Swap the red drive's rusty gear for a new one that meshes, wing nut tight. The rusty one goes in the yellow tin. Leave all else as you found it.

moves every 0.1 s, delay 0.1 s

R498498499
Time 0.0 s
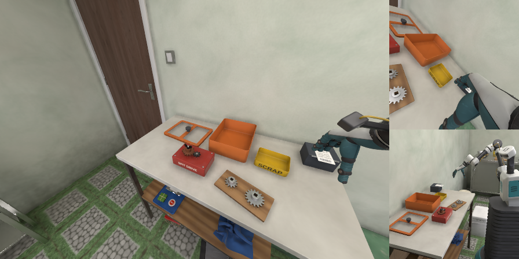C533 R598574315500600500522500597096t515488623i521606624m504606625r487607622l472604602e594490217 E513525

E491504
E468513
E435527
E401540
E376550
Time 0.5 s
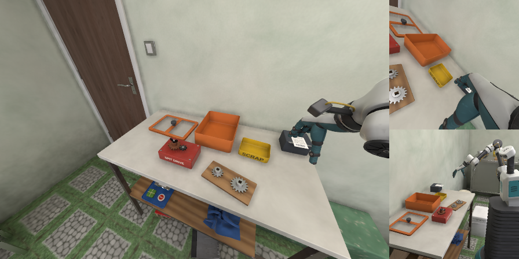C537 R582572329500600500507500600096t515488623i521606624m504606625r487607622l472604602e594489231 E504529

E364555
E366555
E381549
E410537
E447522
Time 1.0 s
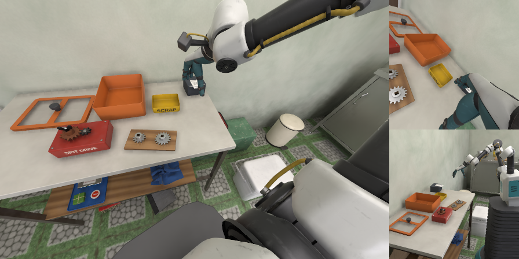C551 R501566357500600500443500582096t515488623i521606624m504606625r487607622l472604602e571483289 E465545

hold
hold
hold
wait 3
R500498499
R500494499e503498502
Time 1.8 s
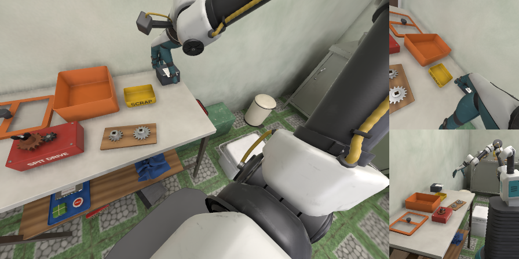C553 R484565357500600500433500574096t515488623i521606624m504606625r487607622l472604602e562482297 E457548

R500487498e504492501
R501479497501500501500e505485500
R502471496502500501500e507480496
R503462495502500502500e508476490
R503461495502500502500e509475489
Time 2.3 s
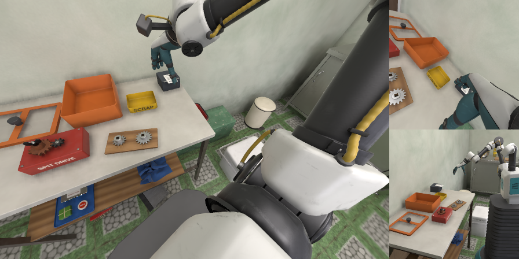C552 R482563358498600501433498574096t515488623i521606624m504606625r487607622l472604602e561483298 E457548

R503465495502500501500e509477493
R503466496502500501500e510478495
R502467496e510479496
R502467496501500501500e510479496
R502468496501500501500e509478496
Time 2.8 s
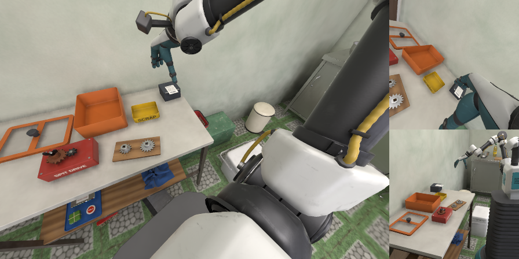C551 R480558360495600505432493573096t515488623i521606624m504606625r487607622l472604602e561483297 E457548

R501468496501500501500e509479496
R501469496501500501500e508479497
R501469496e508479497
R501470497501500500500e507479498
R501471497501500500500e507479499
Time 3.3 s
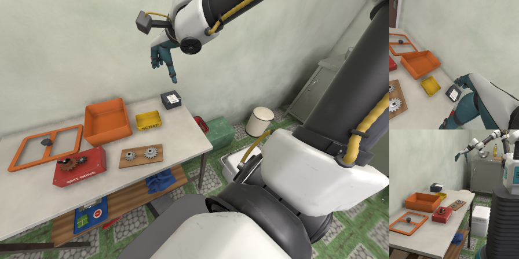C549 R479555362493600507433490573096t515488623i521606624m504606625r487607622l472604602e561483297 E457548

R500475497e506480502
R499483498500500500500e508487506
R499490499e507495506
R499497499500500500500
R499499499
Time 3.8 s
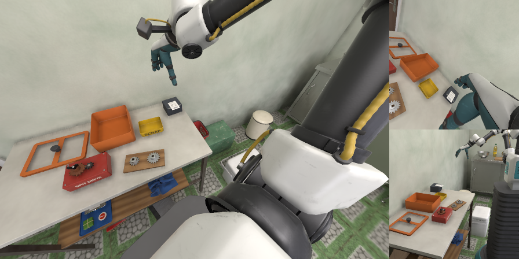C549 R478556363493599508433490573096t515488623i521606624m504606625r487607622l472604602e562483299 E457548

hold
hold
hold
B500501504
B499502513
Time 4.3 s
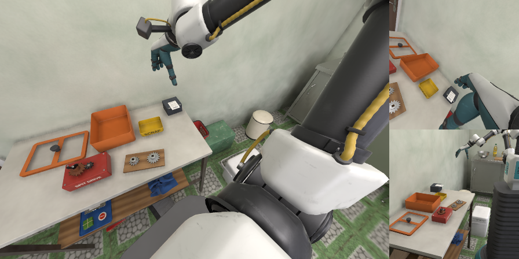C549 R478556363493599508433490573096t515488623i521606624m504606625r487607622l472604602e562483298 E457548

B499505525
B498507538
B498509550
B497511560
B497513567
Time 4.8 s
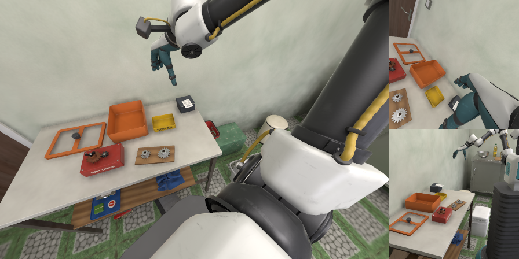C549 R478556362493599508433489573096t515488623i521606624m504606625r487607622l472604602e563483297 E457548

B496513572
B496514576
B496514577
B496514577
B496513574
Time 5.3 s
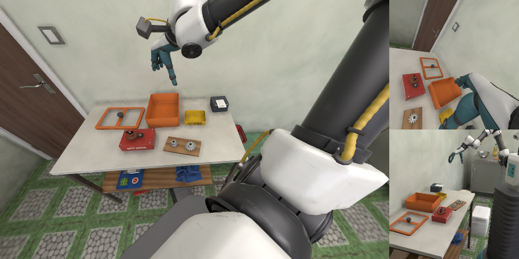C549 R478556363493599508433490573096t515488623i521606624m504606625r487607622l472604602e564483297 E457548

B497513567
B497511559
B497509550
B498507539
B499505527
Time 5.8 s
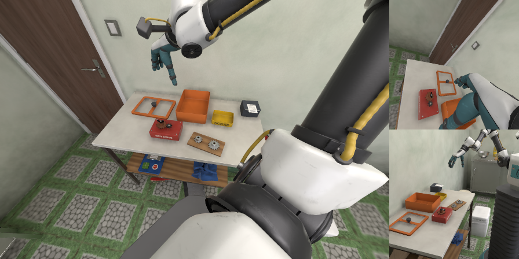C549 R478556363493599508433490573096t515488623i521606624m504606625r487607622l472604602e563483298 E457548

B500503513
hold
hold
hold
hold
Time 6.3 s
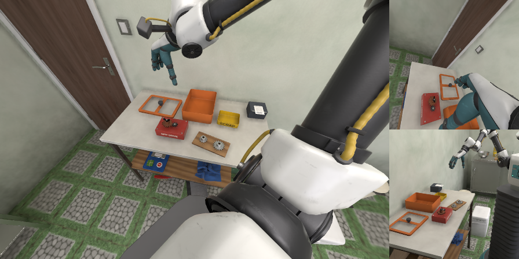C549 R478556363493599508433490573096t515488623i521606624m504606625r487607622l472604602e562483298 E457548

hold
hold
hold
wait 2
Ri499500500m500491500r500498500
Ri497500500m500470494r500475500l501490505
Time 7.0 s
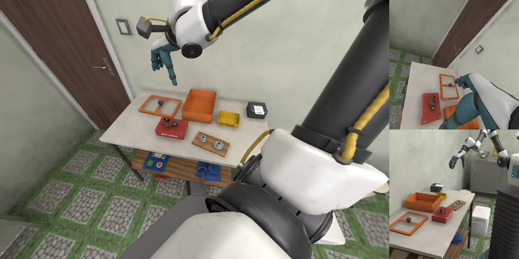C549 R478556363493599508433490573096t515488623i521606624m504606625r487607622l472604602e562483298 E457548

Ri495500500m501447474r501445484l504460505
Ri495500500m502449453r502440459l507438484
Rm502469457r502461446l506447457
Rl503474456
Rr501499483l500497472
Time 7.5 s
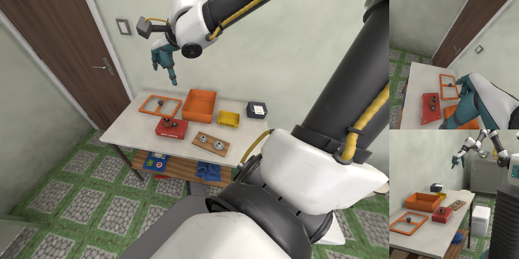C549 R478556363493599508433490573072t515488623i515605624m506544579r489540576l479538578e562483298 E457548

Rm500500497r501500496l500500492
Rl501500498
Rm500500499r500500499l501500498
Rl501500498
R499498500l500500499
R499497501500500501500l500501499
R500497502500500502500
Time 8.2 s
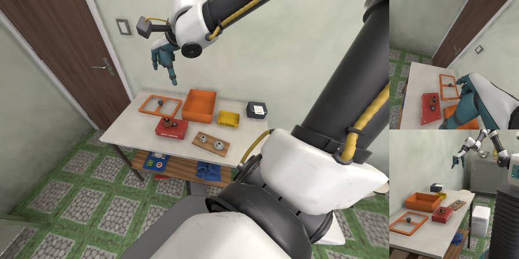C549 R478556363493599508433489573072t515488623i515605624m506544574r490540566l479538560e561483298 E457548

R500497504500500502500
R500496505501500503500
R500496506501500503500
R501495507500500504500
R502495508500500504500
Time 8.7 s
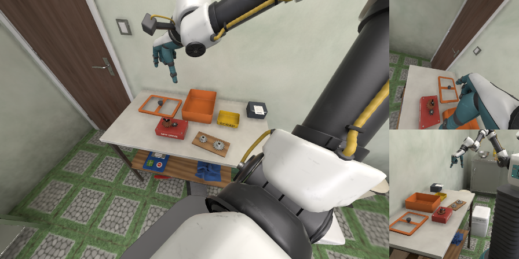C549 R478555366488599508433486573072t515488623i515605624m506544574r490540566l479539560e566486301 E457548

R502495509501500505500
R502495511501500505500
R503496513500500505500
R504496513500501506500
R505497514501501507500
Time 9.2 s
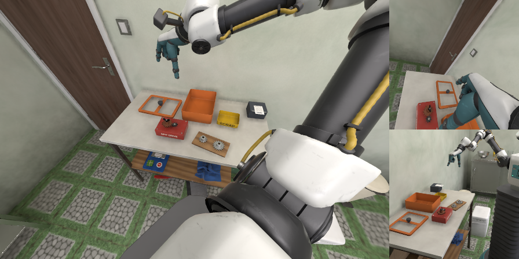C549 R480553372479597508435479573072t515488623i515605624m506544574r490540566l479539560e572494306 E457548

R506498515501501507500
R507499517501502506500
R507500518500502507500
R507502518500502508500
R508504519500503508500
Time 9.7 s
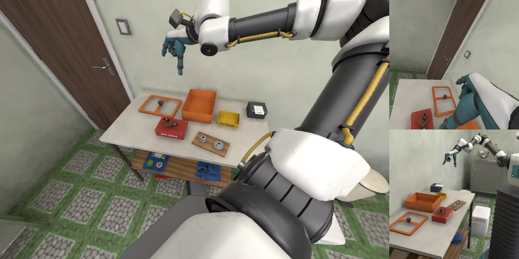C549 R483553381466594510440471575072t515488623i515605624m506544574r490540566l479539560e582508314 E457548

R510506520500503507500
R510509520500503507500
R510512520500504508500
R510514520499505508500
R509517520498505508500
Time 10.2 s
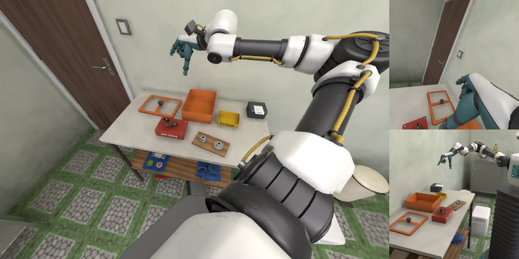C549 R489558392454588512450463578072t515488623i515605624m506544574r490540566l479539560e589529320 E457548

R508520520498505508500
R508525519498505507500
R507528518497505507500
R505531517497506507500
R503533514496506507500
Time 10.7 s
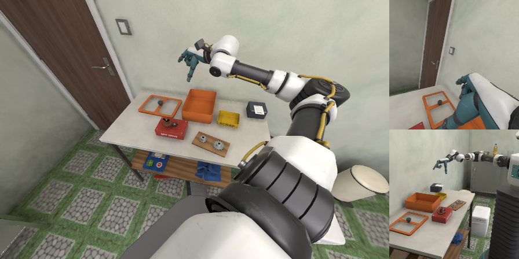C549 R493571403443581512463461584072t515488623i515605624m506544574r490540566l479539560e590555323 E457548

R501537512495506506500
R498540510495506505500
R496542508495505505500
R493543505494505505500
R490546501493505505500
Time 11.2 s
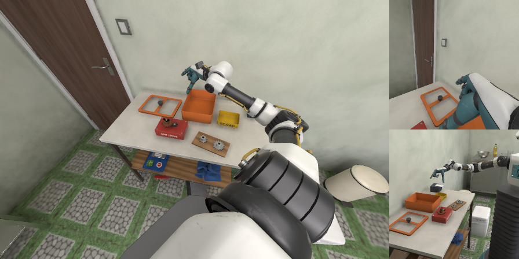C549 R493592409436576511475466591072t515488623i515605624m506544574r490540566l479539560e582583322 E457548

R487547497493505504500
R484547494493504503500
R480547492492504503500
R477544490491504503500
R476538491489508503500
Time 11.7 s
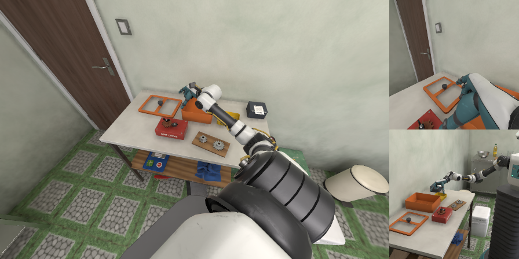C549 R484618407431572506485478596072t515488623i515605624m506544574r490540566l479539560e568606316 E457548

R477527497487513503500
R478515502485518503500
R477508503484521502500
R476505501485522502500
R476502498486522503500
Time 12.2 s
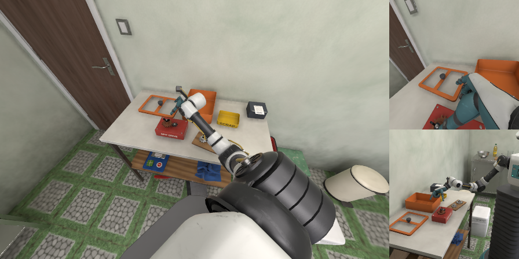C549 R472629407429570507514504599072t515488623i515605624m506544574r490540566l479539560e544619311 E457548

R476499496487522503500
R477497494488521501500
R481499494489519496500
R488505495491514489500
R494509495492510484500
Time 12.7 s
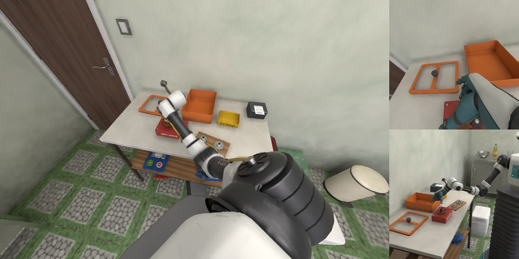C549 R462630406434573518549524584072t515488623i515605624m506544574r490540566l479539560e519619309 E457548

R497509493492507482500
R497506491492505482500
R496502489492504482500
R496499488493503483500
R496496487494503485500
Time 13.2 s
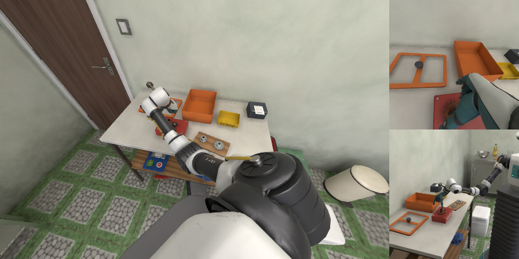C549 R461635402463592511565517574072t515488623i515605624m506544574r490540566l479539560e502612309 E457548

R495494487495502486500
R495492487495502487500
R495491487496502488500
R496490488497501489500
R496490489497501491500
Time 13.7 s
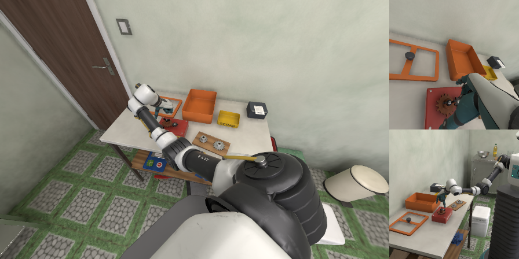C549 R459633395486599504571507570072t515488623i515605624m506544574r490540566l479539560e491604309 E457548

R497491490497501492500
R497491492498501494500
R497492493499501495500
R498493494499501496500
R499496495
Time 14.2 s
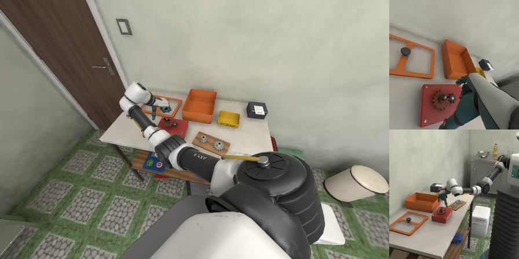C549 R458629391498600500572501569072t515488623i515605624m506544574r490540566l479539560e486600309 E457548

R499497497500500499500
R500498498
hold
hold
R500498499
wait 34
R500502496t500506502i500488502
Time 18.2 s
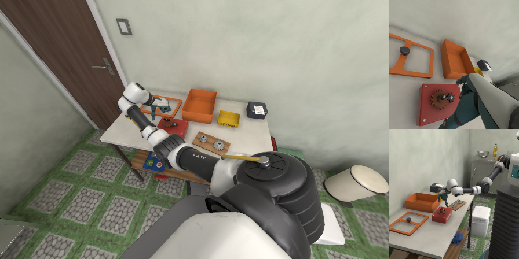C549 R458629391500600500573500569072t515488623i515605624m506544574r490540566l479539560e485599309 E457548

R500507493t500512502i500483502
R500510491t500511501i500484501
R500509491t500511500i500489500
R499508492t500509499i500489500
R500509493t500510500i500490500
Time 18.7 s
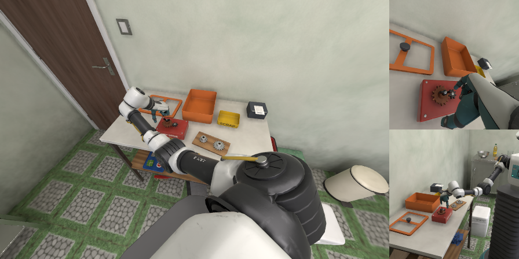C549 R458633388500600500573500569048t515502625i515586626m506544574r490540566l479539560e486602306 E457548

R500510493t500511500i500496500
R500510493t500501500i500499500
R500510494t500508500i501491499m500500499r500500499l500500499
R500510496t500503500i500498500m500500501r499500500l500499500
R500510498m500500501r500500501l500499500
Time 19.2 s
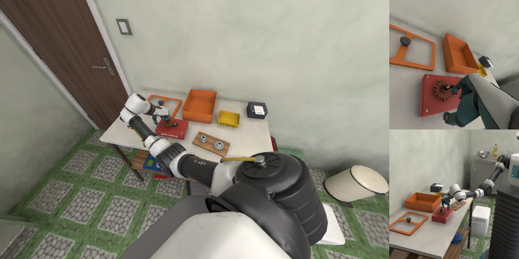C549 R458639385500600500573500569031t515513625i516575625m506544574r490540566l479539559e486605304 E457548

R500510499t500502500i500499500r500500501l500500501
R500506499t500502500i500501500
hold
hold
hold
hold
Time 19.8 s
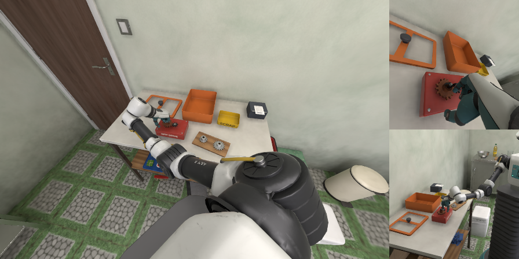C549 R458643385500600500573500569029t515516625i515576625m506544575r490540567l478539560e487606303 E457548

hold
R500497498
R500496497
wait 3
R505499506
R510500513
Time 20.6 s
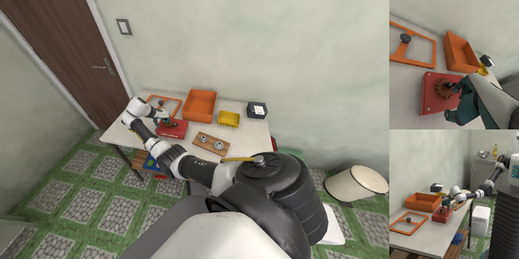C549 R458643385500600500573500569029t515516625i515576625m506544575r490540567l478539560e487606303 E457548

R508499518
R500499519
R490498517i500504500
R482498511i500504500
R478497500i500502500
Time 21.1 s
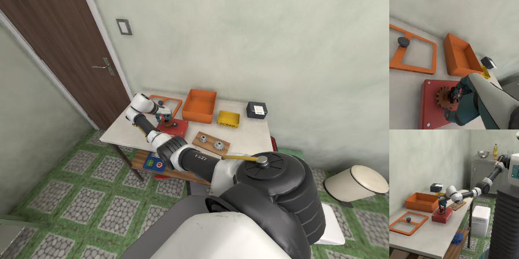C549 R459643393500600500573500569029t515516625i515576625m506544575r490540567l478539560e486600310 E457548

R480497490
R487497482i501497500
R495498477i501495500
R506499478i501493500
R514499482i500492500
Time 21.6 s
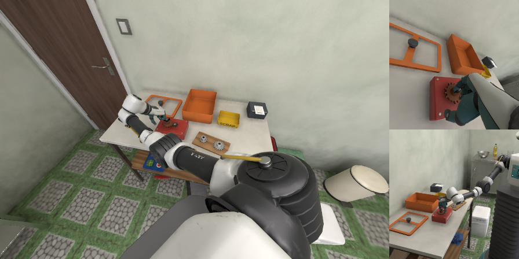C549 R452643389500600500573500569031t515516625i515582626m506544575r490540567l478539560e482598307 E457548

R520498492
R522498501
R518499511i498501500
R511499517i498503500
R501499520i498505500
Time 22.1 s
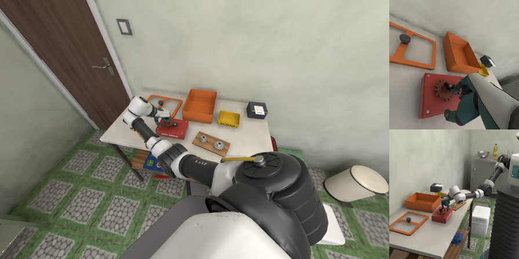C549 R460643387500600500572500569026t515516625i516571625m506544575r490540567l478539560e488606305 E457548

R491499518500500500500i499507500
R483497512i500507500
R479497503
R480497492
R484497483
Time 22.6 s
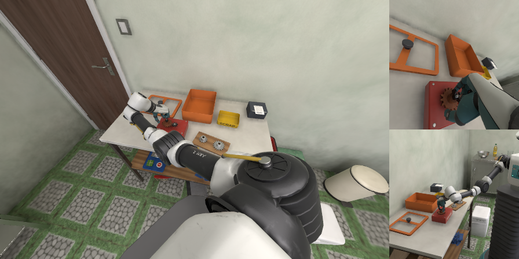C549 R455643394500600500573500569030t515517625i513581625m506544575r490540567l478539560e483596311 E457548

R493497478i502495500
R503498477i502493500
R513498482i501492500
R520498489i500493500
R522499500i499496500
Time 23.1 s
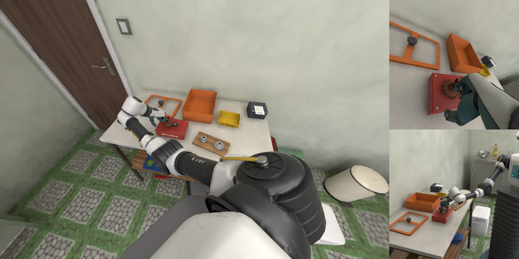C549 R454643386500600500572500569029t515516625i516577625m506544575r490540567l478539560e484603304 E457548

R519499509
R511499516i498503500
R503499520i498506501
R493499518500500500500i498508501
R485498514i499509501
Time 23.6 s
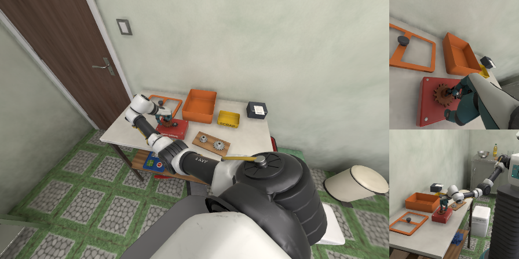C549 R460643391500600500572500569025t515517625i515570625m506544575r490540567l478539560e488604308 E457548

R479498504i500506500
R477497495i501502500
R483497485
R491497479i502495500
R502498478i502493500
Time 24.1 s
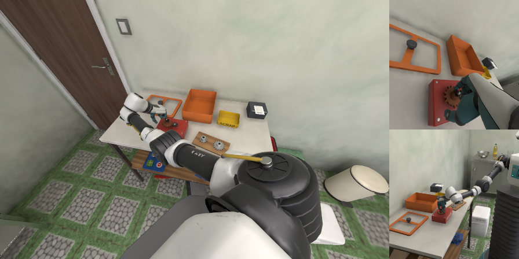C549 R452643392500600500572500569032t515517625i514584626m506544575r490540567l478539560e482595309 E457548

R511498480i501491499
R518498487i500492499
R521498496i499495499
R519499508i498499500
R513499516
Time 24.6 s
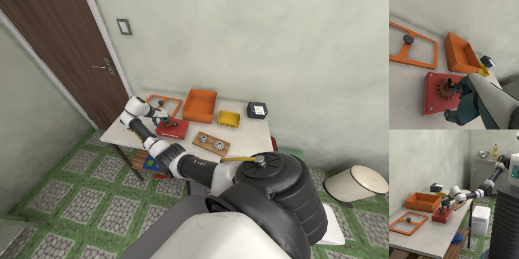C549 R458642385500600500572500569026t515516625i517572625m506544575r490540567l478539560e487606303 E457548

R504499519i498505501
R495499519i498508501
R486499514i499510501
R480499506i500509501
R479498496i501504500
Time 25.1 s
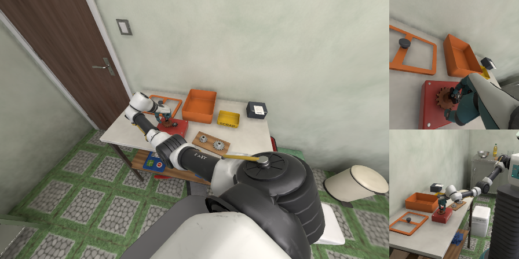C549 R458642394500600500572500569028t515517625i514576625m506544575r490540567l478539560e485599311 E457548

R481497487
R490497479i502496500
R499497476i502493500
R510498480i501491500
R517498486i499491500
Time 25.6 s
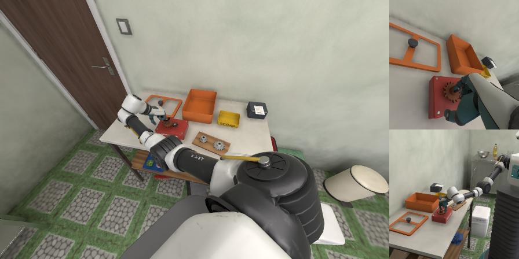C549 R452642388500600500572500569032t515516625i516584626m506544575r490540567l478539560e483600306 E457548

R521498496i499494500
R521499506i498498500
R514499514
R507500519i498504500
R496499518i499505500
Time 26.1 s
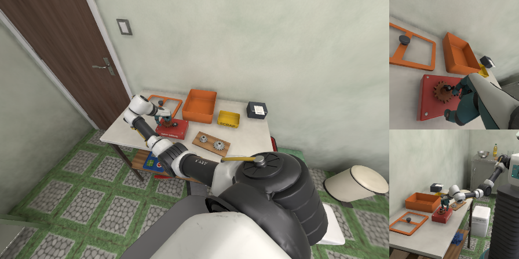C549 R460642388500600500572500569026t515516625i515571625m506544575r490540567l478539560e488606306 E457548

R489497513i500504500
R486497505
R488497500
R493497498
hold
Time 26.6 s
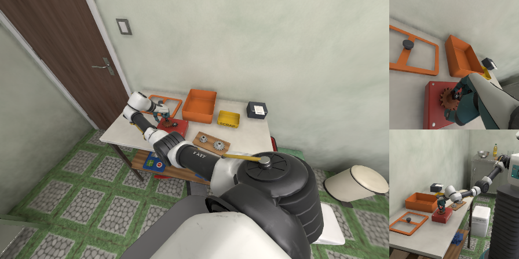C549 R456642394500600500572500569029t515517625i515577625m506544575r490540567l478539560e485597310 E457548

hold
R504499502504500504500
R508499504508500508500t500507500i500494500
R513499501512500511500t500513500i500488500
R514498498514500512500i500488500
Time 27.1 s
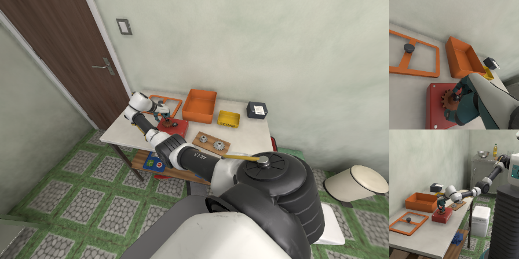C549 R457642395494600505572500569027t515518625i515576625m506544575r490540567l478539560e487601309 E457548

R514499495514500513500t500505499i501496499m500500499r500500499l501500499
R513499493514500514500t500502500i500497500
R511499490514500514500t500503499i500496499
R510500490514500513500t500507498i500491498m500500497r500500498l500500498
R508500491514500513500t500501500i500499500m500500501r500500501l500500501
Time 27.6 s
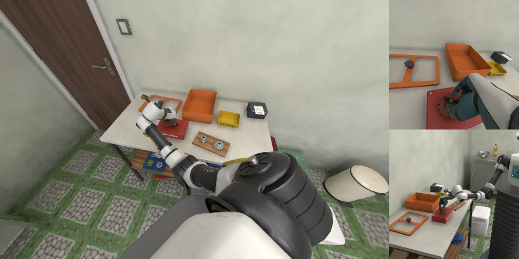C549 R463642394471591530572500569010t515529624i515565625m506544574r490540566l479539559e501620297 E457548

R507501492515500514500t500504499i500498499m500500499r500500499l500500499
R505501493514500513500t500497501i500503501m500500502r500500501l500500501
R504501494512500511500t500503499i500497499m500500499r500500499l500500499
R502500497508500507500t500498501i500503501m500500501r500500501l500500501
R500499498t500504500i500498500m500500499r500500499l501500500
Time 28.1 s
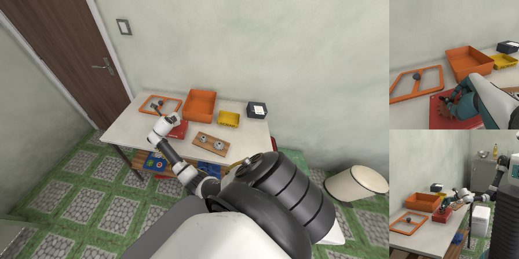C549 R465642392452572550572500569006t515532624i516562624m506544574r490540565l479539559e512629285 E457548

Rt501507499i501495499m500500497r500500497l500501498
Rt500503501i500498501m500500501r500500501l500500501
Rt500502501i500499501l500500501
R500498499t499501501i500500501
Rt499504500i500496500
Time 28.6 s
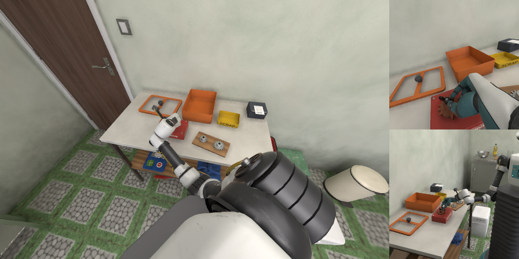C549 R465642392450570552572500569000t516536624i516560625m506543573r490540566l479539559e513630284 E457548

Rt499505500i500496500
Rt500505500i500496500
Rt500501500i500499500
Rt501505498i501495498m500500499r500500499l500500499
Rt501509496i502490496m500500497r500500497l500500497
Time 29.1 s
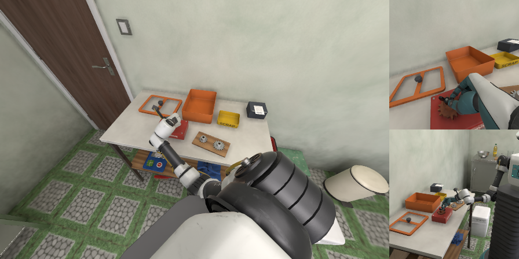C549 R465642392450570552572500569000t515540625i516557626m506543574r490540566l479539559e513630284 E457548

Rt501511496i502489496l501500497
Rm500500497r500500497
Rt501511496m500500497r500500497l501501498
Rm500500497r500500497l501500498
Rm500500497r500500497l500500498
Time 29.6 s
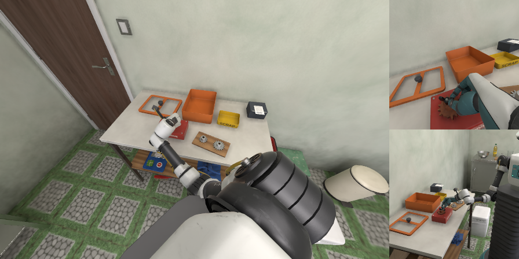C549 R465642392450570552572500569000t515541624i516556625m506544570r490540562l479540556e513630284 E457548

Ri501489496m500500497r500500497l500500498
R500498499500499500500
R501497500500496500500i502489496m500500497r500501497l500501498
R502495500500493500500
R502493500500492500500m500500497l500501498
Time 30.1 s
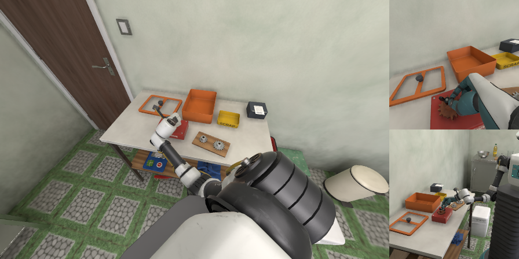C549 R465642392449570550569500572000t515541624i516556625m507544566r490540558l479540553e514630285 E457548

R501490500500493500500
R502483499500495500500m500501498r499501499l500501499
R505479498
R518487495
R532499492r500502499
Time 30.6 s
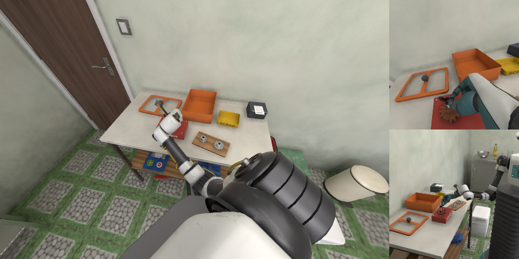C549 R467635392444570545563500578000t515541624i516556625m507545563r490541556l478542551e518630286 E457548

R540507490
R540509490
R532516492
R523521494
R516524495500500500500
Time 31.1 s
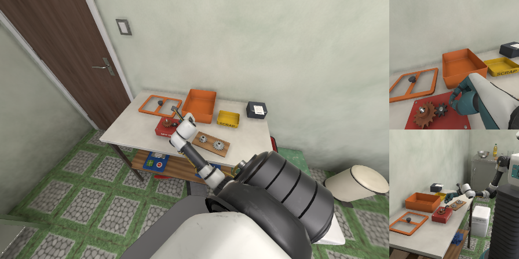C549 R485642388444570545563500578000t515543623i517553624m507545563r490543556l478542551e538633284 E457548

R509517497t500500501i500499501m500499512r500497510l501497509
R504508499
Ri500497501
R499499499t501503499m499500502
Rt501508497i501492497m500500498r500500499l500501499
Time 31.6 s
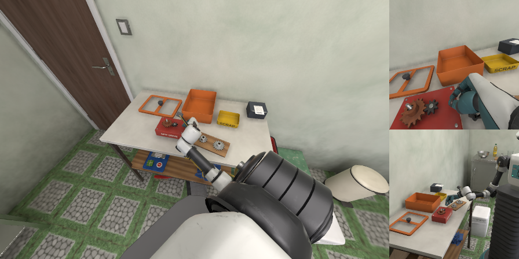C549 R489648387444570545563500578000t515541625i516554626m507544574r490540565l479539560e545633281 E457548

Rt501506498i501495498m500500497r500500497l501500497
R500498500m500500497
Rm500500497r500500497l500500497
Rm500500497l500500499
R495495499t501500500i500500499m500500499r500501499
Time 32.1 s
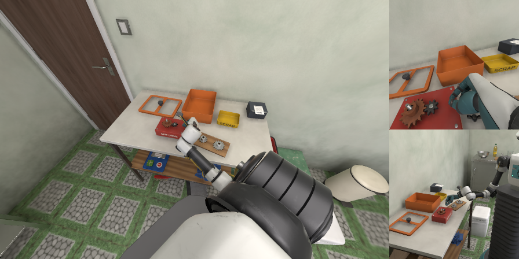C549 R489648387444570545563500578000t515542624i517553626m506544570r490540562l479539556e545633281 E457548

R489489499t500487501i499512501m500500502r500500502l500500502
R485484500t501481500i499523500m500500505r500501503l500500503
R483483501t500476500m500499504r500501503
R481486501i499514499m500500502r500500502
R480489501m500500501r500500502
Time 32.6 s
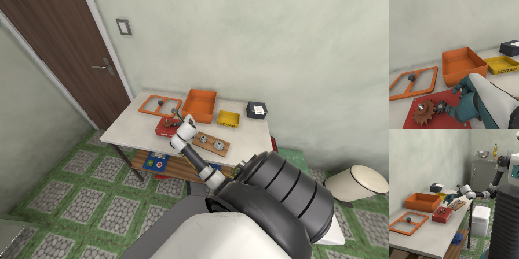C549 R483642388444570545563500578022t515522625i516574626m506543574r490541565l479539559e538633282 E457548

R478492501r500499501
R477494500t500499500
R477496500
R478496501
R478496501
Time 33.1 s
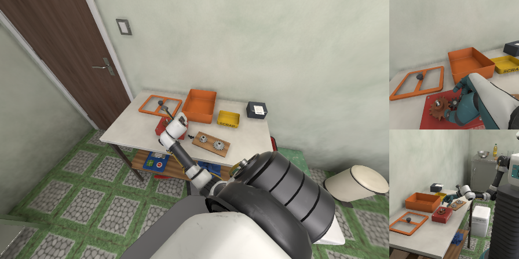C549 R472640388444570545563500578029t515516624i515577625m506543574r490540566l479539559e525632283 E457548

R479497501
R485498500
hold
R499498498
hold
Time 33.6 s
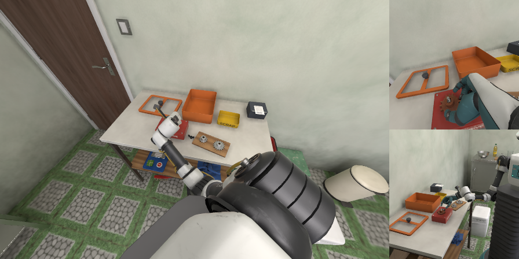C549 R465639389444570545563500578029t515516624i515577625m506543574r490540566l479539559e517631283 E457548

hold
R499503503
R498509508501500500500
R497514511
R497516511
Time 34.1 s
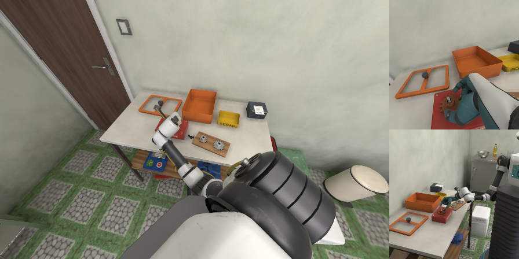C549 R464642391444569545563500578029t515516624i515577625m506543574r490540566l479539559e517631284 E457548

R496515508
R496513504
R497508501
hold
hold
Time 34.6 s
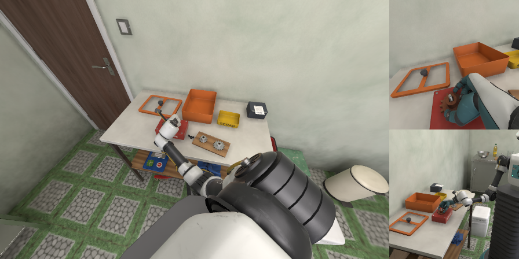C549 R463649395444569545563500578029t515516624i515577625m506543574r490540566l479539559e517630287 E457548

Rt500503500i500498500
Rt500506500i500495500
hold
Rt500505500i500495500
Rt500504500i500496500
Rt500504500i500496500
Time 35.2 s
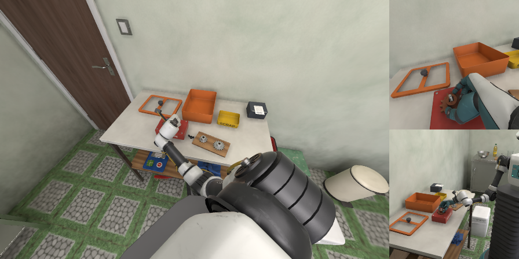C549 R463649395444569545563500578020t515522625i515572625m506543574r490540566l479539559e516630287 E457548

Rt500504500i500495500
Rt500505500i500495500
Rt500500499i500495500
Rt500502499i500499499
Rt501510498i501491498m500500498r500500499l500500499
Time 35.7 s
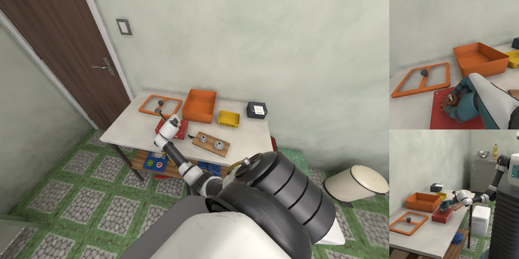C549 R463649395444569545563500578015t515525625i515567626m506543574r490540566l479539559e516630287 E457548

Rt501519496i502485496m500500497r500500497l501500497
Rt502522494i503481494m500500497
Rm500500497r500500497
Rt502521494i503481494m500500497r500500497l501501497
Rm500500497
Rm500500497r500500497
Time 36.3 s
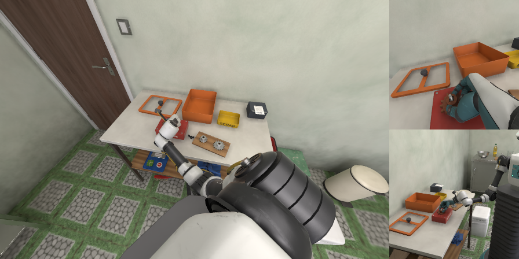C549 R463649395444569545563500578013t515527624i515566625m507544570r490540562l479539556e516630287 E457548

Rm500500497r500500497l500500498
R500490499
R500479499m500500497r500501498l500501498
R500465499
R501454499
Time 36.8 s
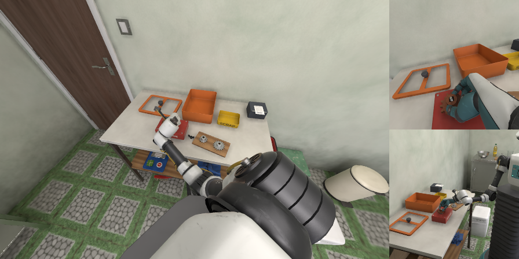C549 R463644395444570545563500578013t515527624i515566625m507544565r491540558l479540552e516629287 E457548

R513457502499502500500m500501498r499501499l500501499
R530468505498506499500
R544482508497508498500
R549493509496509498500r500501499l500501500
R551497511496510497500
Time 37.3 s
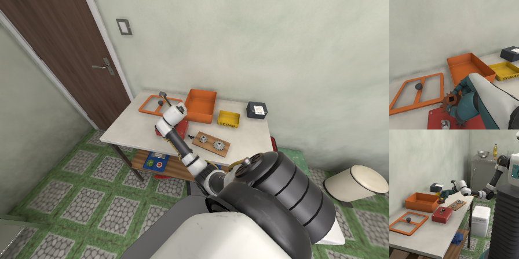C549 R476629398449572547569501572013t514527624i515566625m507545563r490541557l479542551e520628293 E457548

R551499510496510497500
R551500510496510497500
R551500510496510498500
R551500510497510498500
R550500510497510497500
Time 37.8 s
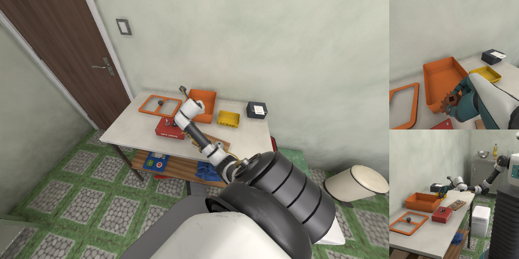C549 R504630404461577550581503559013t514527624i515566625m507545563r490542556l478542551e541625302 E457548

R551500510496510497500
R551500511496510497500
R551500511496510497500
R551500510496510498500t504521494r500501499
R550502510496510498500
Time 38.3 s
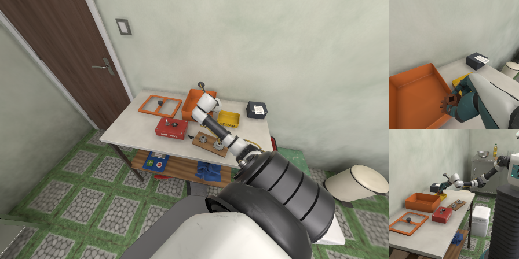C549 R531632410474582550590503543013t514527624i515566625m507545563r490542556l478542551e561615309 E457548

R549505510496509497500
R547511510497509497500
R544516509497509498500
R538516508497508498500
R534514507497507498500
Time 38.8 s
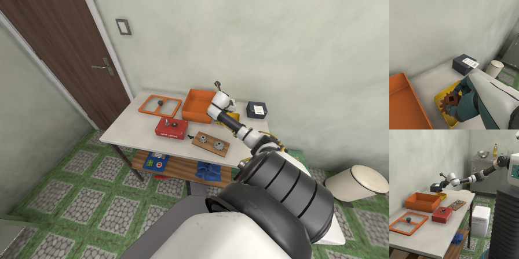C549 R556639416485586548596502527013t515527624i515566625m507545563r490543556l478542551e574605312 E457548

R528511505498505498500
R523509504499504498500
R514504502499503499500
R506500500
hold
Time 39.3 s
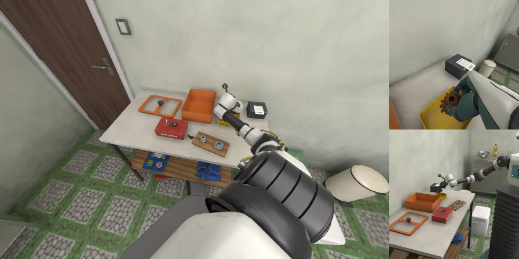C549 R569645419490588546598501520013t515527625i515566625m507545563r490543556l478542551e573604314 E457548

hold
hold
hold
R497505500497500499500
R495513500494500498500
R494522500493500499500
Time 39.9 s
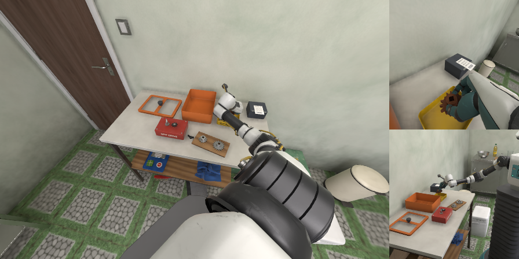C549 R568647419491590543598500520013t515527625i515566625m507545563r490543556l478542551e572604314 E457548

R495526500494500499500
R496526499
R498522499499500499500
R500517498
R500512498
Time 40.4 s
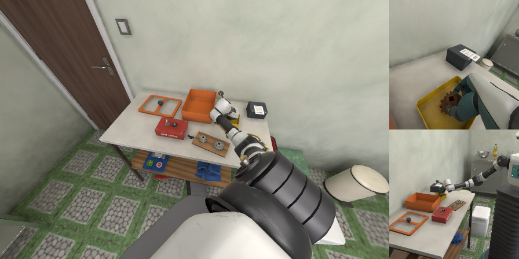C549 R567661419493593537598500520013t516527625i515566625m507545563r490543556l478542551e560610316 E457548

R499505498
hold
R500499499
R500499499
hold
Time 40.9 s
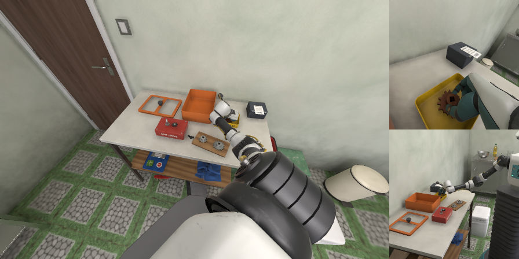C549 R567664419493593537598500519013t516527625i515566625m507545563r490543556l478542551e558611316 E457548

Rt501515496i502485496
Rt500505499i500495499
Rt500499500i500501500
Rt500497500i500503500
Rt500495500i500505500
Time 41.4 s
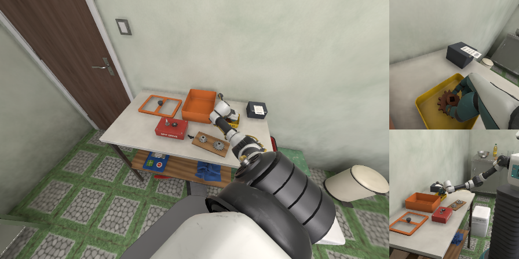C549 R567664419493593537598500519015t516526625i515568626m507545563r490543556l478542551e557611316 E457548

Rt500493500i500507500m500499505r500498504l500498503
Rt499495500i500504500m500498507l500499503
Rt499498500m500499509r500498507l500499504
R500496499t499496500i500503500l500499502
R500487499m500501504r500500504l501498504
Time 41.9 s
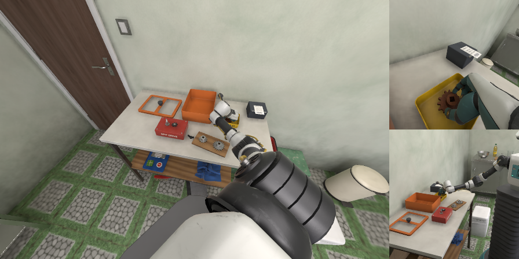C549 R567664419493593537598500519024t515519625i515574625m507543571r490541561l478541555e557611316 E457548

R499476498i500503500r500500502
R498465493501500500500r500500502l501499503
R496460486503500501500r500500502l500500502
R490469472505500501500m499500501
R485482458507500501500
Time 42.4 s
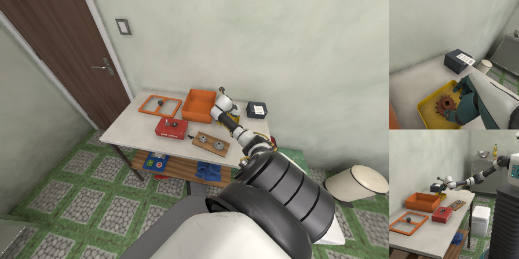C549 R566649416492591540598500519029t515516625i515577626m507544574r490540565l479539559e567608314 E457548

R482492449508500502500
R481495447508500502500
R480498448508500502500
R480501449509500502500
R480504448509500503500
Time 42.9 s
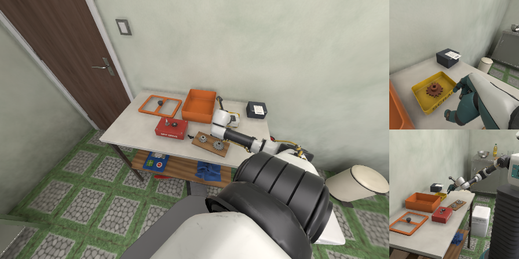C549 R556646391490584553598499519029t515516625i515577626m506544574r490541566l479539559e588601302 E457548

R481506449508500503500
R481507450508501502500
R482508453508501501500
R483508458508500501500
R485508463507500501500
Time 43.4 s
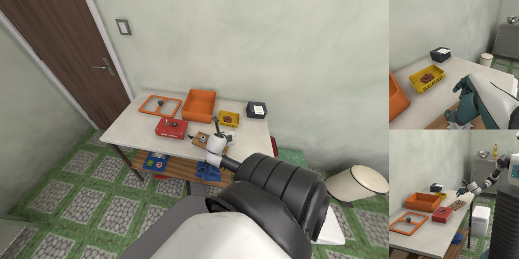C549 R547649365488575565598500518029t515516625i515577626m506544574r490541566l479539559e586616278 E457548

R488507470505500501500
R490506476504500501500
R494504487
R497501496
R498499500
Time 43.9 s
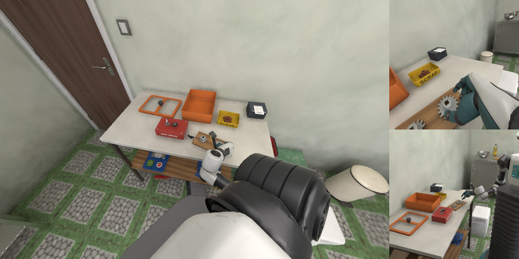C549 R543652354487569571598500518029t515516625i515577626m506544574r490541566l479539559e576624257 E457548

hold
R499500501
R499505505501500500500
R500511510
R499514513
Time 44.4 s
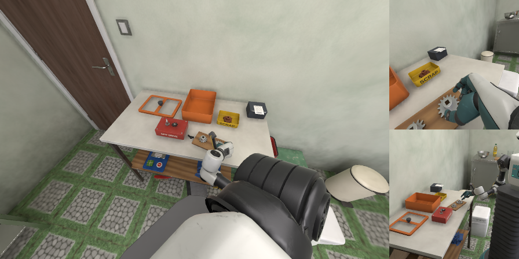C549 R543654355487569571598500518029t515516625i515577626m506544574r490541566l479539559e576624257 E457548

R499516513
R499516510
R499513507
R498507503
hold
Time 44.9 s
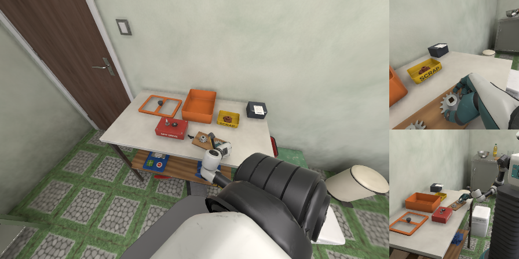C549 R543662360487569571598500518029t515516625i515577626m506544574r490541566l479539559e574625260 E457548

hold
Rt500506500i500495500
hold
Rt500506500i500495500
Rt501505500i500494500
Rt501505500
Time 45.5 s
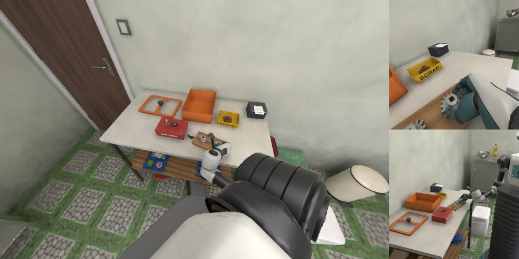C549 R543662360487569571598500518022t515521625i515573626m506544574r490541566l479539559e573626260 E457548

Rt500505500i500494500
Rt500505500i500494500
Rt500500499i500494500
Rt500505499i500496499
Rt501513497i501489497m500500498r500500498l500500499
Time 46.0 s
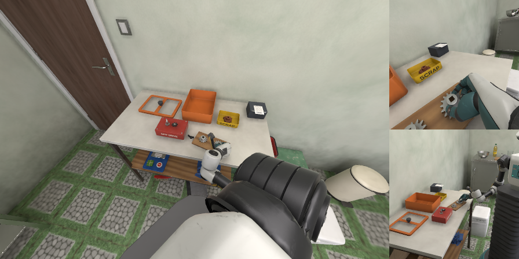C549 R543662360487569571598500518015t515525625i515567626m506544574r490541566l479539559e573626261 E457548

Rt501521494i502483494m501500497r500500497l501500497
Rt502523493i503481493
Rt502523493i503480493m500500497r500500497
Rm500500497r500500497l501500498
Rm500500497l500500498
Rm500500497r500500497l500500498
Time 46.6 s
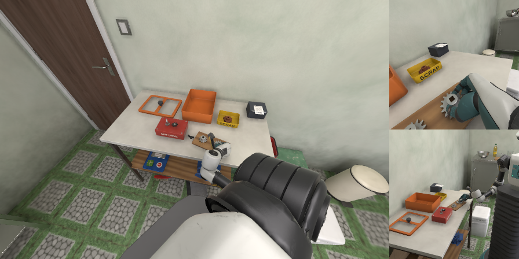C549 R543662360487569571598500518013t515527624i515566625m506544570r490540561l479539556e573626260 E457548

Rm500500497l500500498
Rm500500497r500501497l500501498
hold
Rm500500497r499501498l500501498
R498499501
hold
Rm500501499r500501499l500501499
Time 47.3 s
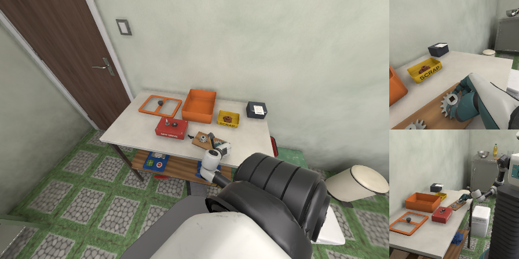C549 R543662361487569571598500518013t515527624i515566625m507544564r490541557l479540552e573626261 E457548

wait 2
R499488500
R497476501
R489464503500499500500
R480459506500498500500
R467466511500497500500
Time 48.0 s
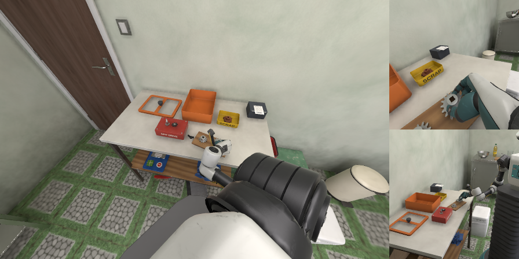C549 R541654361487569571598500519013t514527624i515566625m507545563r490542556l478541551e574625263 E457548

R455476515500496500500
R450483517500496500500
R448485517500495500500
R449486517500495500500
R449487517501495500500
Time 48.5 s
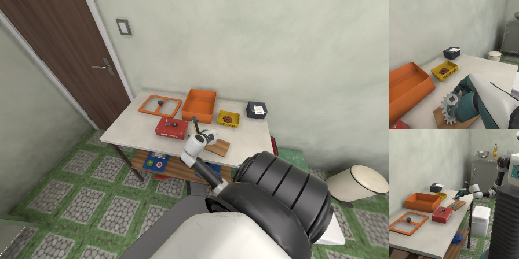C549 R520642369482569570597500525013t514527624i515566625m507545563r490542556l478541551e549634268 E457548

R451487517501495500500
R449486517501495500500
R450485516500495500500
R450486516500495500500
R451486516500495500500
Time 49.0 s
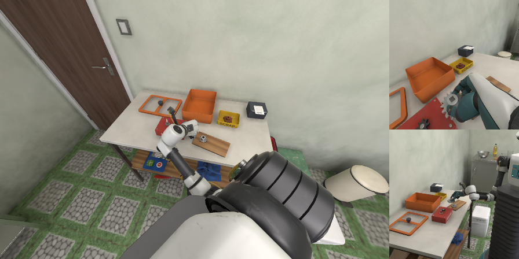C549 R493636378476569568594500534013t514527624i515566625m507545563r490542556l478541551e521633275 E457548

R453488515500495501500
R458492513501495501500
R465498511501496500500
R472504508500497500500
R479506506
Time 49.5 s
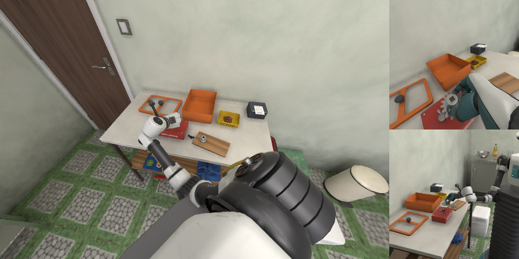C549 R470632386471569566591499541013t514527624i515566625m507545563r490542556l478541551e504627282 E457548

R488505502
hold
hold
hold
R501498499500499500500
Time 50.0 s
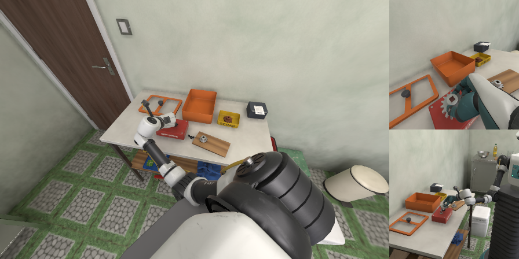C549 R464635388470569565591500542013t514527624i515566625m507545563r490542556l478541551e500625284 E457548

R500498499
R499497503
R496496511500501500500
R496500516
R497507514501501500500
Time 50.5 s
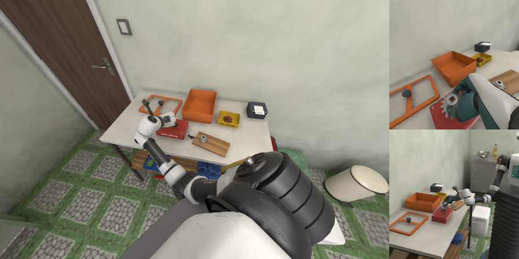C549 R463635391469569565590500543013t514527624i515566625m507545563r490542556l478541551e500624286 E457548

R498512508501501500500
R499512502
R500508498
R500503498
R500499498
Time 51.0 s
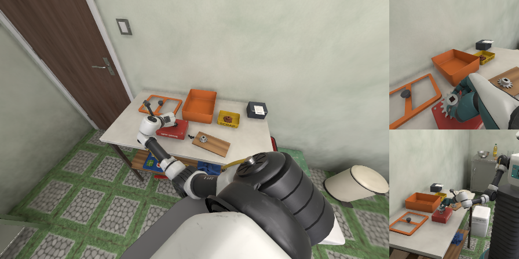C549 R462641395470569566591500541013t514527624i515566625m507545563r490542556l478541551e500623289 E457548

Rt504522493r500501499
hold
hold
hold
R501497498
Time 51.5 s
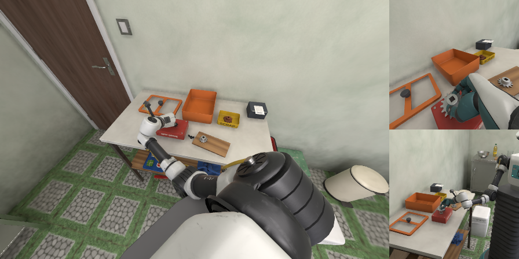C549 R462641395470569566591500541013t515527624i515566625m507545563r490543556l478541551e500623289 E457548

R501497497
hold
hold
hold
R500499499
R500501499
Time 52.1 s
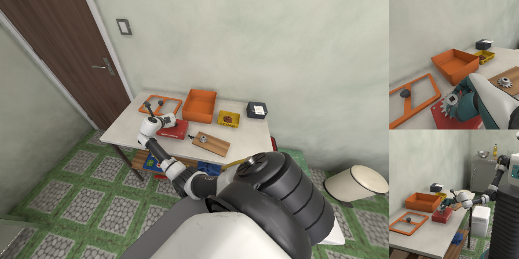C549 R463641395470569566591500541013t515527624i515566625m507545563r490543556l478541551e500623289 E457548

R500502499
R500503498
R500503498
R500503498
R500503498
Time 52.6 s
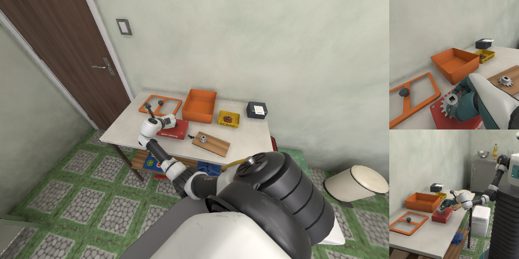C549 R462643395470569566591500541013t515527624i515566625m507545563r490543556l478541551e500623289 E457548

R500503498
R500503499
R501502499
R501502499
R500503498
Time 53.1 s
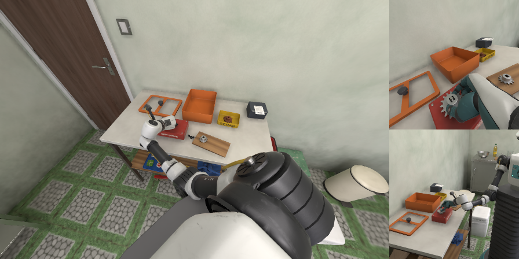C549 R462646395470569566591500541013t515527624i515566625m507545563r490543556l478541551e501623289 E457548

R500504498
R500504498
R501501499
hold
hold
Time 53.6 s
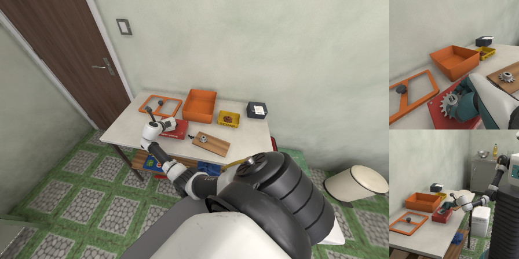C549 R462649395470569566591500541013t515527624i515566625m507545563r490543556l478541551e501623289 E457548

hold
R500498498t501511497i502490497
Rt500501500i500500501
Rt500498500i500502500
Rt500496500i500504500
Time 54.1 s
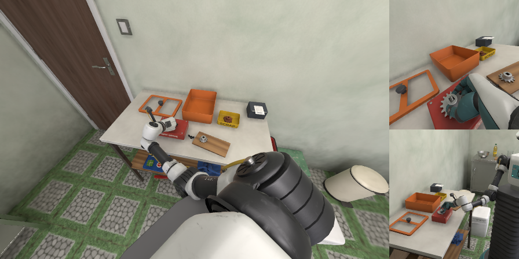C549 R462649395470569566591500541015t515526625i515567626m507545563r490543556l478541551e501623289 E457548

Rt500493499i500507499m500499503r500499502l500499501
Rm500499507r500498506l501498505
Rt500497500i500504500m500498507r500499504l500499504
Rm500499507r500497504l500499503
R501493497m500500505r500499505l500500502
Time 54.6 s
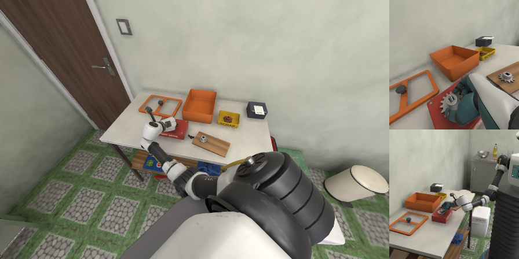C549 R462649395470569566591500541024t515519624i515574625m507543570r490541560l478540555e501623289 E457548

R502484494
R507475490498499499500t500506500i500495500r500501504l501500504
R514471486496497497500t500505500
R520477485493494494500t500505500i500495500
R524488487491492492500t500504500i500495500
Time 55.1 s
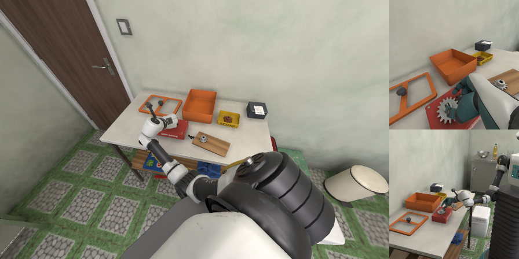C549 R467640390470572562590499544018t515524624i515570625m507543574r490540566l479539559e502625286 E457548

R526497489489491491500t500504500i500495500
R527499489489491490500t500504500
R527499488489491490500t500504499i500495499
R526500488489491490500t500502500i500499500
R526500489489491490500t500505499i501494499r500500499
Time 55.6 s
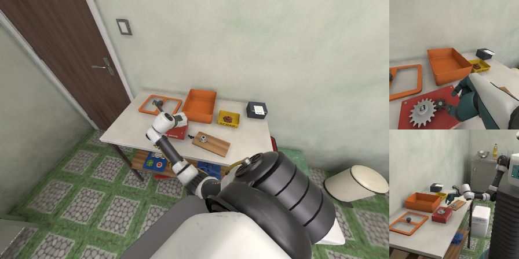C549 R481639384475587542580495559009t515529624i515564625m507543574r490541566l479539559e511629286 E457548

R526500489489491490500t500498500i500501500r499500500
R527499489488490490500t500499500
R526500489488490491500r500500501
R525504490489491491500
R522512490490492491500
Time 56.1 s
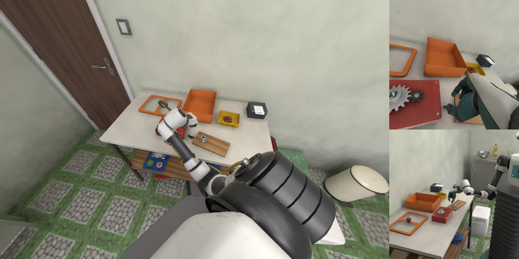C549 R495641378486597519568496574010t515529624i515564625m507544574r490540566l479539559e523630289 E457548

R518521492491492491500
R514527493492493492500
R512528495493494494500
R509525496494495495500
R506517497496497497500
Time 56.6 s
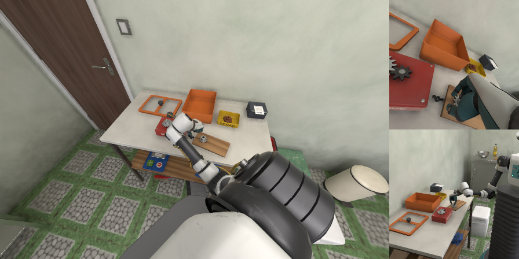C549 R504653374498600502557499582010t515529624i515564625m507544574r490540566l479539559e532631289 E457548

hold
hold
hold
R497504502500500499500t500502500i500499500
R496509506t500506499i500495499m500500499r500500498l500500499
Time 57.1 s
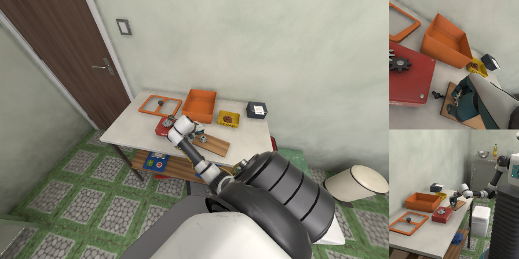C549 R505657373500600500556500583010t515529624i515564625m507544574r490540566l479539559e534631288 E457548

R496513507t500501500i499500500m499500500r500500499l500499500
R496514506t500505499i500496499m499500499r500500499l500500499
R497513503t500499500i500501500m500500501r500500501l500500501
R499510500t500504499i500496499m500500499r500500499l500500499
R500506498t500507498i501493498m500500497r500500497l500500497
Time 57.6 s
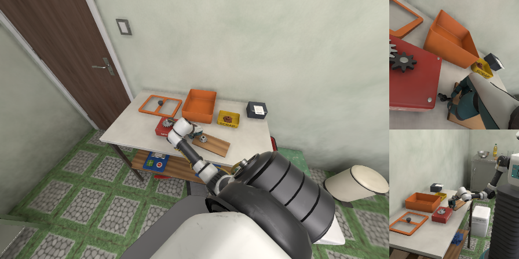C549 R503664377500600500556500583004t515533623i516561624m506543573r490540566l479539559e532631289 E457548

Rt500508498i501492498l501500497
Rt500495501i499505501m500500502r500500502l500500502
Rt500497501i499503501m500500503r500500502l500500503
Rt500502500i500498500m500501500r500501500l500501500
Rt501509498i501492498m500500497r500500497
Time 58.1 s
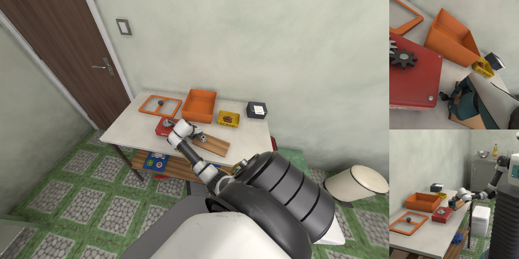C549 R504666376500600500556500583002t515534623i516560624m506543573r490540565l478539559e532631288 E457548

Rt500501501i500500501m500500501r500500501l500500501
Rt500496502i499505502
Rt500499500i500501500m500500502l500499501
Rt500507498i501493498m500500498r500500498l501500498
Rt501511497i502489497m500500497
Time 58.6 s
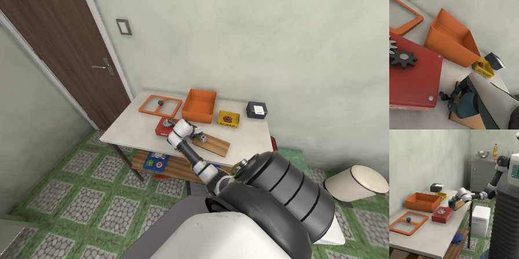C549 R504666376500600500556500583000t515536624i516558625m506544574r490540566l478539559e532631288 E457548

Rt500501501i500500501m500500501r500500501l500500501
Rt500499500i500502500
Rt500503499i500497499m500500501r499500500l500501500
Rt501508497i501492497m500500497r500500497l501500497
Ri501493497l501501497
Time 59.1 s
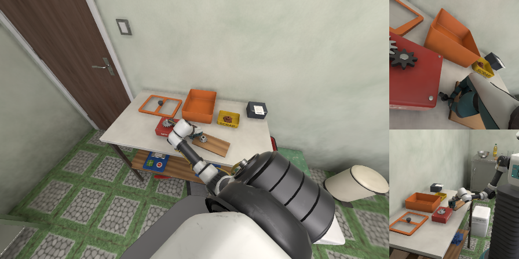C549 R504666376500600500556500583000t515539623i516556624m506544573r490540565l479540558e532631288 E457548

Rt501508497i501493497m500500497r500500497l501500498
Ri501493498m500500497r500500497l500500498
Rm500500497l500500498
Rm500500497r500500497l500500498
Rm500500497l500501498
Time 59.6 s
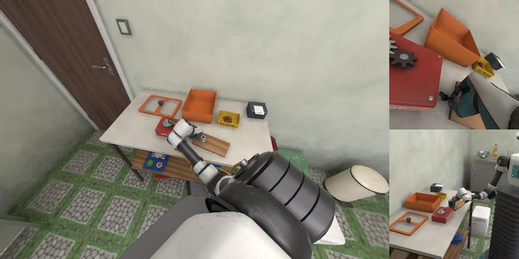C549 R504666376500600500556500583000t515540623i516555624m506544568r490540560l479540555e532631288 E457548

Rm500500497r500501497l500501498
hold
R499499500m500500497l500501498
Rm500501498r499501499
hold
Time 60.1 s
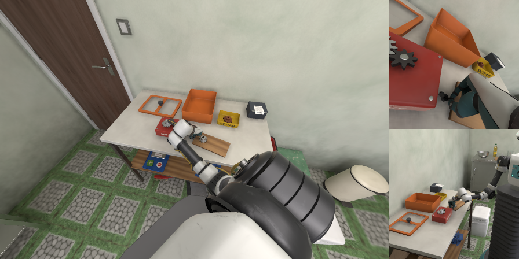C549 R503666377500600500556500583000t515540623i516555624m507544564r490541557l478541552e532631288 E457548

hold
R500487499r500501499
R500475499
R500463500
R498458500
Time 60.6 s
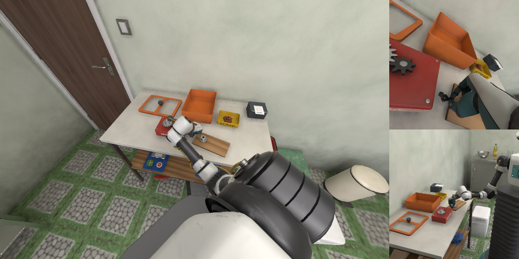C549 R503659376500600500556500583000t515540623i516555625m507545563r490542556l478542551e532631289 E457548

R489457503
R479462507
R470469512
R465475514
R462477515
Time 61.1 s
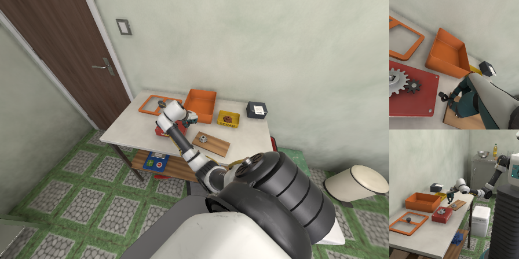C549 R494640381500600500556500583000t515540623i516555625m507545563r490542556l478542551e521627297 E457548

R462479515
R461486515
R461493515
R464498514
R468500512
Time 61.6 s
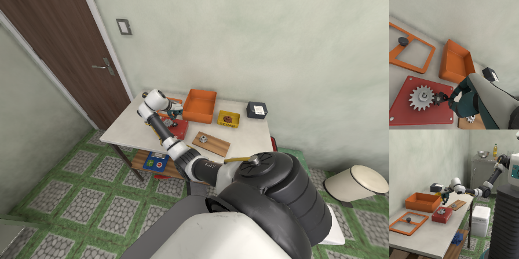C549 R474634389501600499556500583000t515540623i516555625m507545563r490542556l478542551e501615304 E457548

R478505508
R487508505
R494506501
hold
Rt500507498i501492497m500500499r500501500
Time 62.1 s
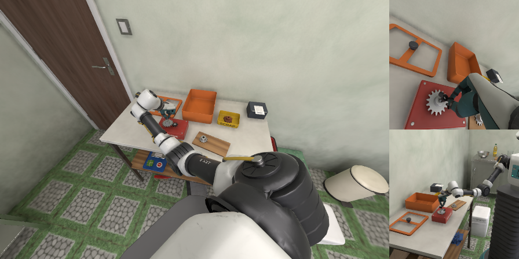C549 R465637393501600500556500583000t515540623i516555625m507545563r490542556l478542551e494609307 E457548

hold
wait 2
Rt501509497
R501499499
R502500500
R502501500
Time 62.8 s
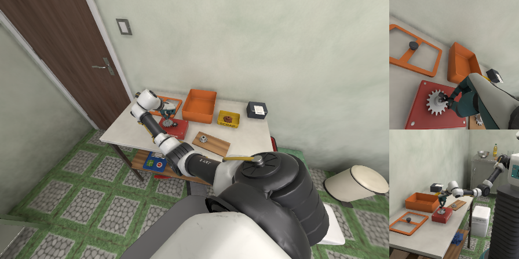C549 R465637393500600500556500583000t515540623i516555624m507545562r490543556l478542551e494609307 E457548

R500501499
R500502498
R500502498
R500502498
R500502499
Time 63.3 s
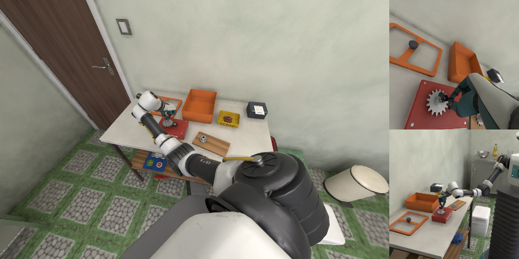C549 R466639393500600500556500583000t515540623i516555624m507545562r490543556l478542551e494609306 E457548

R500502499
R500502498
R500502498
R500502498
R500500499
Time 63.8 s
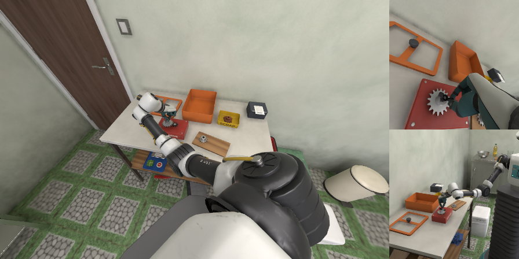C549 R466641393500600500556500583000t515540623i516555624m507545562r490543556l478542551e494610306 E457548

hold
hold
Rt501504499i501496499
Rt501500500i500499500
Rt500498500i500502500
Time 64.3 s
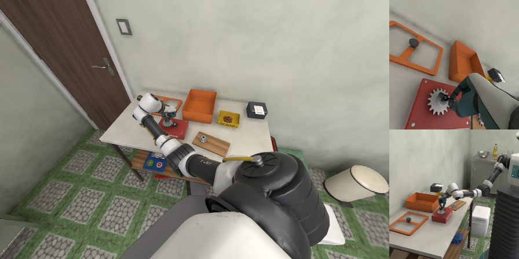C549 R466642393500600500556500583000t515540623i516555624m507545562r490543556l478542551e495610306 E457548

hold
hold
hold
R500496498t500487500i499512500m500500502r500499502l500499501
R500493498t500476500i499519501m500499507r500500504l501498505
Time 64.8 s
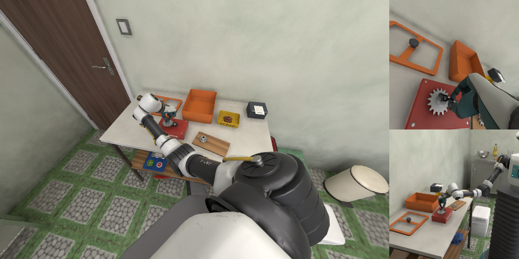C549 R466642393500600500556500583000t515537623i516557624m507545562r490543556l478542551e495610306 E457548

R499491498t500480501m500499505r500499504l500499504
R496489497t500490500m500499508r500497505l500499503
R491490493i500503500r500497504l500500502
R485492489m500500505r500499504
R480494487i500501500r500501503l501500502
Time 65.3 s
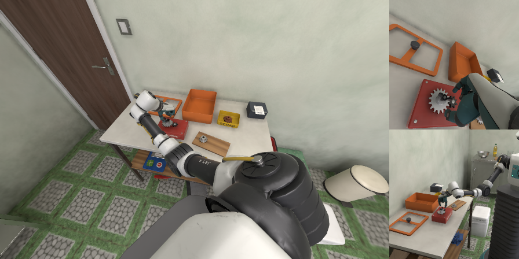C549 R463638392500600500556500583028t515517624i515576625m507543572r490540563l478540556e493609306 E457548

R479496486r500500502
R481499488t500500501r500500502l500500502
R485502490
R491504493
R496506496l501500501
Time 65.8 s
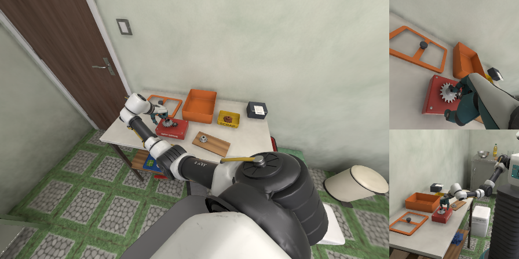C549 R454638386500600500556500583028t515516625i515577625m507544574r490540566l478540559e487607302 E457548

R499507498
R500507499
R500505499l500499501
hold
hold
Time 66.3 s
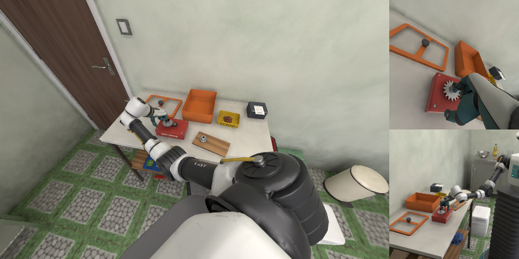C549 R453642386500600500556500583028t515517625i515577625m507544574r490540566l479539560e487607301 E457548

R500498498
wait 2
R500498508
R501498517500499501500
R509497518501495501500
R517499513501490500500
R523500503500488500500i499504500
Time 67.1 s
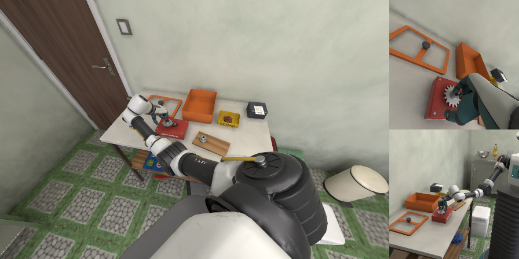C549 R454642391500600500553500585027t515517625i515574625m507544574r490540566l479539560e488606305 E457548

R525499493500487500500i499505500
R521499483500487500500i499505500
R513499477500487500500i499504500
R501499476500487500500i499500500
R491498479500487500500
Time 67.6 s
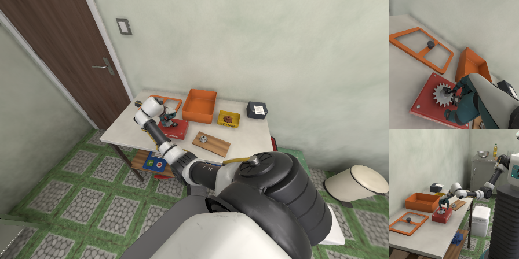C549 R464642388499600500532500595031t515517625i515581625m507544574r490540566l479539560e499617299 E457548

R484498488500487499500i500495500
R481499498500487500500i500493500
R484498510500487500500i501492500
R491498517500487500500i502493500
R503499520500487500500i502498500
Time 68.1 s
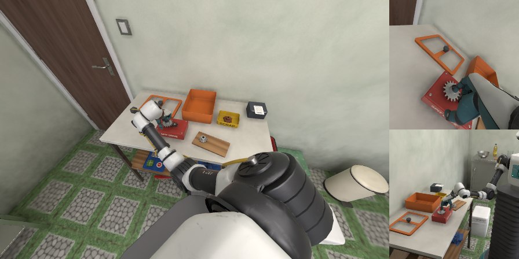C549 R457642385500600500509500600028t515517625i514576625m507544574r490540566l479539560e498618297 E457548

R513499519500487501500
R521499512500487501500i501504501
R526499503500487500500i500506501
R525499492501488499500i499507501
R520499483500488499500i498504500
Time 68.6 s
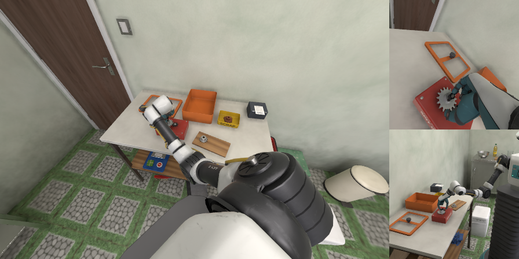C549 R464642392499600500485500599027t515517625i517575626m507544574r490540566l479539560e508619303 E457548

R509498478500487500500
R499498479500487500500i499497499
R489499485500487500500i500495499
R482499493500487500500i500493499
R481498504500487500500i501494500
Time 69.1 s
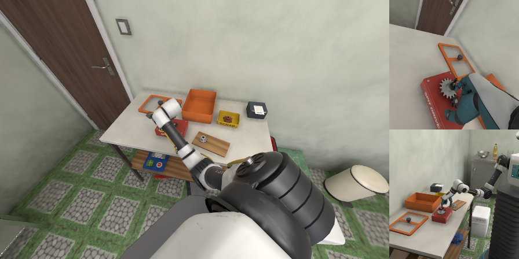C549 R467643384500600501462499593031t515517625i514581625m507544574r490540566l479539560e515624299 E457548

R484498513500487500500i502496500
R495499521500487500500
R505500523500487500500i501503501
R516499519500487500500i500505501
R523498512500487500500i499506501
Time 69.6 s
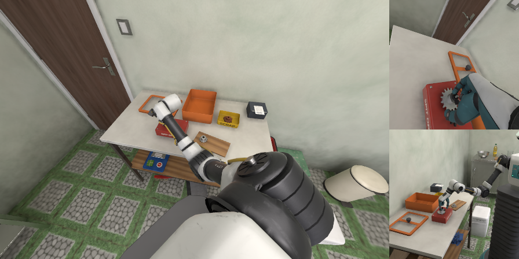C549 R462643391500600500442500581026t515517625i516572625m507544574r490540566l479539560e515620307 E457548

R526498502500488500500
R523498491500488500500i499501500
R514498483500488500500
R505498479500487500500i499496500
R493499482500487500500i500494500
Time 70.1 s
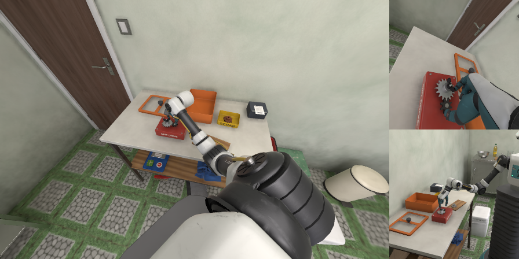C549 R472643391500600500424500565031t515517625i515582626m507544574r490540566l479539560e529619311 E457548

R485499488500487500500i501494500
R480499498500487500500i502495500
R480499509500487500500
R487499518500487500500i501501500
R496499523500487500500i500504500
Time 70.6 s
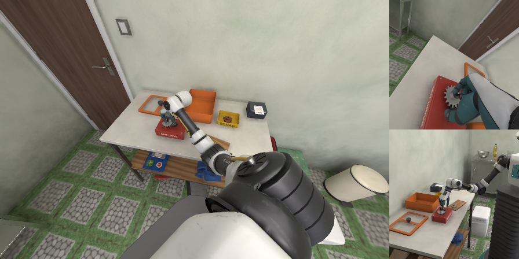C549 R465643388500600501411500546026t515517625i515572625m507544574r490540566l479539560e525617313 E457548

R508498523500487500500i500505500
R517497519500488500500i499506500
R523497510501488500500
R524498499501488500500
R519499489500487500500
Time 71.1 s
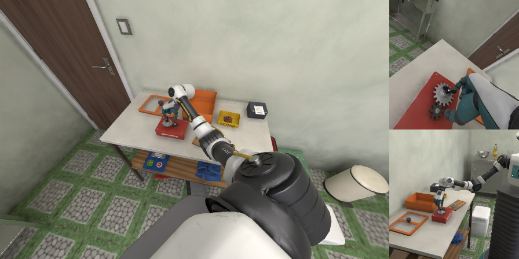C549 R469643398499600500403499524030t515517625i516580625m507544574r490540566l479539560e525608323 E457548

R510499482500487499500i500495500
R499499481500487499500i500494500
R489499483500487499500i501493500
R481499491500487500500i502495500
R478500499499488500500
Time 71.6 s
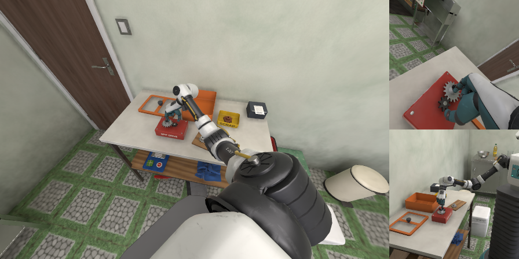C549 R472643392500600501400500501028t515517625i514575625m507544574r490540566l479539560e528608323 E457548

R481499508499492500500i501503500
R488499513i500506500
R495498514i499507500
R500498511501500499500t500502500i498503501
R496498502501497499500t500507499i499494500r500500499l500500499
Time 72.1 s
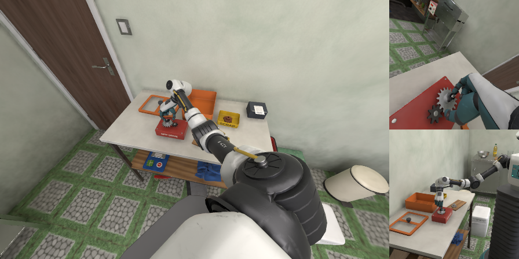C549 R465643396499600499401499488027t515517625i516575625m507544574r490540566l479539560e516599328 E457548

R490497493501494500500t501516497i500483497m500500498r500500497l500500498
R491497492501495500500t502524494i502475494m500500497l501500497
R496498495t500497501i500504501m499500501r500500501l500500501
Rt499489502
Rt499490503i498510503
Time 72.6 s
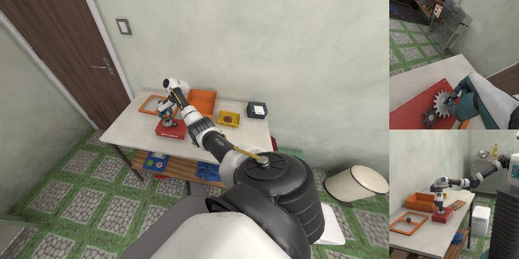C549 R461643395499600500402499482002t516534622i517559622m507544572r490540564l479539558e513596328 E457548

Rt500506499i500493499m501500500r500500499l500501499
Rt500504500i499496500m501500500r499500500l501500500
Rt501511498i501491498m500500499r500500499l501500499
Rt500498501i500502501m499500501r500500501l500500501
hold
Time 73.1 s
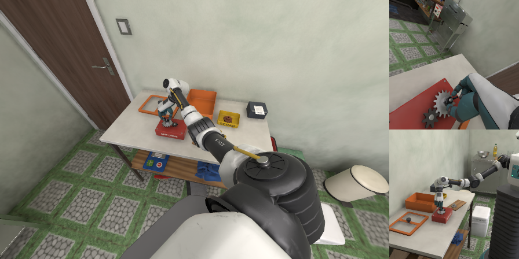C549 R461643395500600500402500482010t515529624i515565625m507544574r490540566l479539559e513597328 E457548

Ri499504501m500500501
Rt500498500
hold
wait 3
R501498497
hold
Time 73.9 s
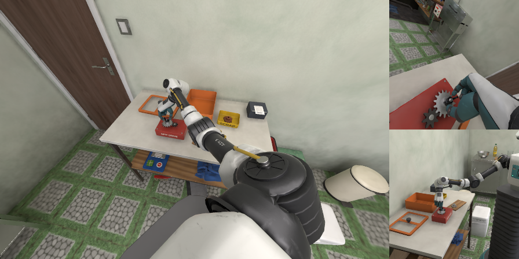C549 R462643395500600500402500482013t515527624i515567626m506543574r490540566l478539560e513597328 E457548

hold
hold
R500498499500516500500
R500498499500531500500
R501499497500540500500
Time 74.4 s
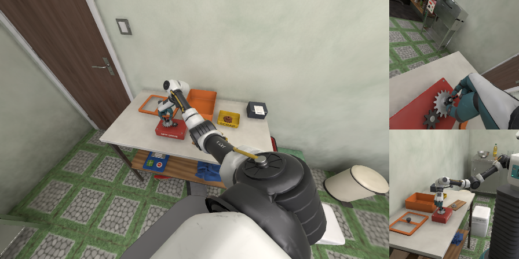C549 R462643395500600500400500497013t515527624i515567626m506543574r490540566l478539560e515600327 E457548

R500497498500545500500
R499498499500549500500
R499498499500547500500
R499498499501541500500
R500498499501533500500t502501500i499499499
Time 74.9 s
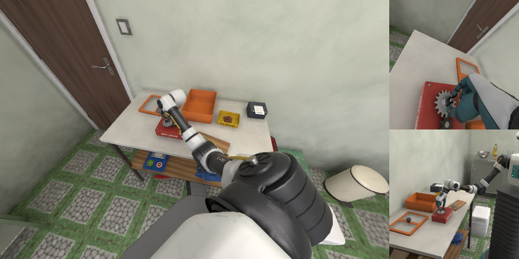C549 R462643395500600500429500570014t513526624i515567626m506543575r490540566l478539560e517615313 E457548

R501498499500527500500
R501498499500523500500t504502500
R501497499500521499500
R501497499500520499500t506503500
R501497499501519500500i498498500
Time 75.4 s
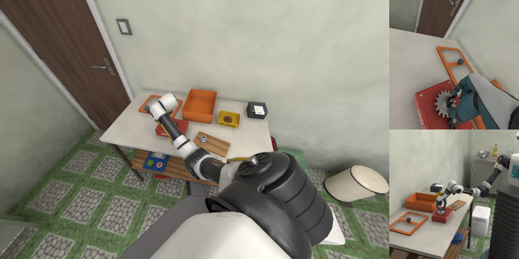C549 R462643395499600500467500594015t511525624i516567625m506543575r490540566l478539560e510618307 E457548

R501498499501514500500t507504500
R501498499500509499500t508504500
R502498499500507499500t510504500
R502498499500507499500t510505500
R500498499500500500500t511505500
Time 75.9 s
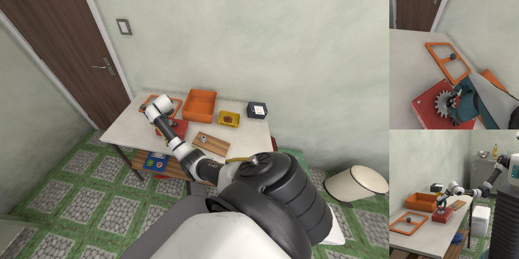C549 R462643395499600500485500599015t511525624i516567626m506543574r490540566l478539560e506617305 E457548

Rt512505499
Rt512506499
Rt512506499i498498499
hold
Rt513506499i498499499
R500498498500493500500t513504499i497501500
R500498499500480500500
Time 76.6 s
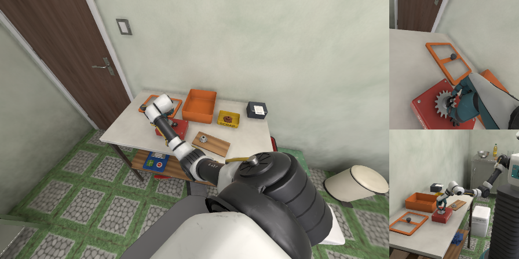C549 R461643395499600500483500599015t512525625i515567625m506543574r490540566l478539560e506617305 E457548

R500498499501479500500t513503499i498502500
R499497499501489500500t510504499i498501500
R498491498500498500500t508491499i498514499
R498481497t506475499i496529498
R499473495500503504500t506459497i496538496
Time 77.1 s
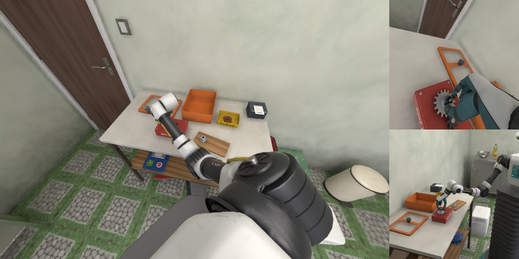C549 R461642395500600500460500592018t520524624i514571626m506543575r490540566l478539560e510618307 E457548

R503472493500507508500t496467497i500524498
R507477491499510511500t491483498i504510499
R508483490499511513500t490498500i504501501
R508487490499511514500
R507488489499511514500
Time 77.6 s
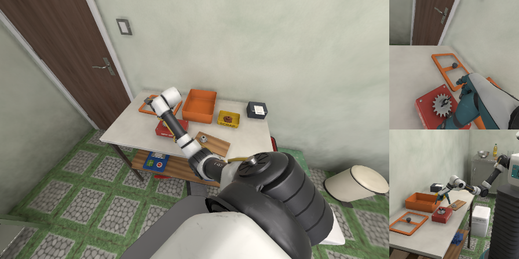C549 R463631392485599501473495596073t518486622i514606623m506543575r490540566l478539560e515619307 E457548

R506488489499511514500
R506488489499511514500
R506488489499511514500
R507488489499511514500
R507488489499511513500
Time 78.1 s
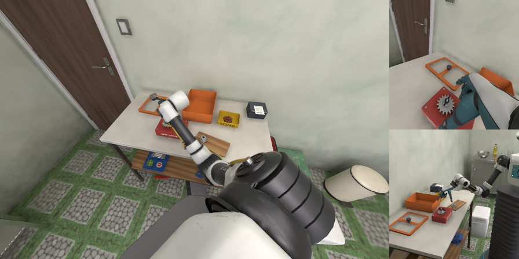C549 R466625387460592505495493600072t516488623i515606624m506543575r490540566l478539560e524624302 E457548

R507488488499511514500
R506489488500511514500
R506489489500511513500
R505490490499510512500
R504491491499509511500
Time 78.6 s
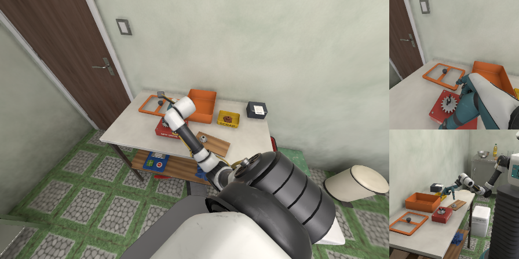C549 R468619382441579514516495599072t516488623i515606624m506543575r490540566l478539560e532628296 E457548

R503493492500507509500
R503493494500506507500
R502495495500504504500
R500497497500501502500
hold
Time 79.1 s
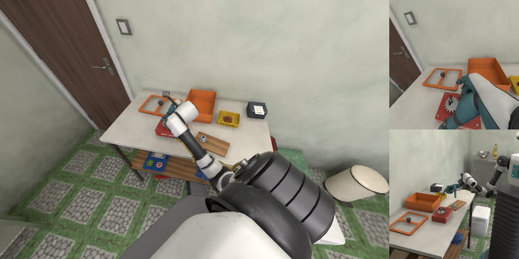C549 R470616380432570521529499596072t516488623i515606624m506543575r490540566l478539560e534630292 E457548

R499499499500500500500
hold
hold
R500498499
hold
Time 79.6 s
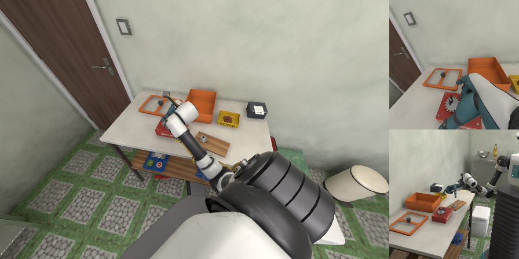C549 R470616379431569521529500596072t515488623i515606624m506543575r490540566l478539560e534630292 E457548

hold
hold
hold
hold
hold
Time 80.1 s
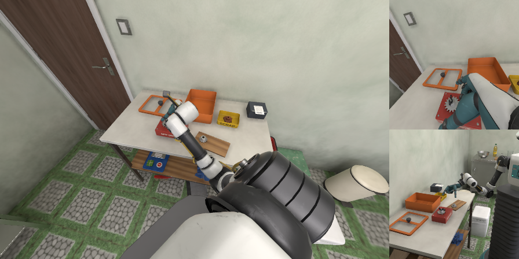C549 R470616379431569521529500596072t516488623i515606624m506543575r490540566l478539560e535630292 E457548

hold
hold
hold
hold
hold
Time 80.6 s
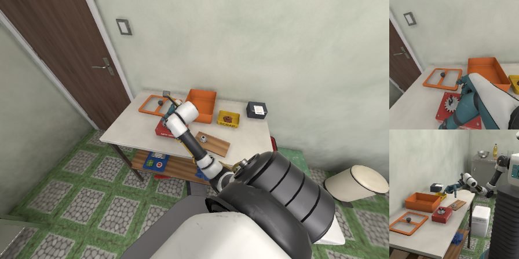C549 R470616379431569521529500596072t515488623i515606624m506543575r490540566l478539560e535630292 E457548

done
